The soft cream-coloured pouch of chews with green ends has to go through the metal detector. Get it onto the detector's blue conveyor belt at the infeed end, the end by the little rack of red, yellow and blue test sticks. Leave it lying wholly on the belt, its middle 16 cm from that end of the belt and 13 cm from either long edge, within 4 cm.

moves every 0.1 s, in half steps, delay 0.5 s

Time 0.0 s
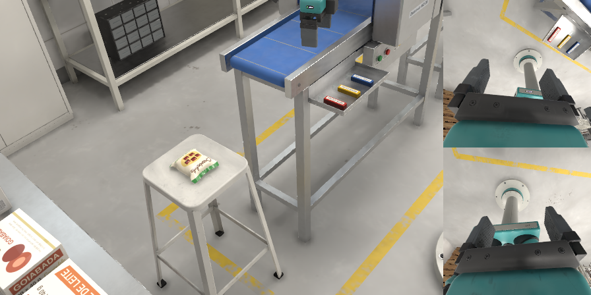C541 R650661592500600500546500589094 L540644516500600500547500588094

hold
L500502500
L496506502
L488516505502500502500
L479526506504500506500
L471538508505502508500
L463546511505502508500
L455558513507502511500
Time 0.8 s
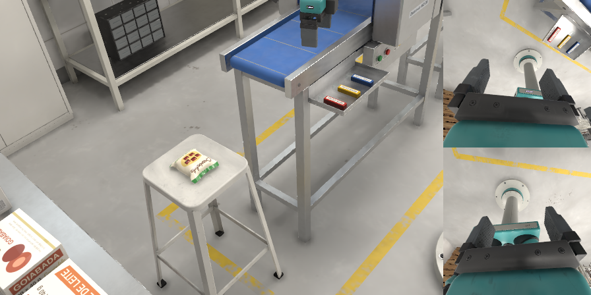C541 R650661592500600500546500589094 L540644516500600500547500588094

L451566512509502513500
L447574512509502513500
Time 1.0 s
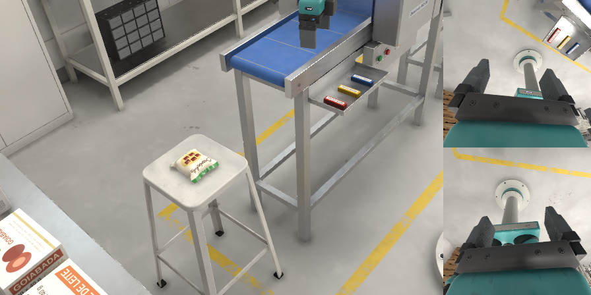C541 R650661592500600500546500589094 L539645516500600500547500588094

L445584512511502515500
L443590512513502517500
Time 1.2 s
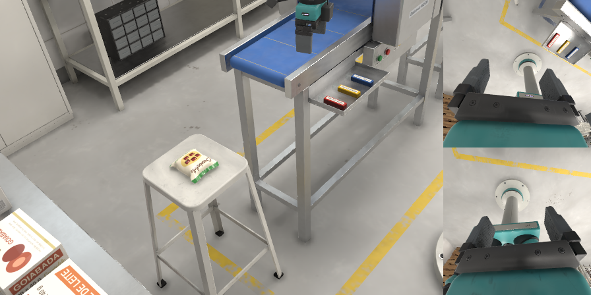C541 R650661592500600500546500589094 L536649517496600502548500588094

L439598511513504519500
L441600510513504519500
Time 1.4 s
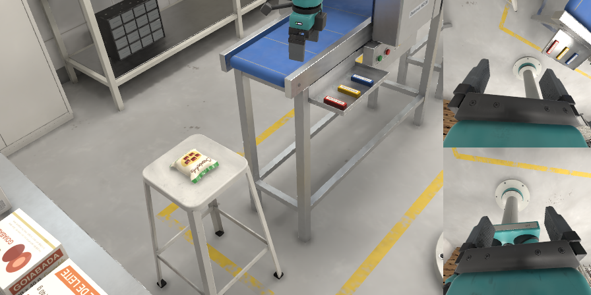C541 R650661592500600500546500589094 L531656519493600505549499587094

L441608508514504521500
L446610504514504521500
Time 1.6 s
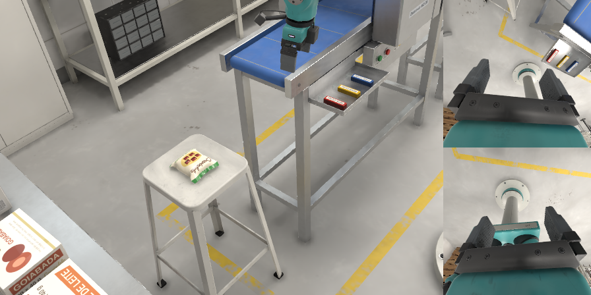C541 R650661592500600500546500589094 L526664520488599508549499587094

L448614502516504521500
L454610500516504523500
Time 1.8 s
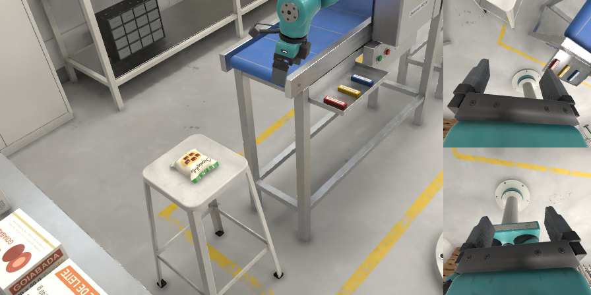C541 R650661592500600500546500589094 L519674521483598513550498587094

L460612497516504523500
L468608496516504521500
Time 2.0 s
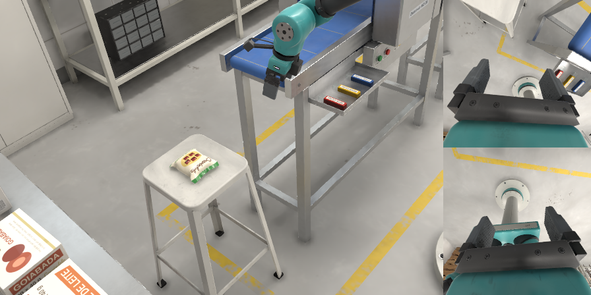C541 R650661592500600500546500589094 L513685522476596518552497586094

L475606492518504521500
L481600490518504521500
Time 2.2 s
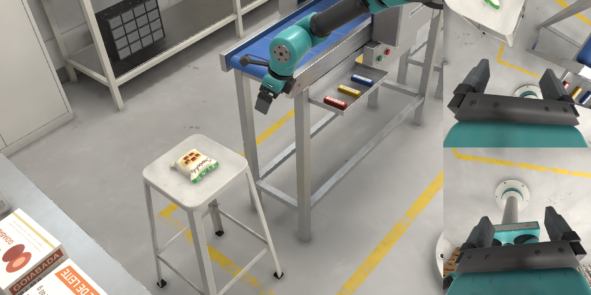C541 R650661592500600500546500589094 L507697523469592523553497584094

L487598487516502521500
L493590487517502519500
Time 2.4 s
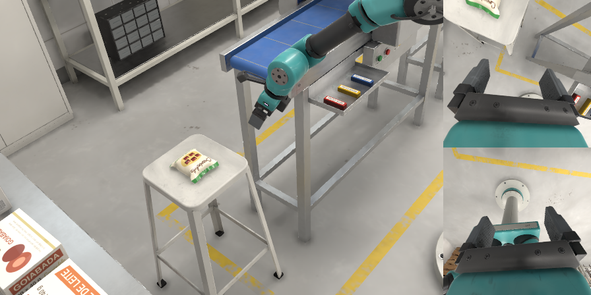C541 R650661592500600500546500589094 L502709523462588529555496583094

L499582488517502519500
L505576486515500517500
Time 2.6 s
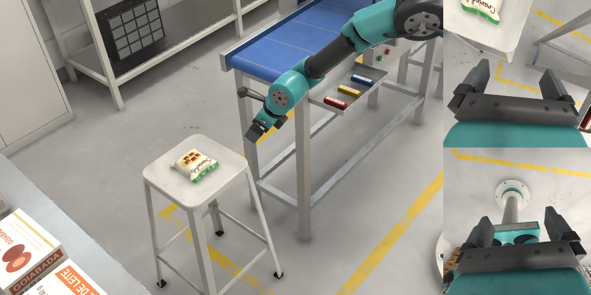C541 R650661592500600500546500589094 L498721522456583535557495582094

L507568487515500515500
L509560485513500515500
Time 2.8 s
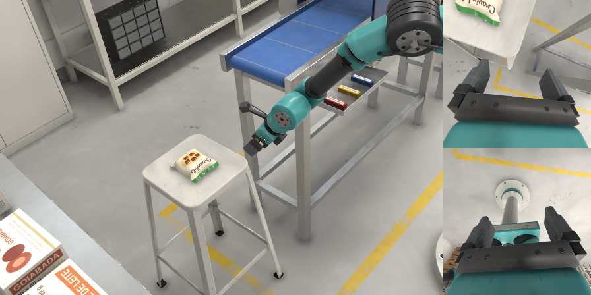C541 R650661592500600500546500589094 L496732522451577541558494581094

L511552485511500513500
L513544489511500511500
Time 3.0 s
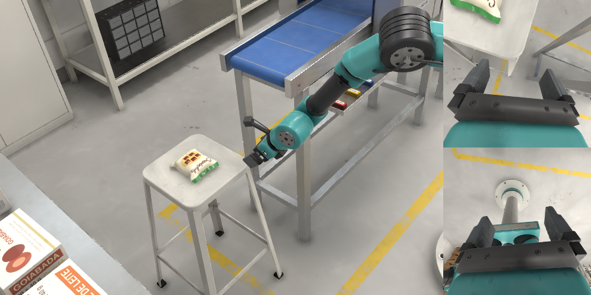C541 R650661592500600500546500589094 L495742520445570546559494580094

L513538489509498509500
L511528493507498509500
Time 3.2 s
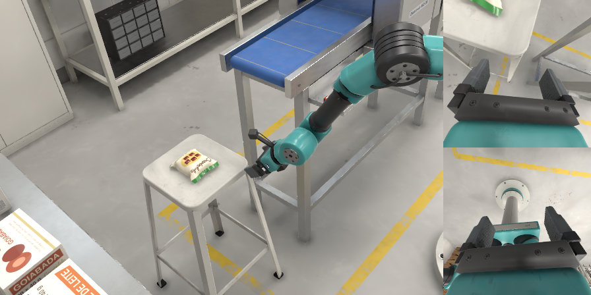C541 R650661592500600500546500589094 L496751519441564550560493580094

L506520494506500506500
L504516494
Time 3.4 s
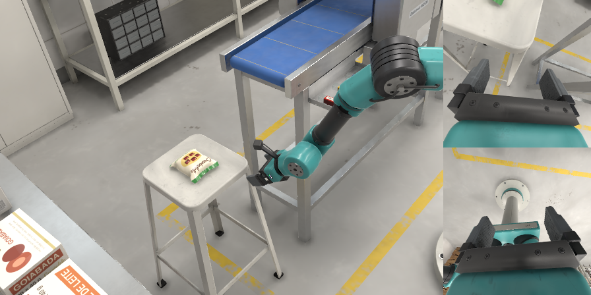C541 R650661592500600500546500589094 L497758517438558553560492579094

L504508498502500502500
hold
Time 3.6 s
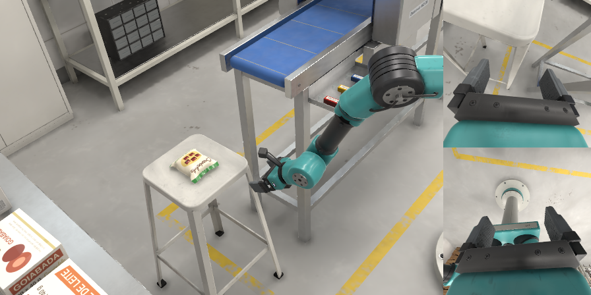C541 R650661592500600500546500589094 L498763516435553555561491579094

L500500500
hold
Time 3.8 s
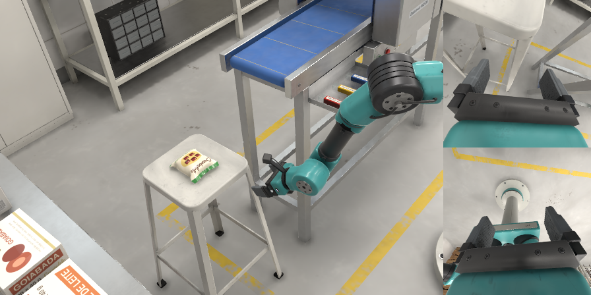C541 R650661592500600500546500589094 L499766515433549556560491579094

hold
L489506509504500502493
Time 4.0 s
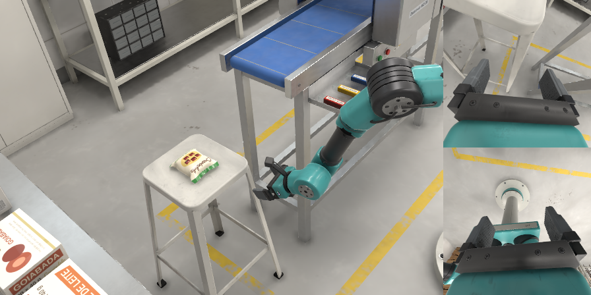C541 R650661592500600500546500589094 L500768515433548557561491579094

L476512520506500506481
L468518530509498509500
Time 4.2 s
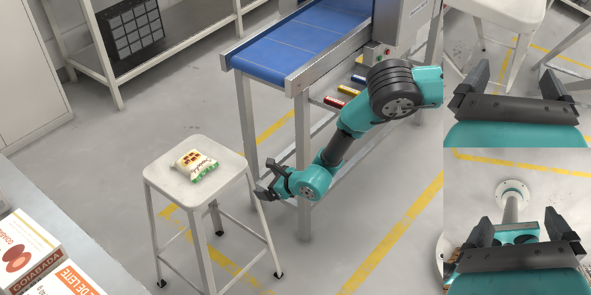C541 R650661592500600500546500589094 L500768515433547557561491579094

L461518535511498511484
L459520537511498511500
L457520537511498511496
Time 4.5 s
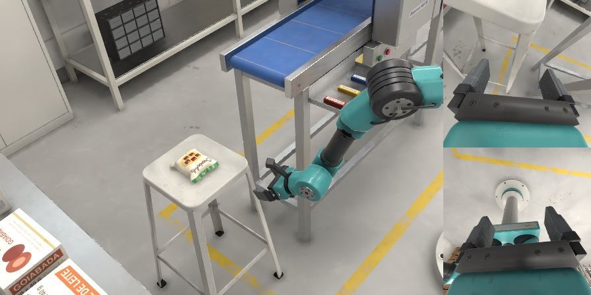C541 R650661592500600500546500589094 L500768514433547557561491579094

L457514535510500507500
L459508533506500504500
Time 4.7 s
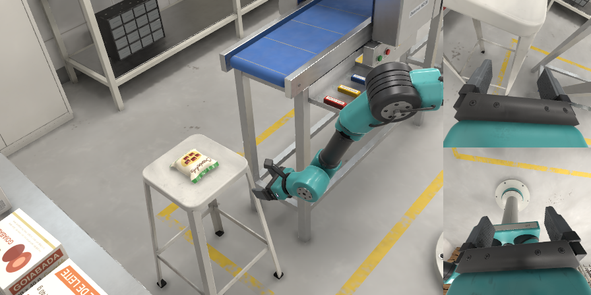C541 R650661592500600500546500589094 L498769517432544558561490579081

L468502528
L476502520
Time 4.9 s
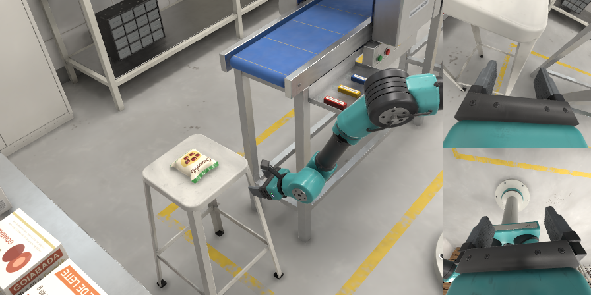C541 R650661592500600500546500589094 L493771521430539560561489579066

L487498511
hold
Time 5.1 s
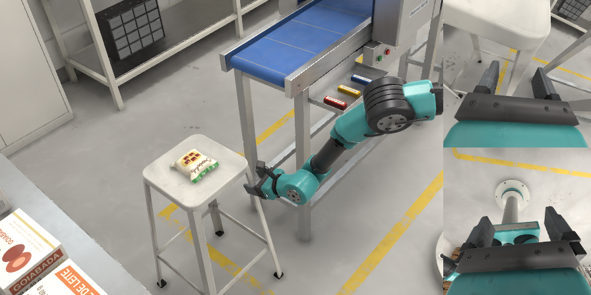C541 R650661592500600500546500589094 L489773525428534561561488579062

L500500500
L500500498500500500460
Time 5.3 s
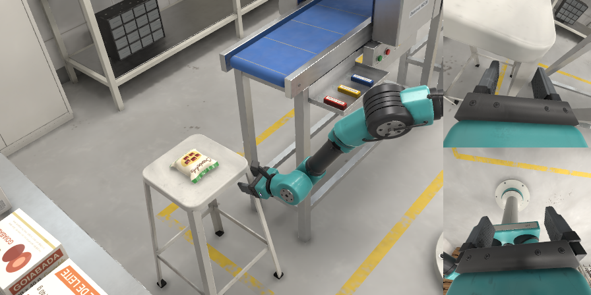C541 R650661592500600500546500589094 L484774528428531562561488578062

L500500500500500500460
L500500500500500500460
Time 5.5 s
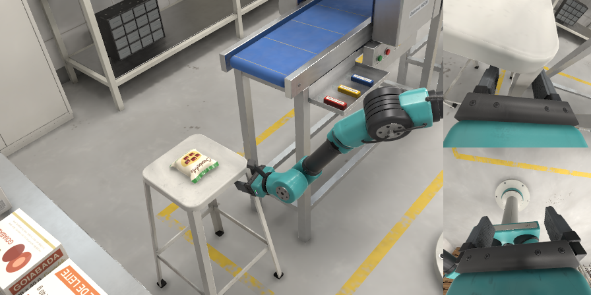C541 R650661592500600500546500589094 L481774531427531562561488578062

L500502500500500500460
L500502498500500500460
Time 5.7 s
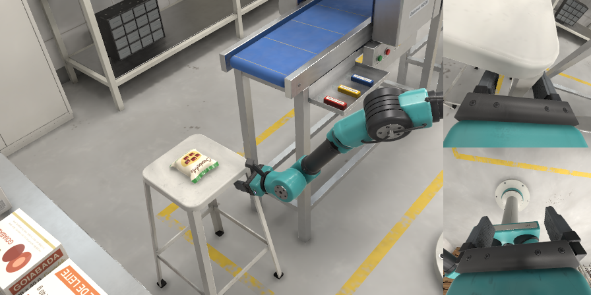C541 R650661592500600500546500589094 L481774531427531561561488578062

L496502494500498498466
R500500500 L497502492500498498500
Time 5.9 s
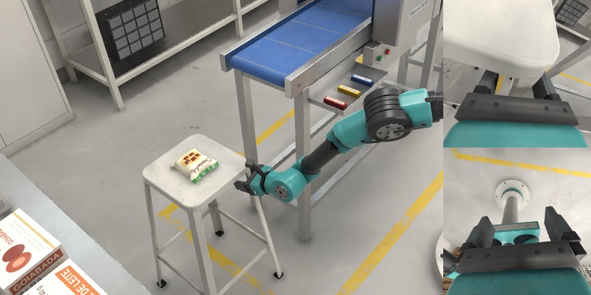C541 R650661592500600500546500589094 L481774531427531561561488578059

hold
R500500500 L497500492
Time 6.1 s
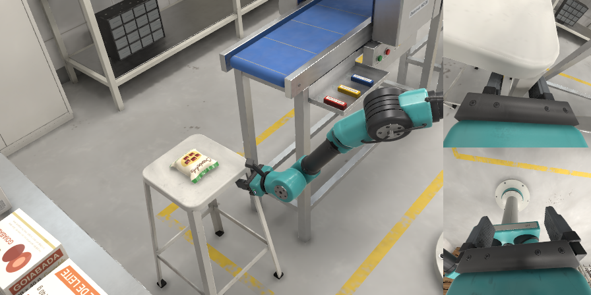C541 R650661592500600500546500589094 L481774531427531562561488578042

L499494492
L503482492
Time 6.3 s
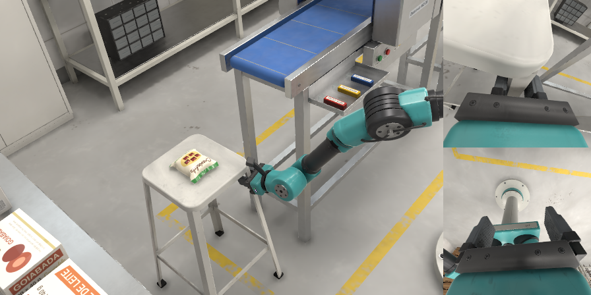C541 R651661592500600500546500589094 L481774532428530562562488578029

L511472493
L518460495
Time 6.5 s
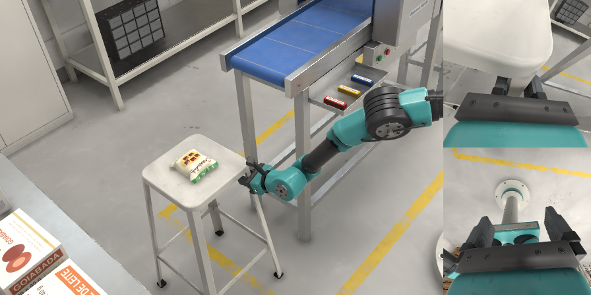C541 R650661592500600500546500589094 L481774532427531561562490578028

L532462500
R500500500 L548478500
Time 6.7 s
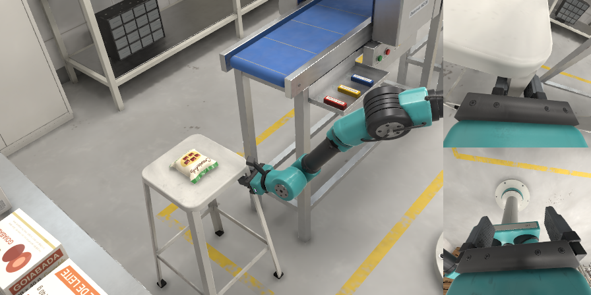C541 R651661592500600500546500589094 L481774532427531561562491578028

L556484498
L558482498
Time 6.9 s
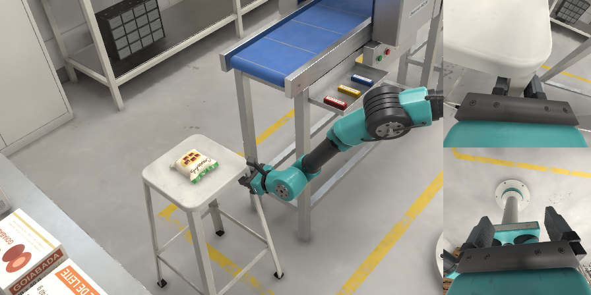C541 R650661592500600500546500589094 L482774531427531561562491578028

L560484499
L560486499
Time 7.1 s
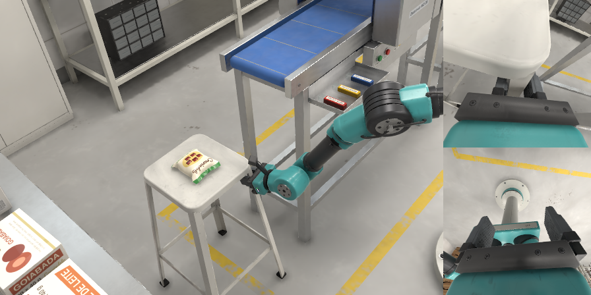C541 R650661592500600500546500589094 L484771531427531561561490578029

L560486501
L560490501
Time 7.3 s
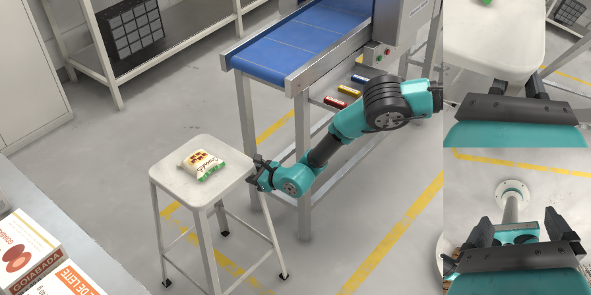C541 R650661592500600500546500589094 L489771531427531561561487578037

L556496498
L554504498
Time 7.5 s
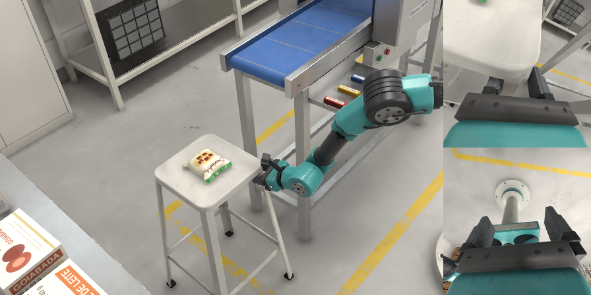C541 R650661592500600500546500589094 L496770531427531562561486578049

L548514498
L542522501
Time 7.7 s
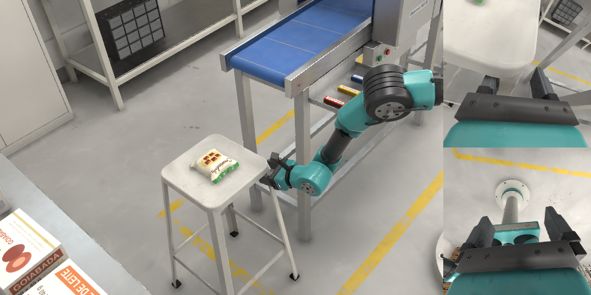C541 R650661592500600500546500589094 L502770531427530562561486578060

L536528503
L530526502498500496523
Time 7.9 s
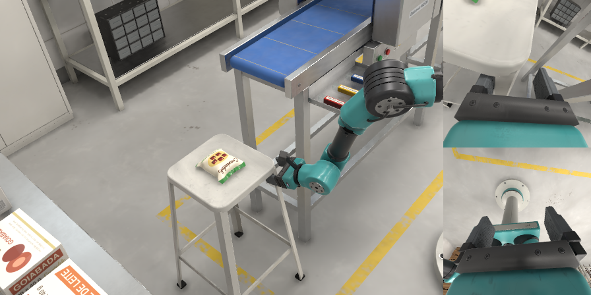C541 R650661592500600500546500589094 L508770531427530562561486578071

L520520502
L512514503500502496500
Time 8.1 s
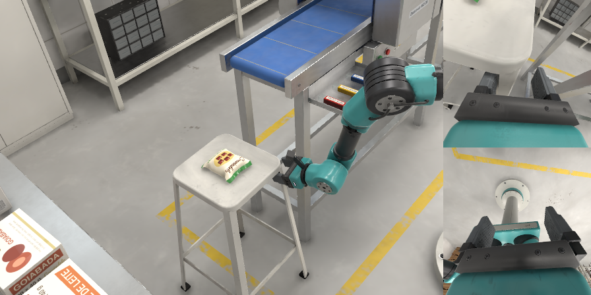C541 R650661592500600500546500589094 L513769531427529561561487578057

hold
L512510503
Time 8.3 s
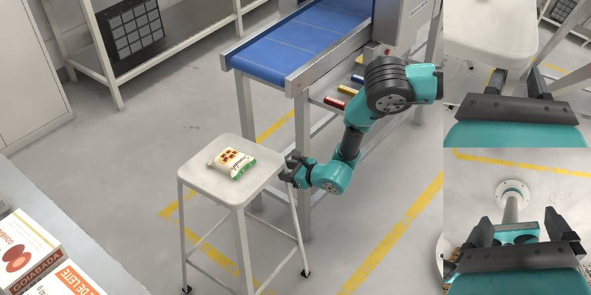C541 R650661592500600500546500589094 L517770531427529561561488579039

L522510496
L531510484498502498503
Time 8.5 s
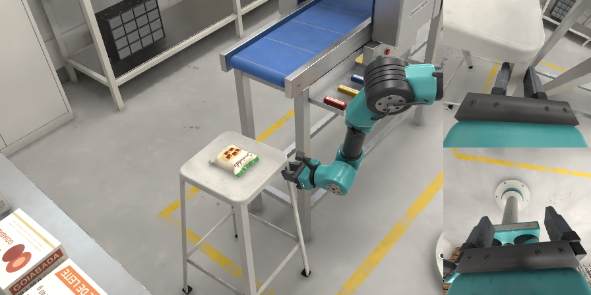C541 R650661592500600500546500589094 L519772531426530561560489579035

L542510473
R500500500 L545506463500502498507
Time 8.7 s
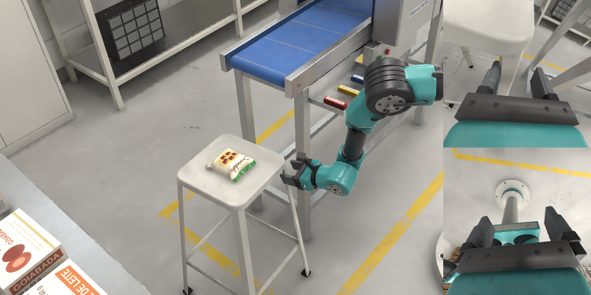C541 R650661592500600500546500589094 L520772530426530560560488579064

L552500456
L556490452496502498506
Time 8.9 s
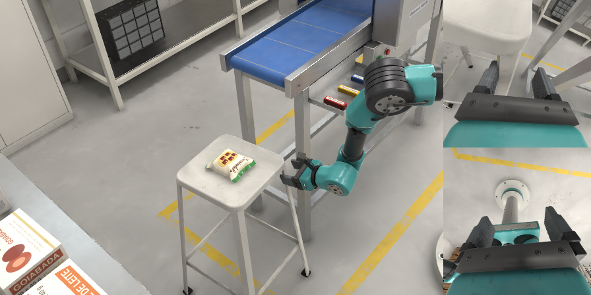C541 R650661592500600500546500589094 L520772530426530561560488579063

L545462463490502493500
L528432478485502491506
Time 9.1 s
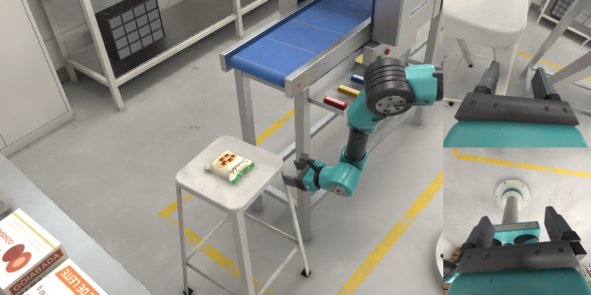C541 R650661592500600500546500589094 L523773529427530561561488579064

L513414491481504488500
L504412498481504487505
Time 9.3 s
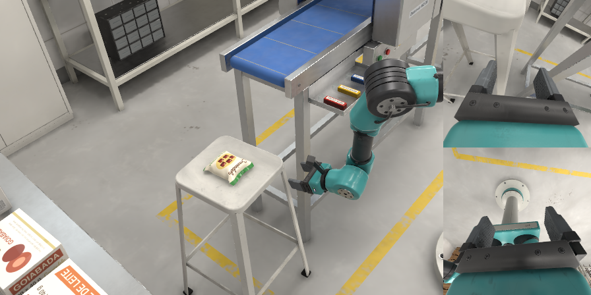C541 R650661592500600500546500589094 L528773525427531561561488578071

L500412502481504487500
L498418502481504488506
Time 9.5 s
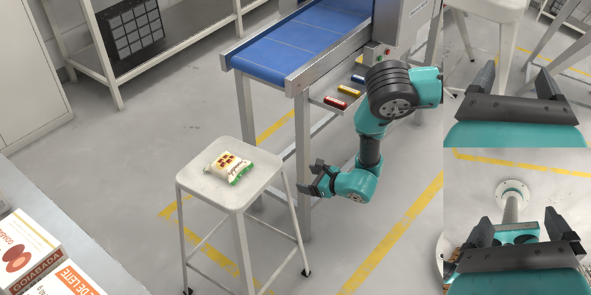C541 R650661592500600500546500589094 L534772520428532561561488578077

L498424502483504489500
L500434502485504491500
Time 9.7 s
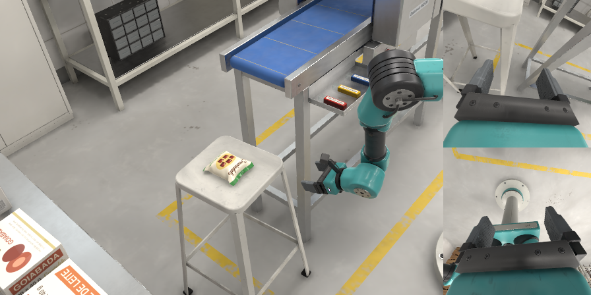C541 R650661592500600500546500589094 L537765517429538560561491579083

L500446502488502493500
L500460500492502493500
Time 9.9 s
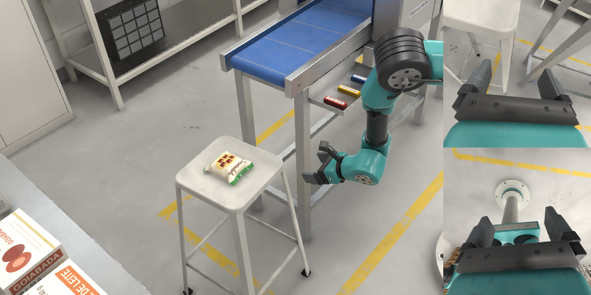C541 R650661592500600500546500589094 L538755516432545558562494578088

L500478500
L500494500498500500500
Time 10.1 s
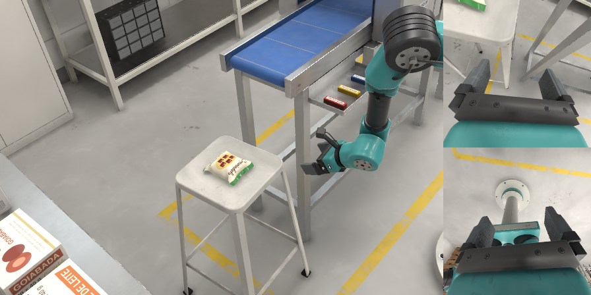C541 R650661592500600500546500589094 L538746517435552555563497578094

hold
hold
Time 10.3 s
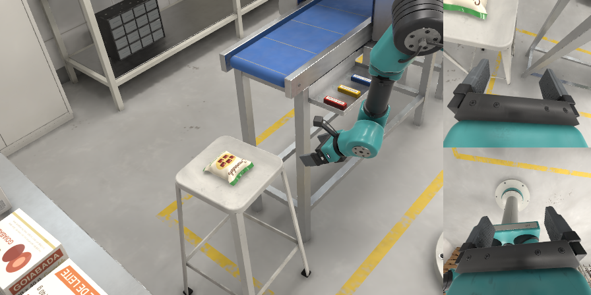C541 R650661592500600500546500589094 L538738517438558553564499577094

hold
L496500500
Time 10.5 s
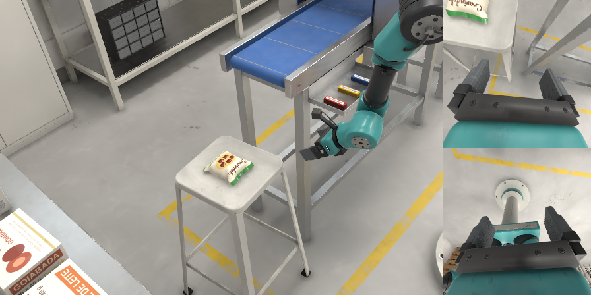C541 R650661592500600500546500589094 L538734517439561551564500576094

L488502499498500498500
L478506498496500498500
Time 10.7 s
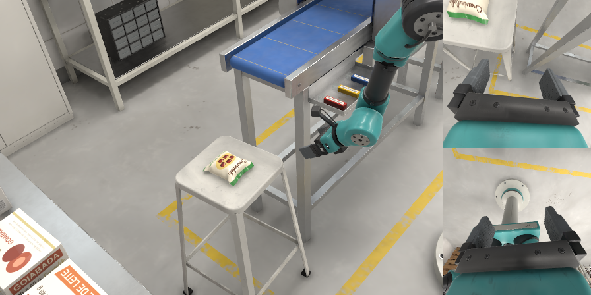C541 R650661592500600500546500589094 L538733517440561551565500576094

L468510500494498500500
L458512499494498498500
L450514498492498497500
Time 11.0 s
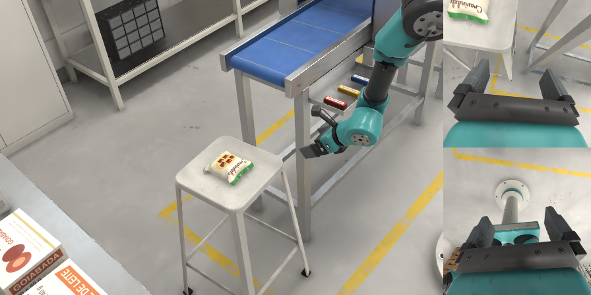C541 R650661592500600500546500589094 L538733517440561551565500576094

L440514495490498497500
L434514497490498495500
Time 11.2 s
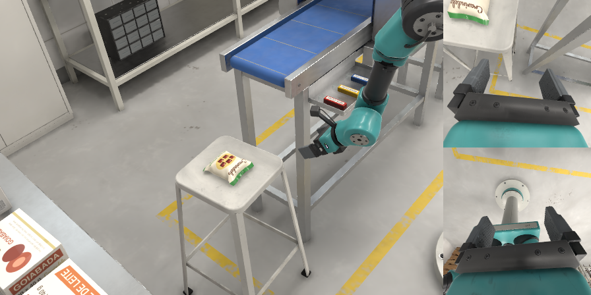C541 R650661592500600500546500589094 L537733517440562551565500576094

L430512497492498493500
L428508496492498493500
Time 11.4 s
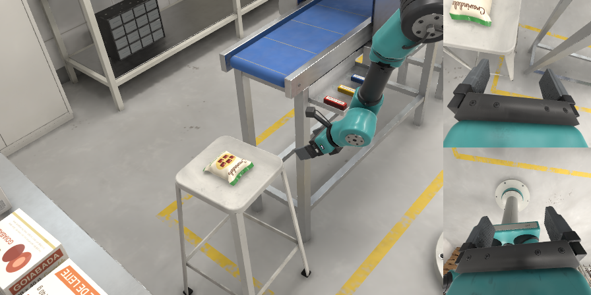C541 R650661592500600500546500589094 L533734516440563549564502577094

L428508494492498493500
L426504494492498493500
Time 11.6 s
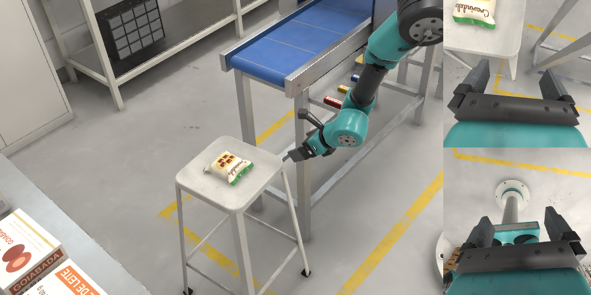C541 R650661592500600500546500589094 L528736516440565547564503577094

L430502495494498494500
L432496495494500494500
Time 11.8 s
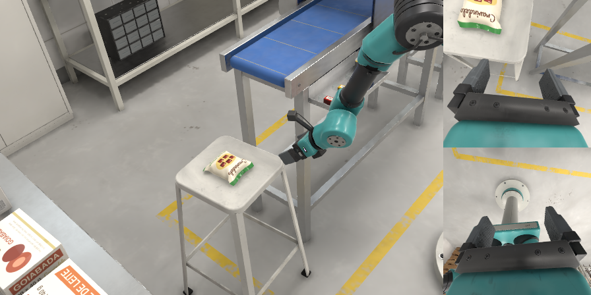C541 R650661592500600500546500589094 L521737516441568544563505577094

L438494495496500494500
L444490496498500494500
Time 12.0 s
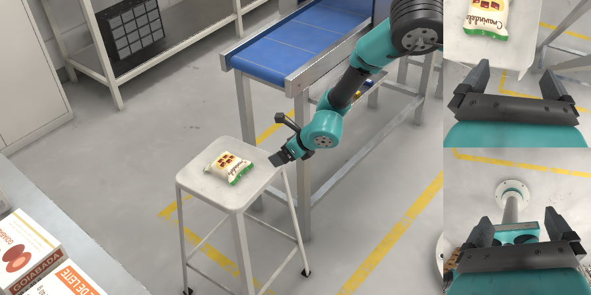C541 R650661592500600500546500589094 L513738515443571542563505578094

L452492494498502494500
L456488497500502494500
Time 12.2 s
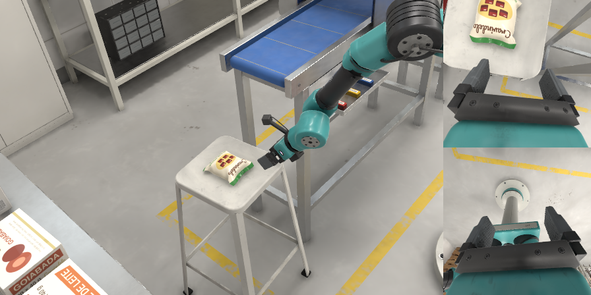C541 R650661592500600500546500589094 L505739515444573539562506578094

L462488497500502494500
L468488500500502494500
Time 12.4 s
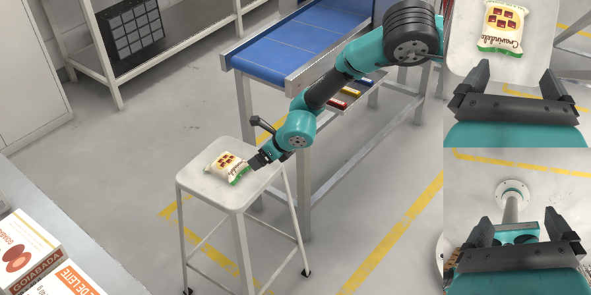C541 R650661592500600500546500589094 L497739514446575538563506578094

L476490498500502496500
L482488499502502498500
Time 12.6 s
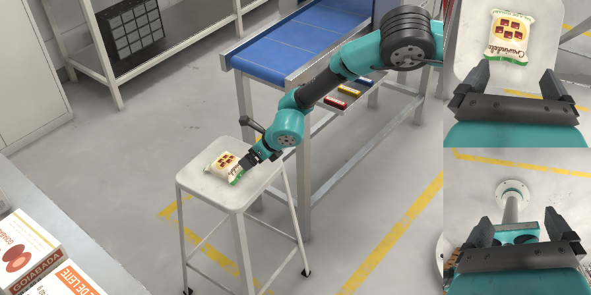C541 R650661592500600500546500589094 L491738514448577537563505578094

L486492499502502498500
L492496501
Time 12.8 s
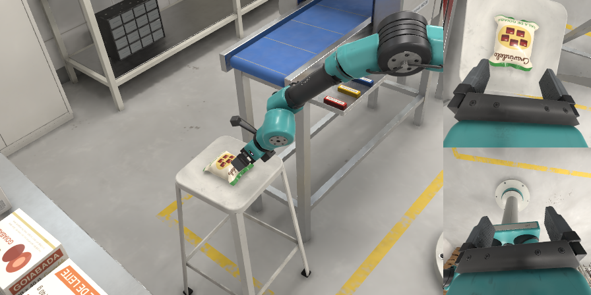C541 R650661592500600500546500589094 L486737513450578537563503577094

L496498502
hold
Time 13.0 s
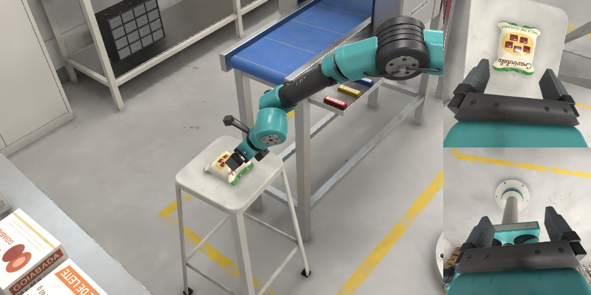C541 R650661592500600500546500589094 L482735513453580538564502577094

hold
L500502500
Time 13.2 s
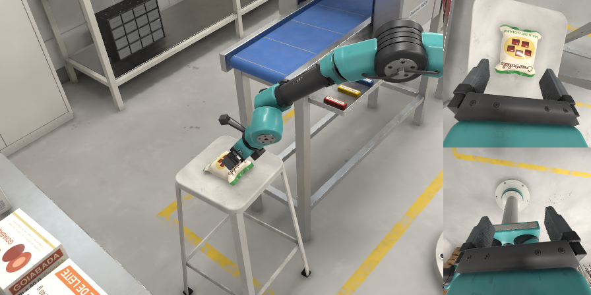C541 R650661592500600500546500589094 L480734513454580539565501576094

L493510508500498500500
L485520515
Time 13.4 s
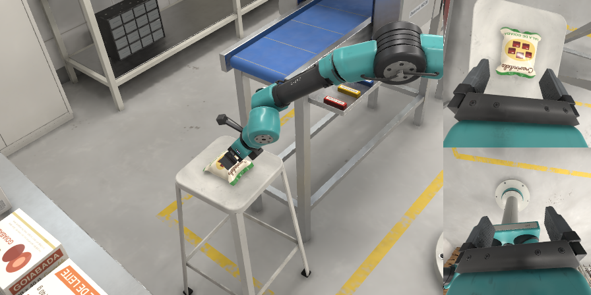C541 R650661592500600500546500589094 L479734513454580539565500576094

L480530525500496500500
L476536526500494500500
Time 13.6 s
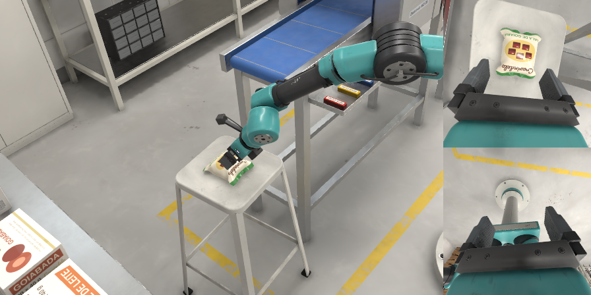C541 R650661592500600500546500589094 L479734513454580539565500576094

L476544528500494500500
L478548522500494500500
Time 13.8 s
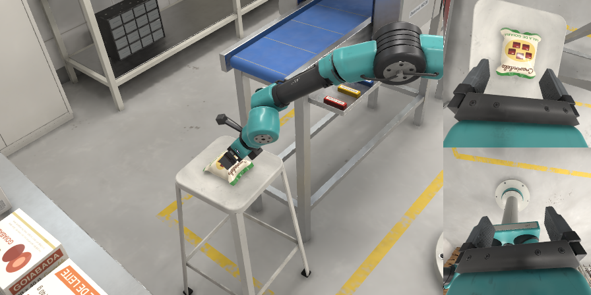C541 R650661592500600500546500589094 L479734513454580539565500576094

L483548517
L489544509
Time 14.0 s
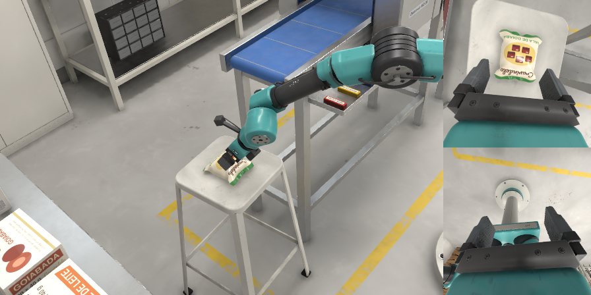C541 R650661592500600500546500589094 L477737515454580539564500577094

L494534504
L496526502
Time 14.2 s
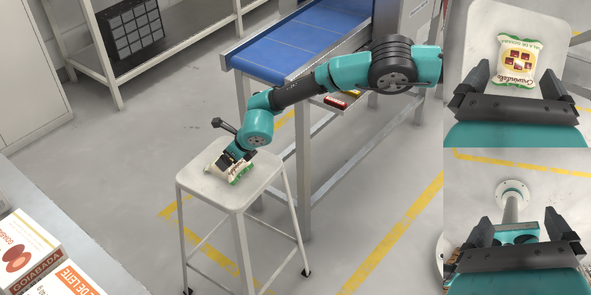C541 R650661592500600500546500589094 L474741519453580538562500578094

L496516500
hold
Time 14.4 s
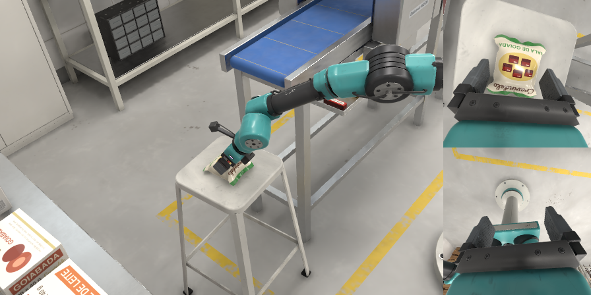C541 R650661592500600500546500589094 L472746521453580537561500579094

hold
L500502500500500500490
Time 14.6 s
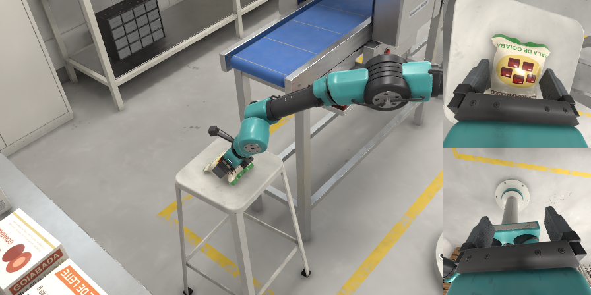C541 R650661592500600500546500589094 L471751522453580537561500579094

L500504500500500500490
L500504500500500500468
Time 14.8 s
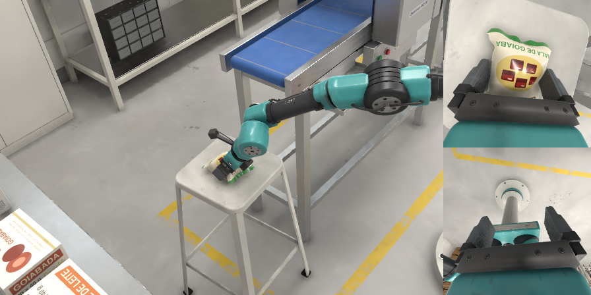C541 R650661592500600500546500589094 L471753522453580537561500579094

hold
hold
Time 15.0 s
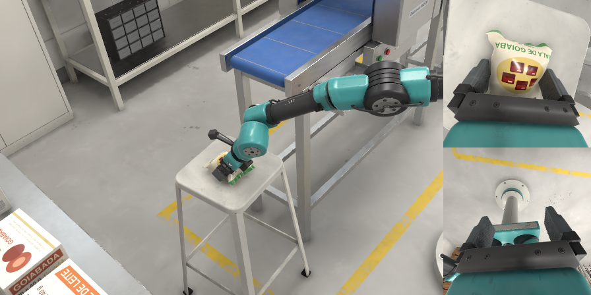C541 R650661592500600500546500589094 L471753522452580537561500579094

L504508502498500500500
hold
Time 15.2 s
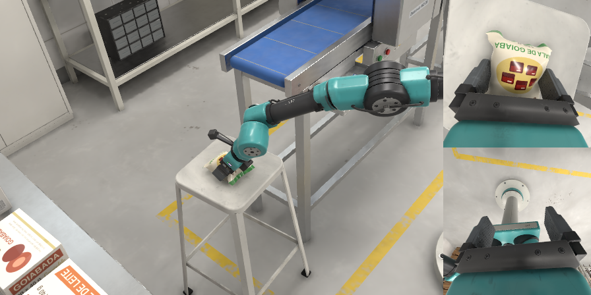C541 R650661592500600500546500589094 L471753522452580537561499579087

L502508502
L502508502500500500490
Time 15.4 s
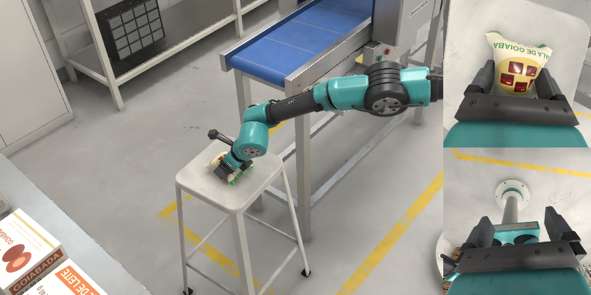C541 R650661592500600500546500589094 L470753522452580537561499579072

L504504502
L504500502500500498490
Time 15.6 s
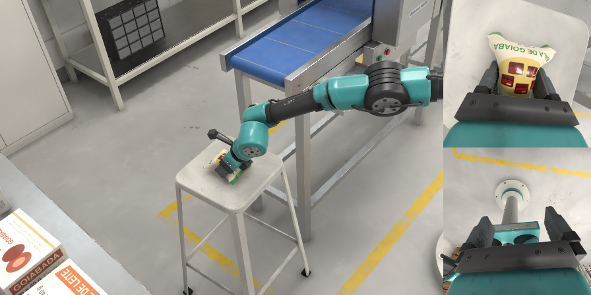C541 R650661592500600500546500589094 L470752521452580537561500580062

L502496500
L502488500500500500490
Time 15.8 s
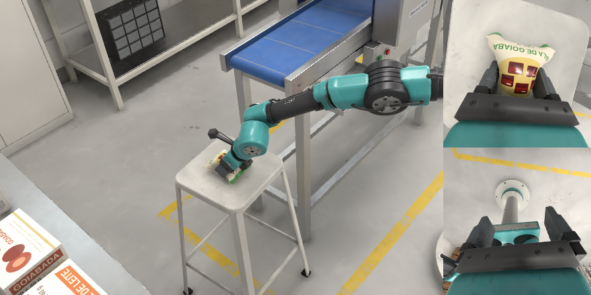C541 R650661592500600500546500589094 L470752522452580536561500580062

L504482498500500500490
L504472498
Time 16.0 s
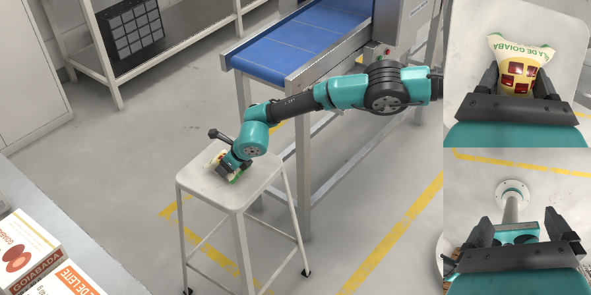C541 R650661592500600500546500589094 L470752522451579537560500580062

L502464498
L502454498500500500496
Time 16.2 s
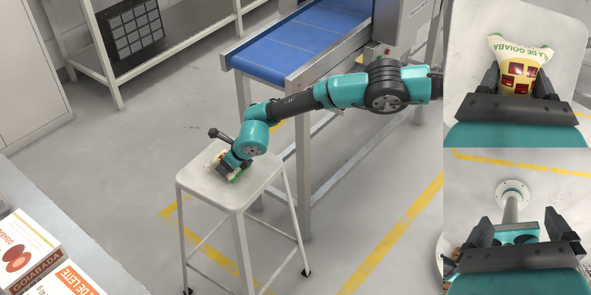C541 R650661592500600500546500589094 L470751522452580537560500580055

L504446496
L504448496
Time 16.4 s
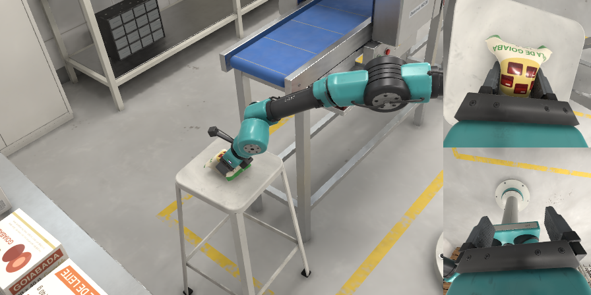C541 R650661592500600500546500589094 L471750522452580537560500580049

L502468498
hold
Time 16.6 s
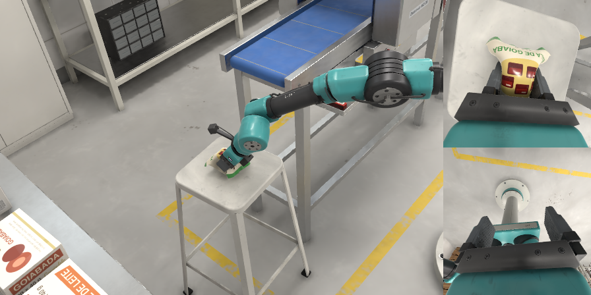C541 R650661592500600500546500589094 L471747522452580537560500580046

hold
hold
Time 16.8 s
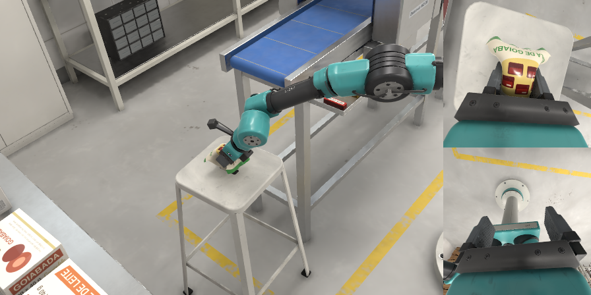C541 R650661592500600500546500589094 L471741521452580537560500580045

hold
hold
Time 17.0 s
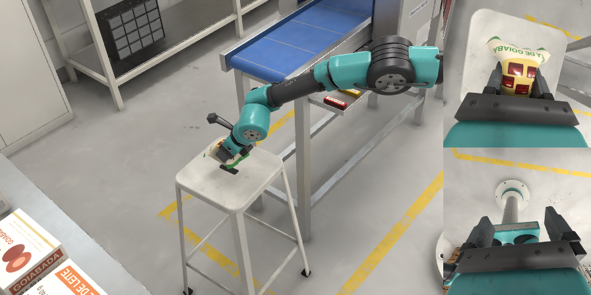C541 R650661592500600500546500589094 L472736521452580537560500580045

hold
hold
hold
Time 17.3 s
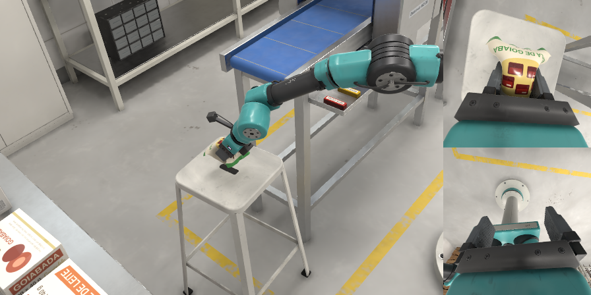C541 R650661592500600500546500589094 L472736521452580537560500580045

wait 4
L509480513500502500500
L518460527
L525442538500502500500
L529438542500502500500
L532426551
L534424553500504500500
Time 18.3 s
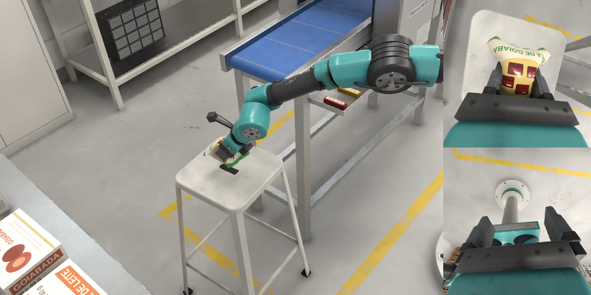C541 R650661592500600500546500589094 L472736521452580537560500580045

L538416555
L536420555500502498500
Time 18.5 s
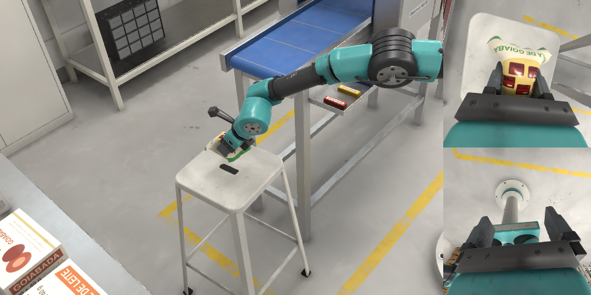C541 R650661592500600500546500589094 L474732524452580537561500579045

L536420555500504498500
L538420557500504500500
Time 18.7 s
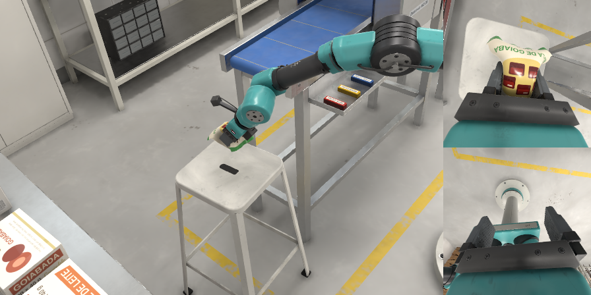C541 R650661592500600500546500589094 L477725529452580537562500579045

L540424559500504500500
L541432565
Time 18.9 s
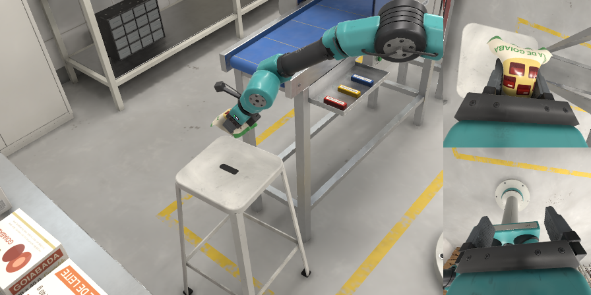C541 R650661592500600500546500589094 L481716535453580538563500578045

L545442572500504500500
L550454578500504500500
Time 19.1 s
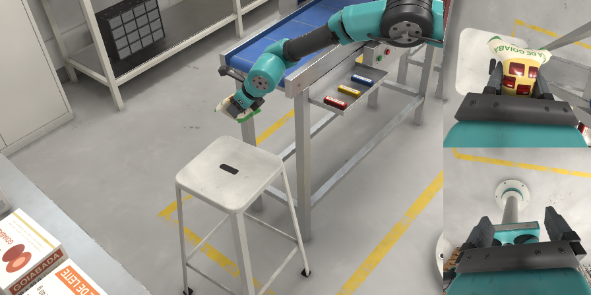C541 R650661592500600500546500589094 L485707541453580538563500577045

L554468584500504500500
L553480588500504500500
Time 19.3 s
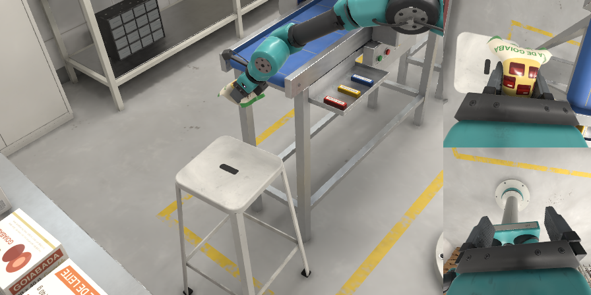C541 R650661592500600500546500589094 L489698547454580539564500576045

L553492590500504500500
L553500590
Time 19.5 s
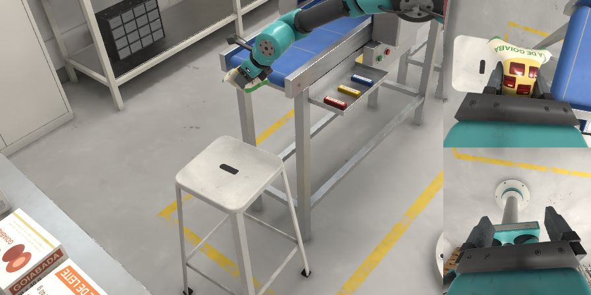C541 R650661592500600500546500589094 L493691554455580539565500576045

L553502590500504500500
L553502588
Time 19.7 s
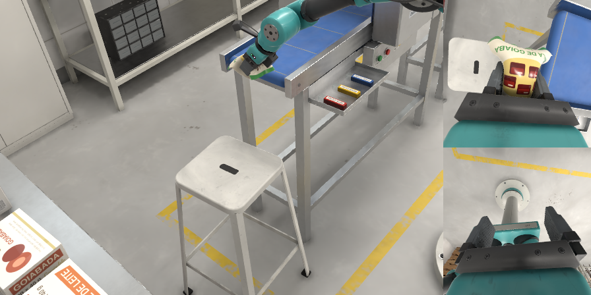C541 R650661592500600500546500589094 L499686562455580540567500575045

L553504588502504500500
L552508586502504500500
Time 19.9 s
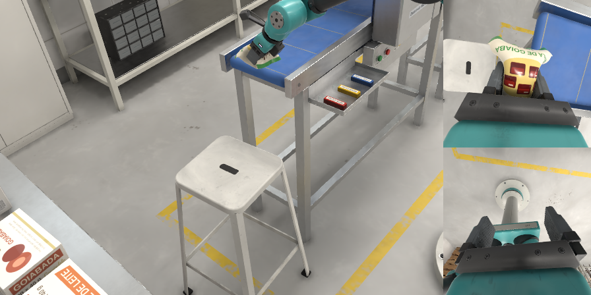C541 R650661592500600500546500589094 L505683572456580540568500574045

L544524578500504500500
L533538561
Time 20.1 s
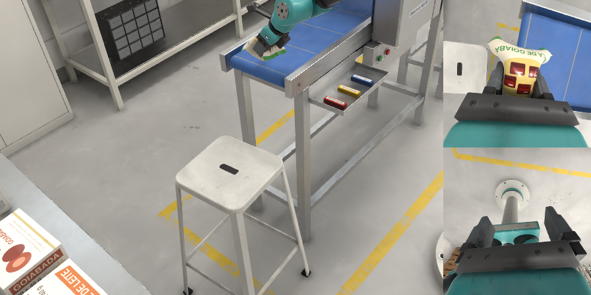C541 R650661592500600500546500589094 L510683582456580541568500573045

L521548542
L514546531
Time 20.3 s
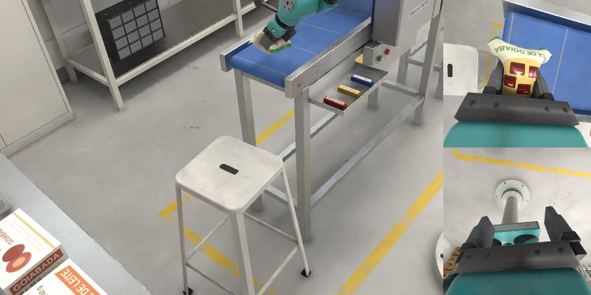C541 R650661592500600500546500589094 L516684592457580541569500572045

L508536521
L507528515500500500507
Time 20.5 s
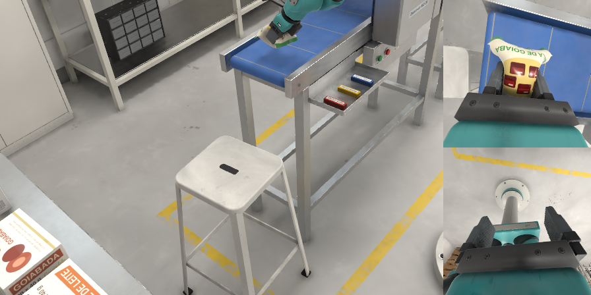C541 R650661592500600500546500589094 L522685602457580542570500571045

L504518506
L502514504500500500513
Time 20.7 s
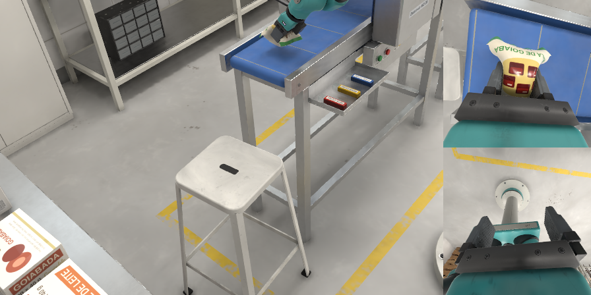C541 R650661592500600500546500589094 L526689609458580542571500570045

L500510500
L500508500500500500514
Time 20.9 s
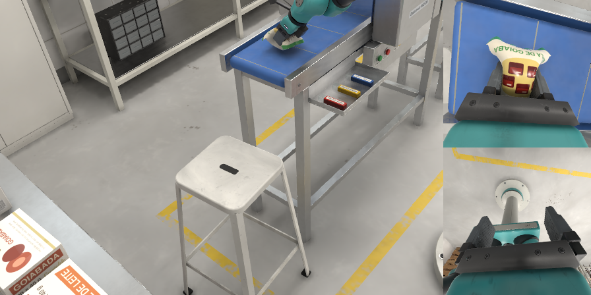C541 R650661592500600500546500589094 L527694612458580542571500570045

L500508500
L500506500500500500521
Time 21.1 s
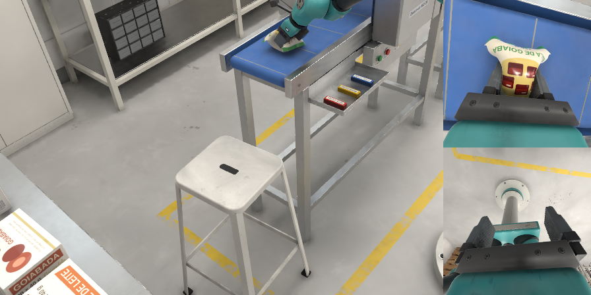C541 R650661592500600500546500589094 L528697614457580542571500571051

hold
L500498500
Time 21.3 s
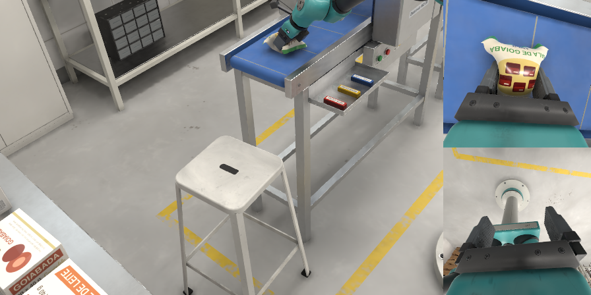C541 R650661592500600500546500589094 L528698614457580542571500571064

L502488498
L502474496
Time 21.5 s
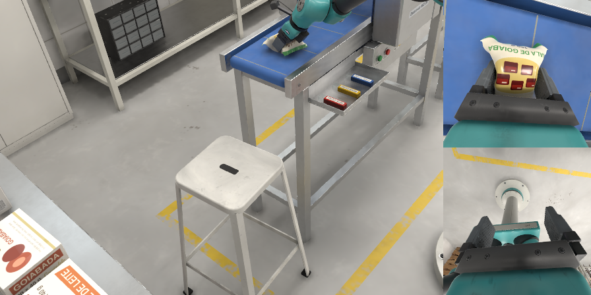C541 R650661592500600500546500589094 L528699614457580542571500571073

L504458494
L509448493
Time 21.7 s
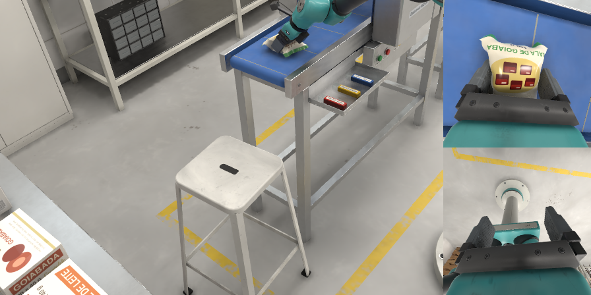C541 R650661592500600500546500589094 L528700614457580542571500571086

L510436481
L509436463500498498491
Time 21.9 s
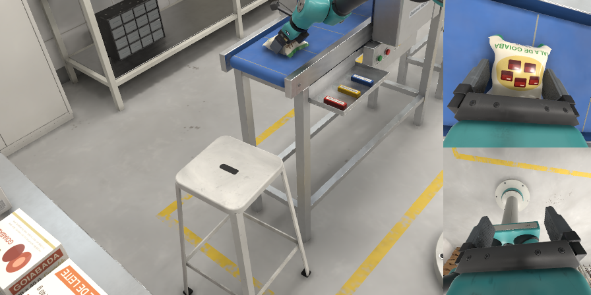C541 R650661592500600500546500589094 L528700614457580542571500571094

L505452434500496498500
L503478410498494498485
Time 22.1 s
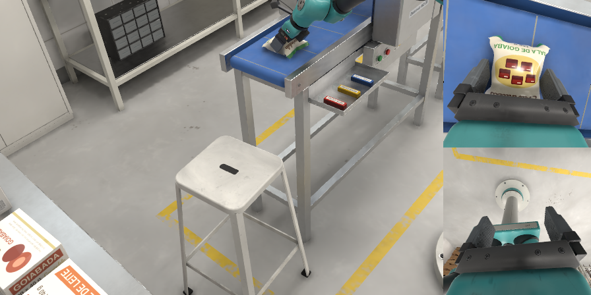C541 R650661592500600500546500589094 L529697614457580542571500571094

L500494396498494498500
L502502394498494498493
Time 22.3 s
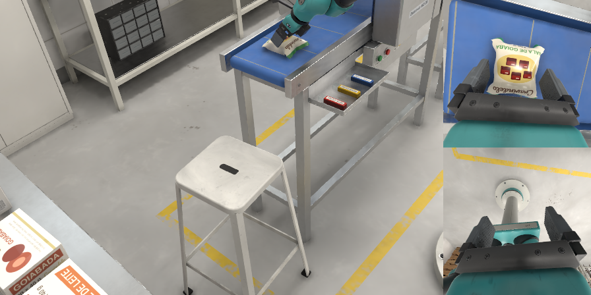C541 R650661592500600500546500589094 L530691613457580543571500570094

L500508392498494498500
L500508396498494498492
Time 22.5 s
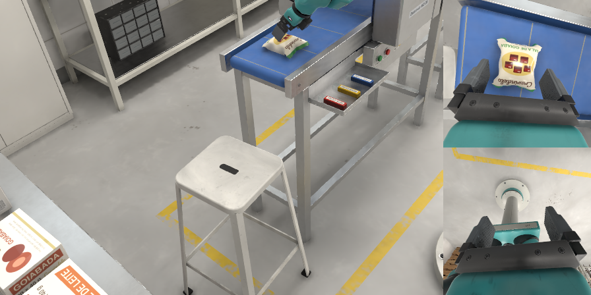C541 R650661592500600500546500589094 L530684609457580542570500571093

L500508394498492498500
L500508394500492498493
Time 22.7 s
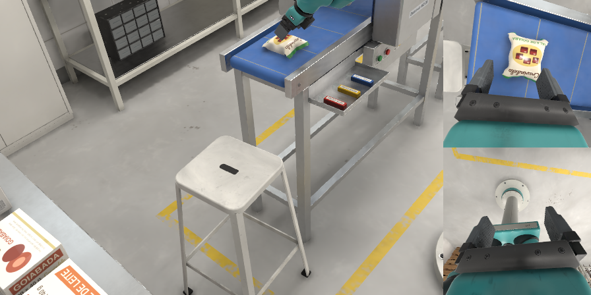C541 R650661592500600500546500589094 L531681600457580541569500573077

L500508392500494498500
L500506398498494498494
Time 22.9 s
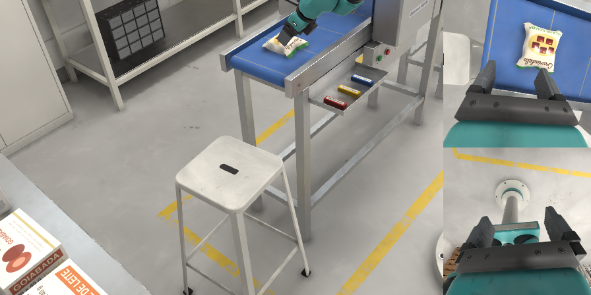C541 R650661592500600500546500589094 L531681588457581539567500574070

L501506404498494500500
L501506414498494500496
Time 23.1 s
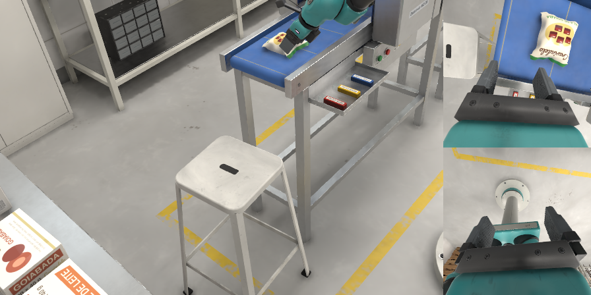C541 R650661592500600500546500589094 L531682576456581538565500576062

L500504426498496498500
L500504442500496498500
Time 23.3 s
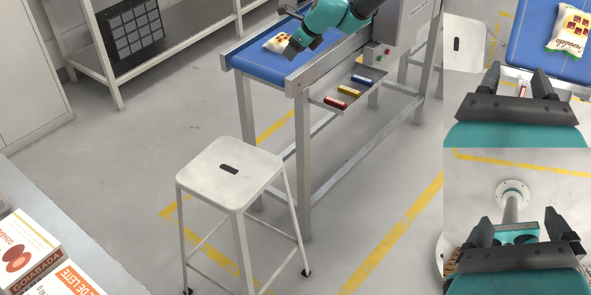C541 R650661592500600500546500589094 L531683565455582536563500578055

L500502468
L501502490
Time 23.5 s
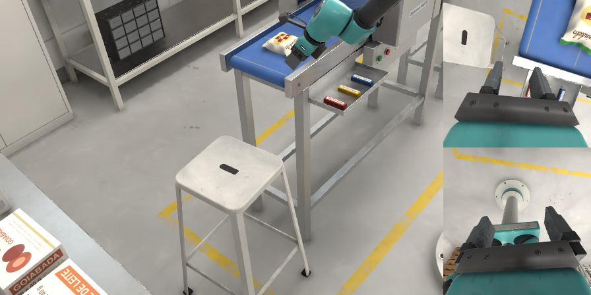C541 R650661592500600500546500589094 L531683553455582535561500579049

hold
hold
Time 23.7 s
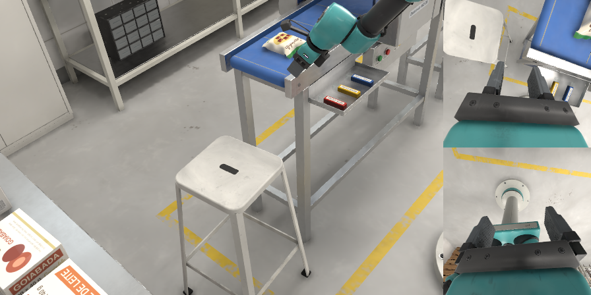C541 R650661592500600500546500589094 L531684543454582533559500581045

hold
L500504502
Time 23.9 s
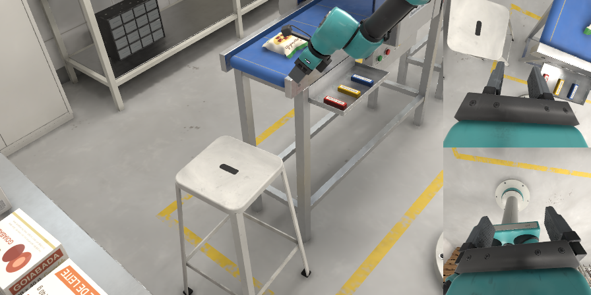C541 R650661592500600500546500589094 L531684537454583533558500581045

L500512502500502498500
L502524500500504494500
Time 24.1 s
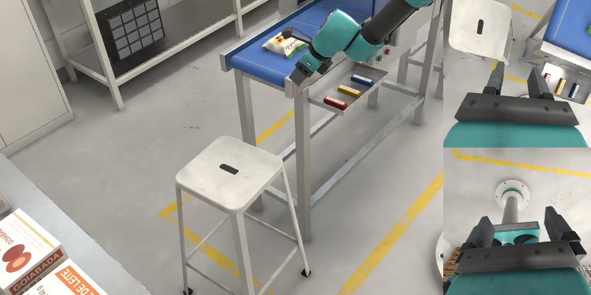C541 R650661592500600500546500589094 L531684535454583533558500582045

L506536502503508490500
L508546505505510490500
L508556503505510488500
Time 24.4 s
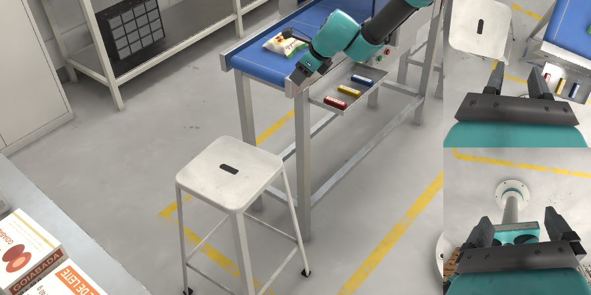C541 R650661592500600500546500589094 L531684535454583533558500582045

L510566503507512487500
L512570507511514489500
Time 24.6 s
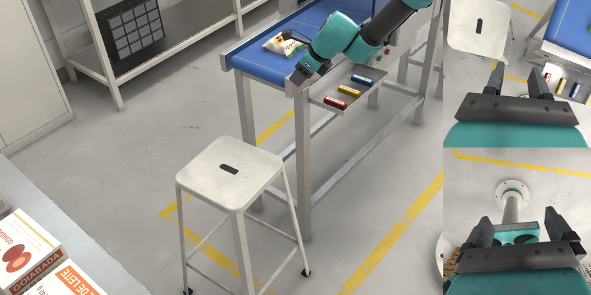C541 R650661592500600500546500589094 L531686536456583533559499581045

L510576505513514489500
L510580505517512491500
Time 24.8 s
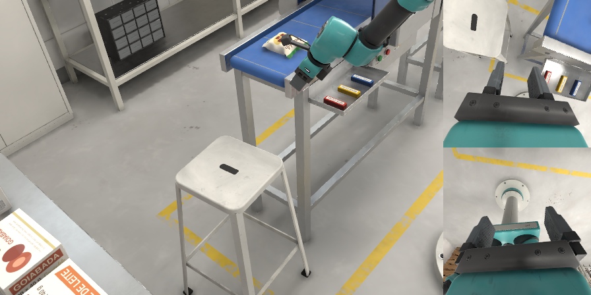C541 R650661592500600500546500589094 L532690536460584536561495579045

L510582503518510495500
L508580499518508499500
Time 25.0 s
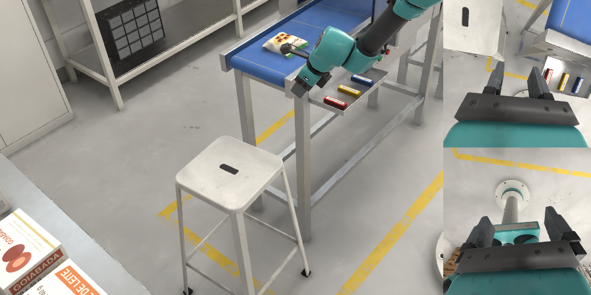C541 R650661592500600500546500589094 L533697536465585539564491576045

L504582496518506501500
L503586492518502505500
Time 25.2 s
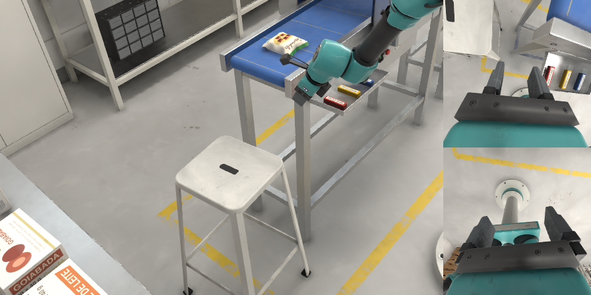C541 R650661592500600500546500589094 L534705537471585545568485572045

L499586486517498509500
L497582482515496513500
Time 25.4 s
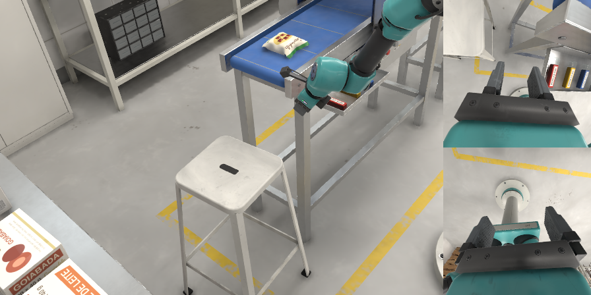C541 R650661592500600500546500589094 L535714538476582552570478568045

L498580476511492517500
L498578470505490518500
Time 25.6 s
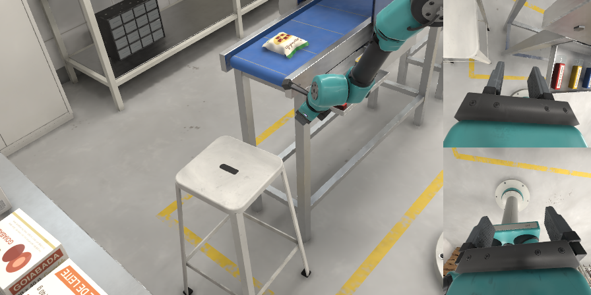C541 R650661592500600500546500589094 L536723537478578558572473564045

L501578466500488520500
L501574462498488520500
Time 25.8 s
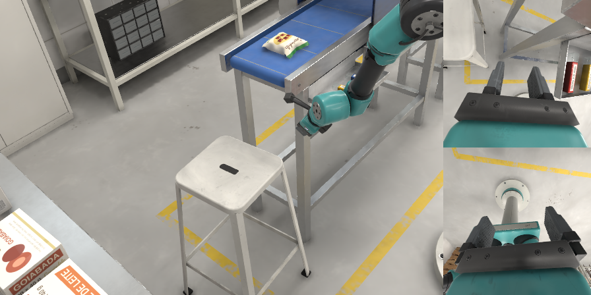C541 R650661592500600500546500589094 L536733536476574563573470562045

L503568460494488520500
L505562458491486517500
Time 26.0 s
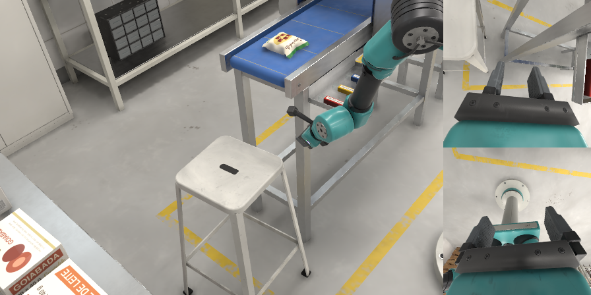C541 R650661592500600500546500589094 L536742534471569567573471562045

L507554462489488515500
L507548464489490513500
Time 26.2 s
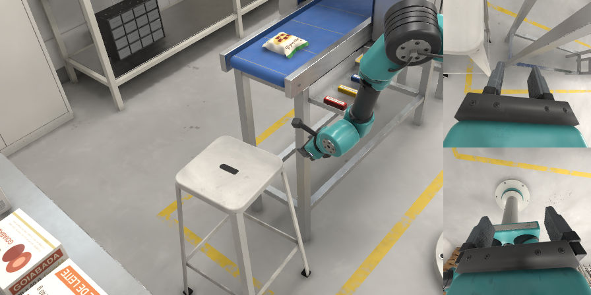C541 R650661592500600500546500589094 L536750530463565566573475564045

L506540468491490511500
L506530474491492507500
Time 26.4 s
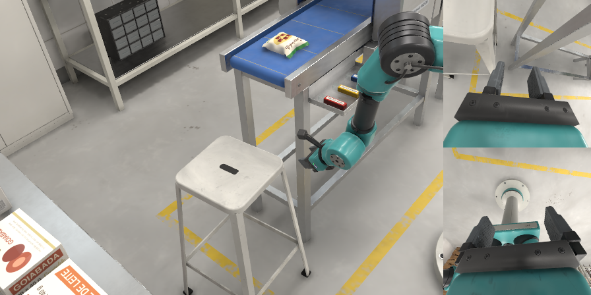C541 R650661592500600500546500589094 L536758526456563564571481568045

L505522482494494506500
L503510490
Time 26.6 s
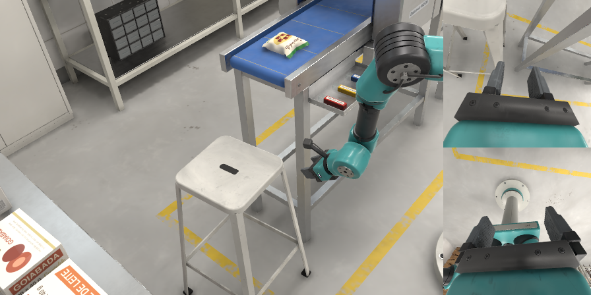C541 R650661592500600500546500589094 L537765522449562559569488572045

L502504496498500500500
L502502500498500500500
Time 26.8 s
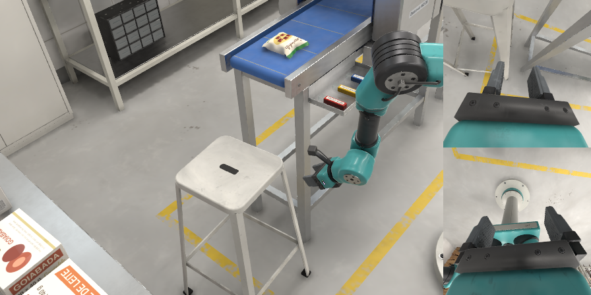C541 R650661592500600500546500589094 L538770518443561555566495575045

hold
L500500500
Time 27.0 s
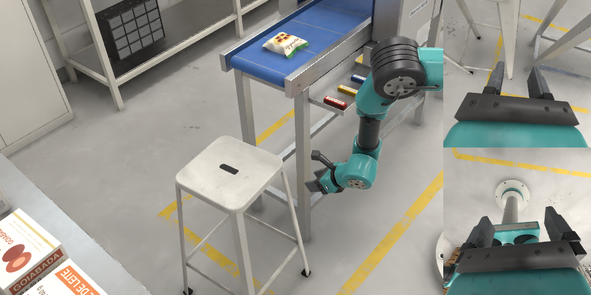C541 R650661592500600500546500589094 L538773515440562552565499576045

L500502500500500500497
L500518502502496500500
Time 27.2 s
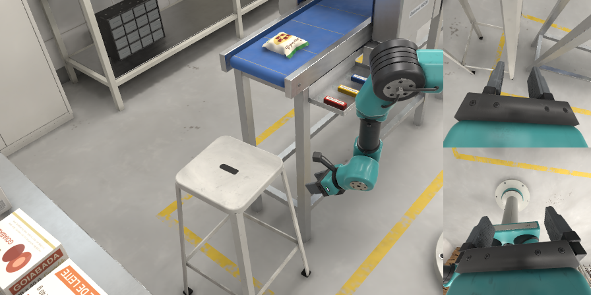C541 R650661592500600500546500589094 L539774514439561551564500577045

L500538506504492500497
L500556506504488500500
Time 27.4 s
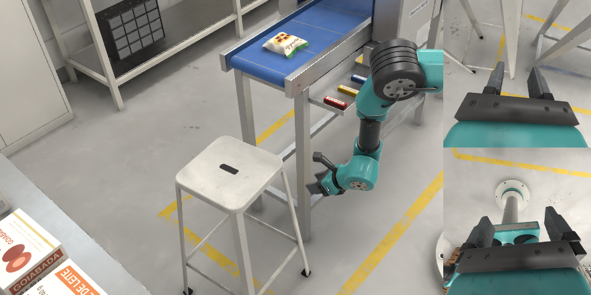C541 R650661592500600500546500589094 L539774514439562550564500577045

L499568508504486500494
L499580510504484502500
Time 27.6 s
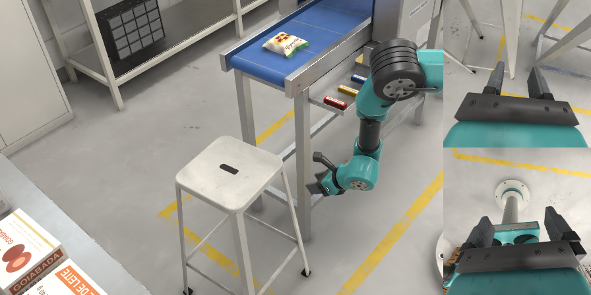C541 R650661592500600500546500589094 L539774514439562550564500577045

L499592510506480502495
L501600510506478502500
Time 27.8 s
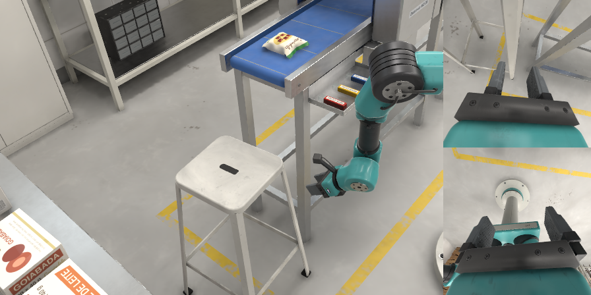C541 R650661592500600500546500589094 L539777515438561550562499578039

L499598510506480502495
L499602510508478501500
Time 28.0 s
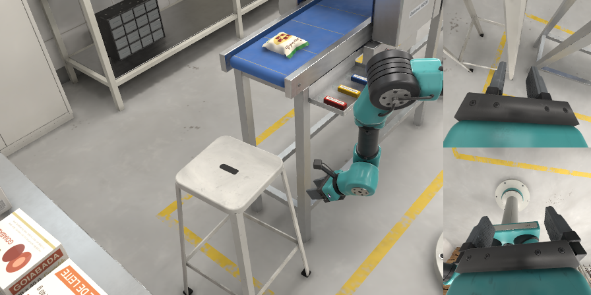C541 R650661592500600500546500589094 L539783515436560547558498581035

L501602510506478500494
L501600512506478502500
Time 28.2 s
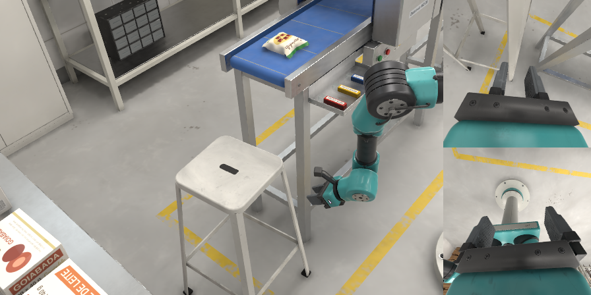C541 R650661592500600500546500589094 L539793517432559544553497585029

L499596510506480502496
L497590510506482500500
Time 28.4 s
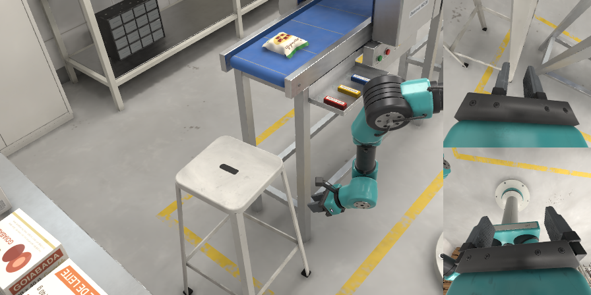C541 R650661592500600500546500589094 L539804518428557540546496589024

L493578512506484500500
L477548514504488500500
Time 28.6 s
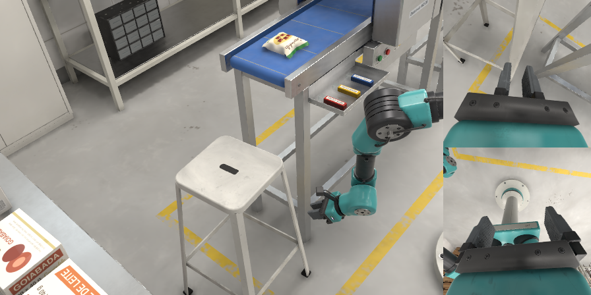C541 R650661592500600500546500589094 L538815519425556536538493592019

L463524517
L463508515500498500500
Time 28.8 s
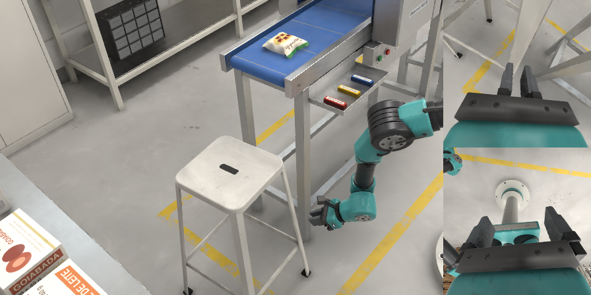C541 R650661592500600500546500589094 L538826520422554531531491595014

L473500510
L481498507
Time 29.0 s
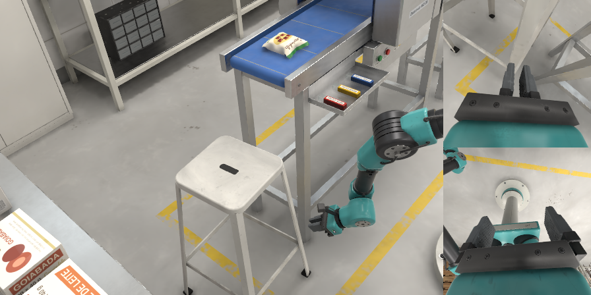C541 R650661592500600500546500589094 L538836521420554527525489596013

L486498503
L488500503
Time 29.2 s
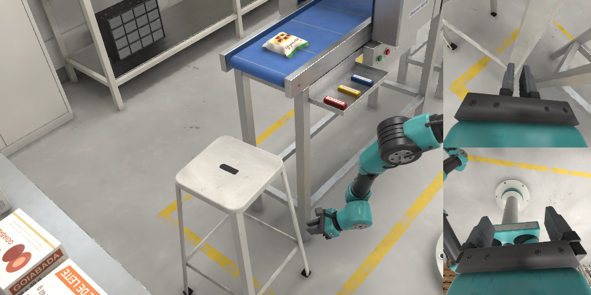C541 R650661592500600500546500589094 L535840523419553525522488597013

L488500503
L484500503
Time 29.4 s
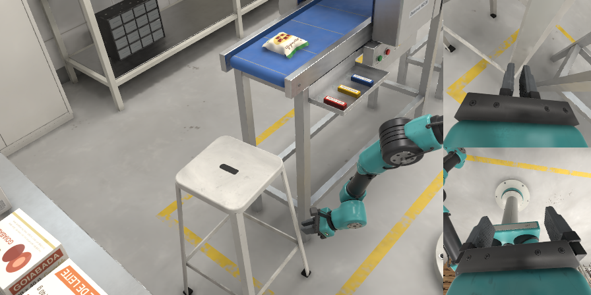C541 R650661592500600500546500589094 L531841525419553524521488597013

L478498500
L474496500
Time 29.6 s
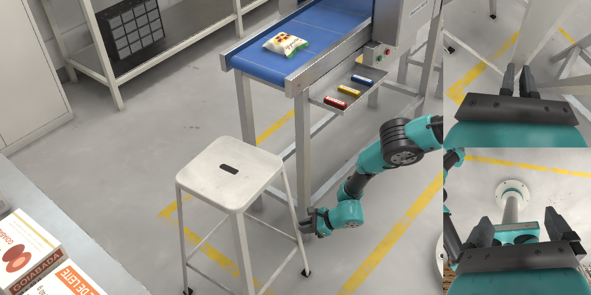C541 R650661592500600500546500589094 L529840525419553524521488597013

L500500500500500500500
hold
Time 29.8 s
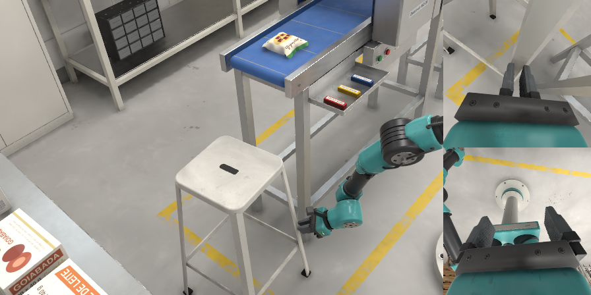C541 R650661592500600500546500589094 L529841525419553524521488597014

hold
hold
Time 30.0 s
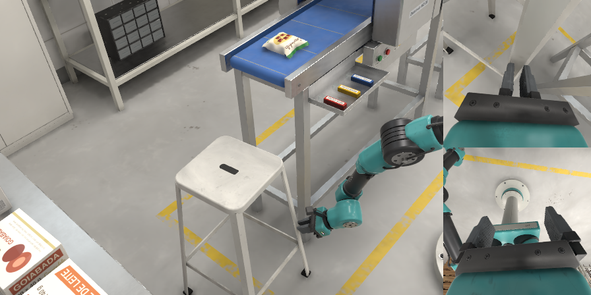C541 R650661592500600500546500589094 L528841526419553525522488597015

L498500500
hold
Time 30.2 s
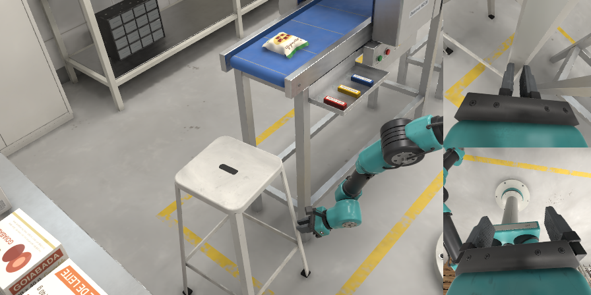C541 R650661592500600500546500589094 L528841526419553525522488597014

L496500498
L494498496500498500500
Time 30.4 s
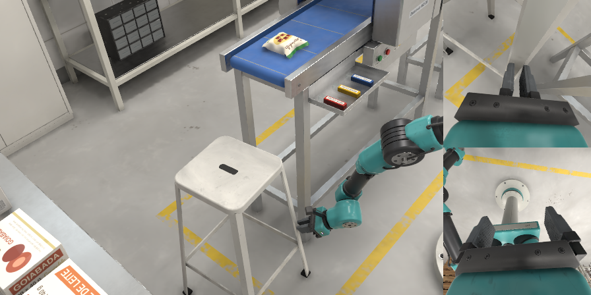C541 R650661592500600500546500589094 L528841526419553525522488597014

L490498495500496500500
L488498497
L484498499
L482498499
L480496498
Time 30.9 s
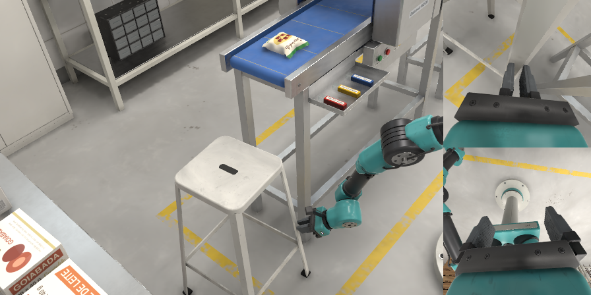C541 R650661592500600500546500589094 L528841526419553525522488597014

L480498498
L480498498
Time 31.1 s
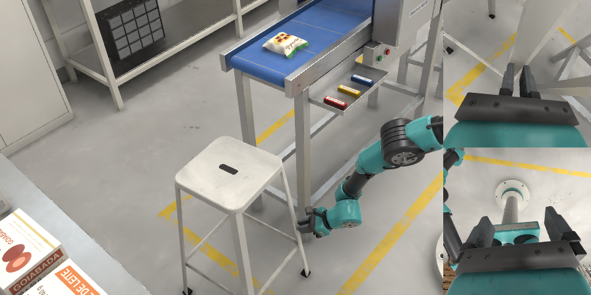C541 R650661592500600500546500589094 L528841526419553525522488597014

L480496498
L480496498
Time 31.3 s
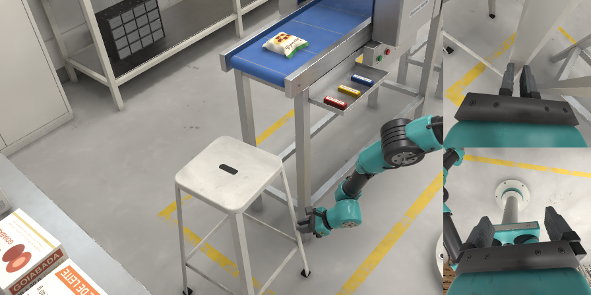C541 R650661592500600500546500589094 L528841526419554525522488597015

L480496500
L480496500
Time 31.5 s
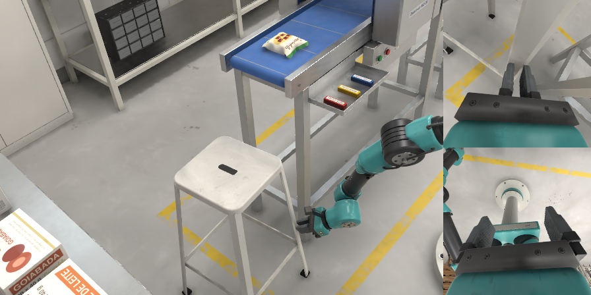C541 R650661592500600500546500589094 L527841526419554525522488597015

L480496500
L478496500
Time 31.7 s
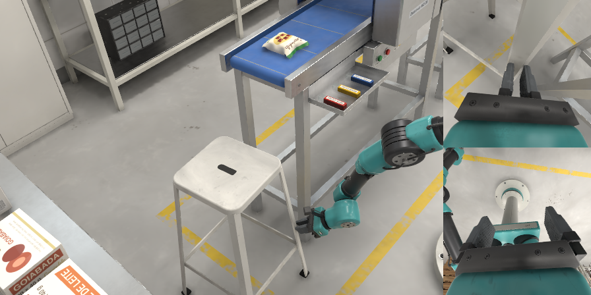C541 R650661592500600500546500589094 L527841526419553525521488597015

L478496502
L476494502
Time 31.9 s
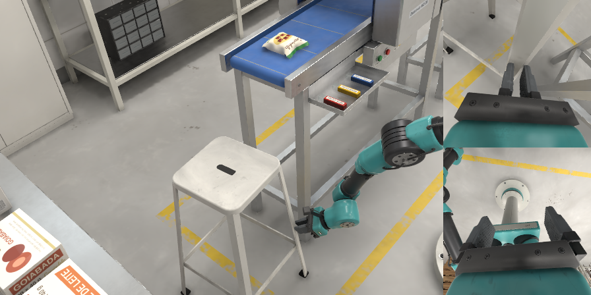C541 R650661592500600500546500589094 L526841526419554525521488597015

L472494502
L470492504
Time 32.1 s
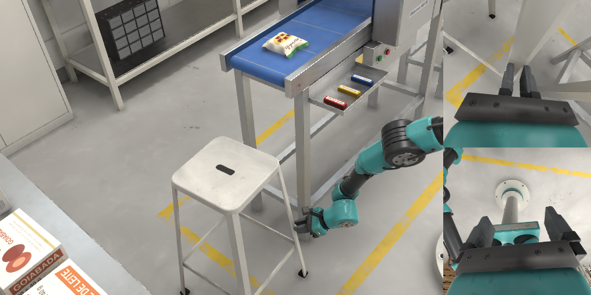C541 R650661592500600500546500589094 L525841526419554524521488597015

L468490504
L468490502
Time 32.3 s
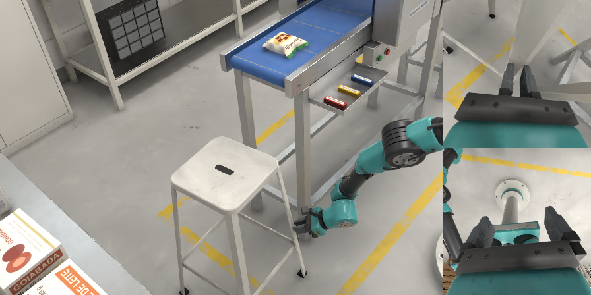C541 R650661592500600500546500589094 L525841526419554524521488597015

L466490501
L466488501
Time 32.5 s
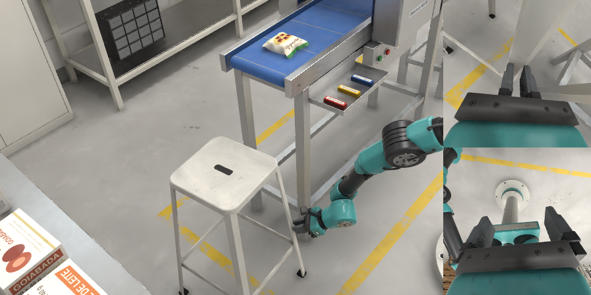C541 R650661592500600500546500589094 L524841526419554524521488597015

L466488499
L468488500
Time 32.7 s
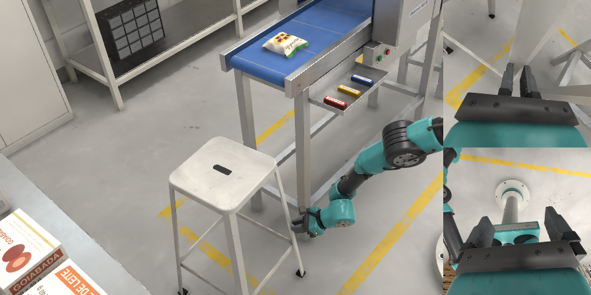C541 R650661592500600500546500589094 L523840527419554524521488597016

L468486500
L468484500
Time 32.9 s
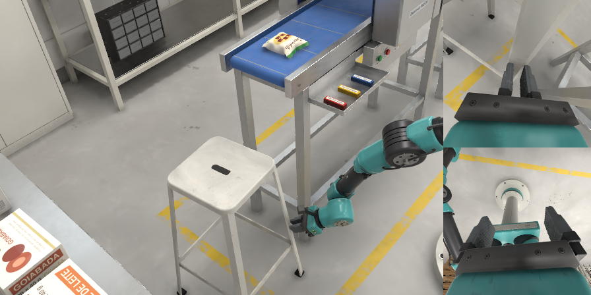C541 R650661592500600500546500589094 L521840527419554525521488597016

L468486500
L468484500
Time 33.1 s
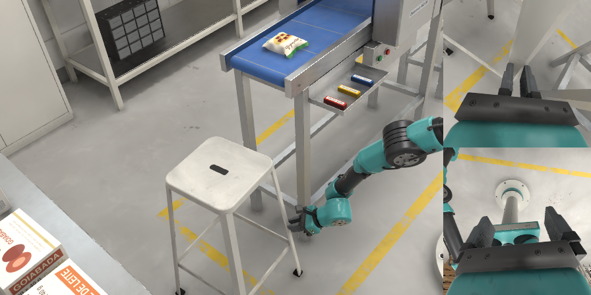C541 R650661592500600500546500589094 L519839527419553525522488597015

L468484500
L470484500
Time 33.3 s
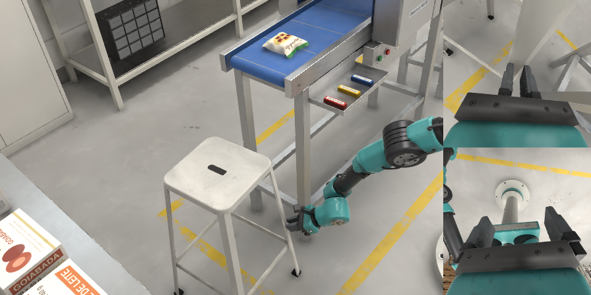C541 R650661592500600500546500589094 L518838528419554525522488597016

L470482500
L468482500
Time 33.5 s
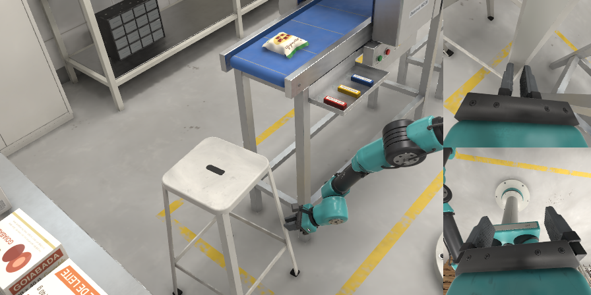C541 R650661592500600500546500589094 L516837528419554525522488597016

L468482500
L468482500
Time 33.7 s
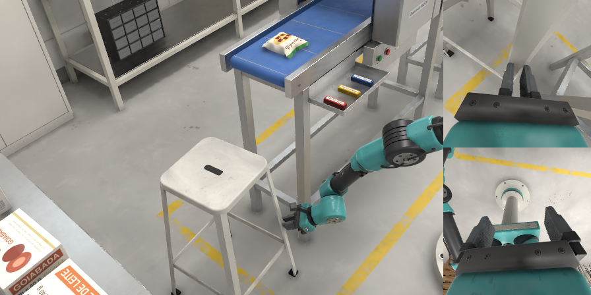C541 R650661592500600500546500589094 L515836528419554525521488597016

L468482498
L466482497
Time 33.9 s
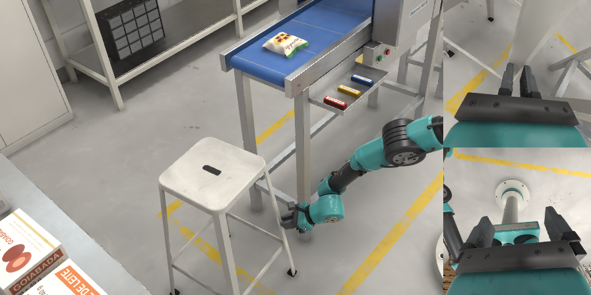C541 R650661592500600500546500589094 L513835528419554524521488597016

L470484496
L472482498
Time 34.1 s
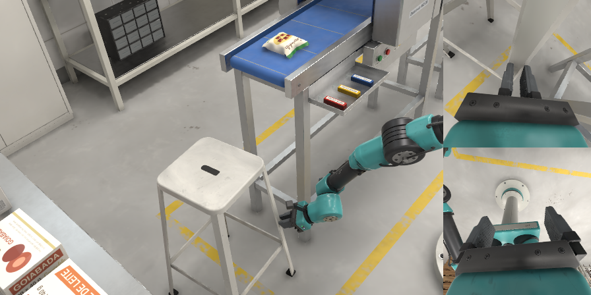C541 R650661592500600500546500589094 L512834528419554525521488597015

L472482498
L472482498
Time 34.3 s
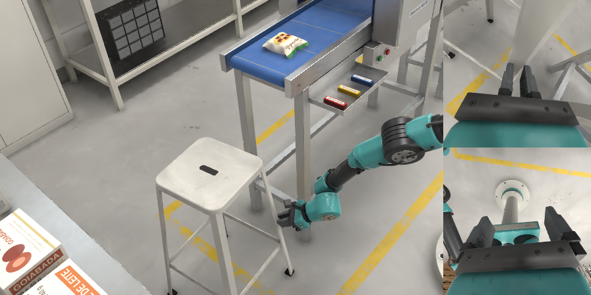C541 R650661592500600500546500589094 L510832529419554525522488597016

L472484498
L472484498
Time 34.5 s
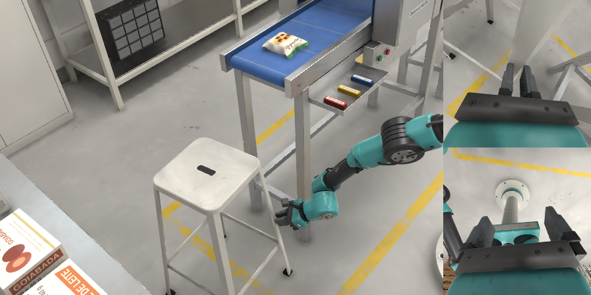C541 R650661592500600500546500589094 L508831529419554524521488597015

L472484498
L470484496
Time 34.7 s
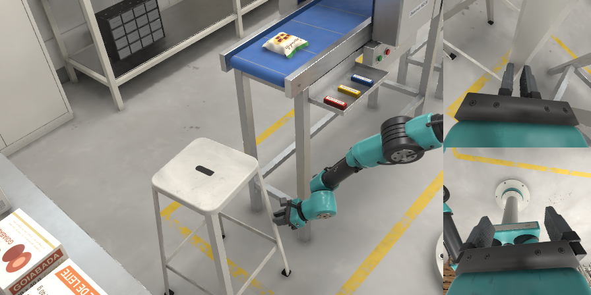C541 R650661592500600500546500589094 L507830528419554524521488597016

L470484496
L474486498
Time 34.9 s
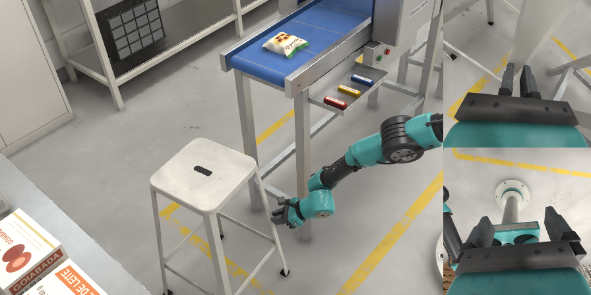C541 R650661592500600500546500589094 L505828528419554524521488597015

L476488498
L474490496
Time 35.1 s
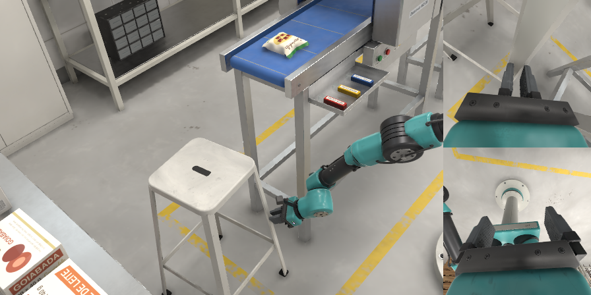C541 R650661592500600500546500589094 L504827529419554525522488597016

L474492494500500502523
L483490491500498500500
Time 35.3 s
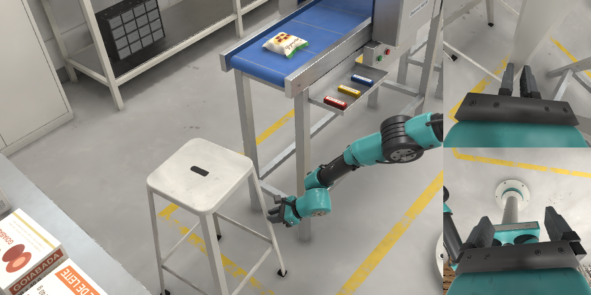C541 R650661592500600500546500589094 L502826528419553524521488597015

L507492490500498500527
L529492488
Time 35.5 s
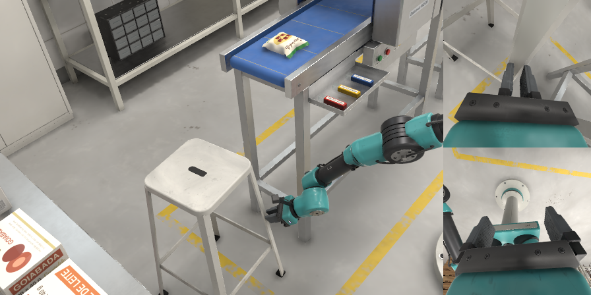C541 R650661592500600500546500589094 L500825528419553524521488597016

L543490487
L549482486500500500514
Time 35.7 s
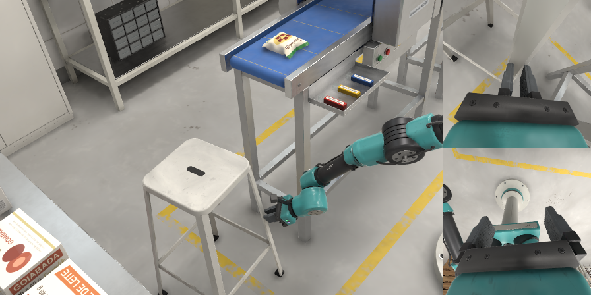C541 R651661592500600500546500589094 L499825529419554525522488597016

L558470482
L562458481500500500520
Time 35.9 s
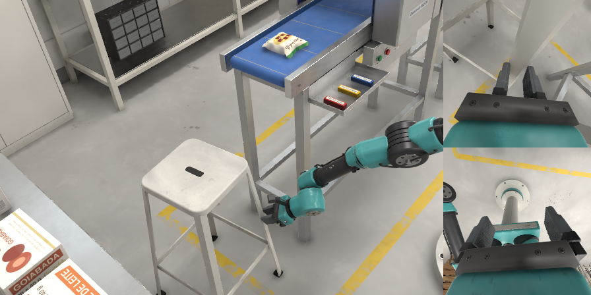C541 R650661592500600500546500589094 L497824528419553524521488597032

L564446481
L562440483500500498516
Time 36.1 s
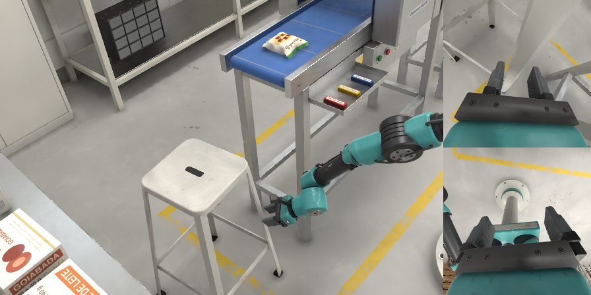C541 R650661592500600500546500589094 L500823527419553524521488597049

L553444486
L543454487500500500507
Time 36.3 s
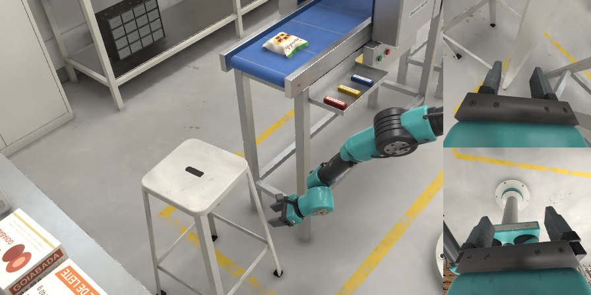C541 R650661592500600500546500589094 L505821525419553524521488597058

L533464490
L523474494
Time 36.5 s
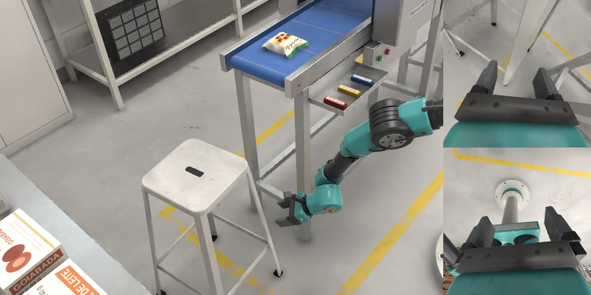C541 R650661592500600500546500589094 L512816523419553524521488597072

L512488497
hold
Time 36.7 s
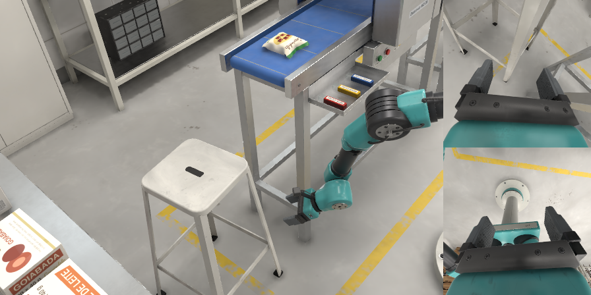C541 R650661592500600500546500589094 L519810521419553524521488597087

hold
hold
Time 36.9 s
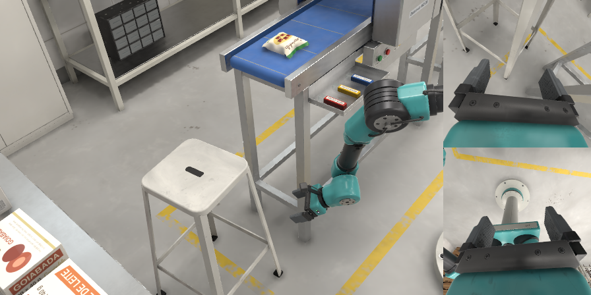C541 R650661592500600500546500589094 L524804519419553524521488597094

hold
hold
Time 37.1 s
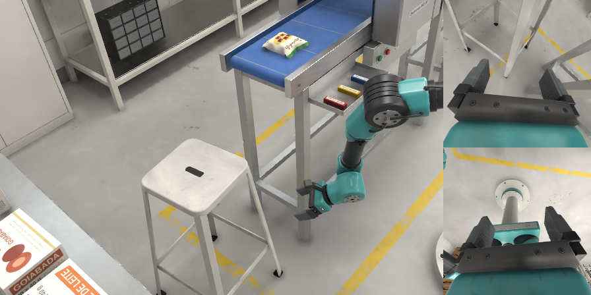C541 R650661592500600500546500589094 L527801519419553524521488597094

hold
hold
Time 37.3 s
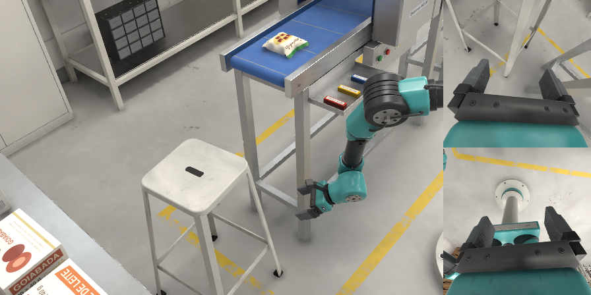C541 R650661592500600500546500589094 L527801518419553524521488597094

hold
hold
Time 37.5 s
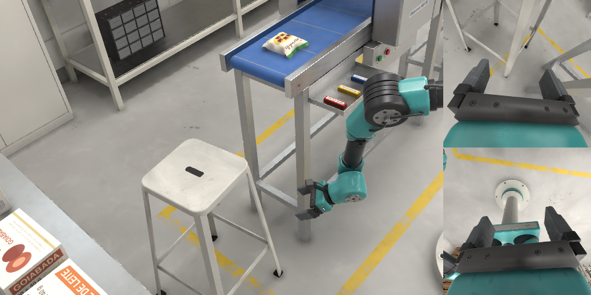C541 R650661592500600500546500589094 L527801518419553524521488597094

hold
hold
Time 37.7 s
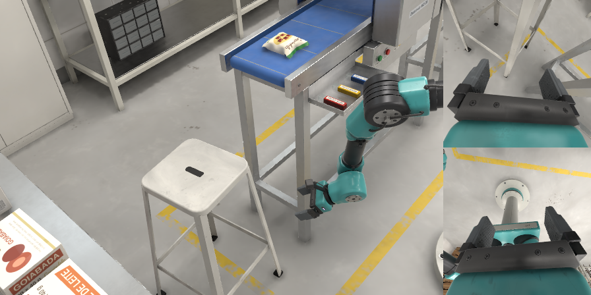C541 R650661592500600500546500589094 L527801518419553524521488597094

hold
hold
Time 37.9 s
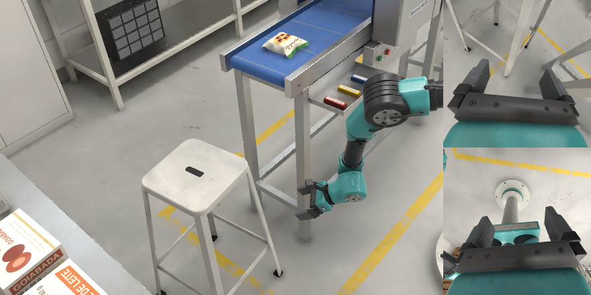C541 R650661592500600500546500589094 L527801518419553524521488597094

done
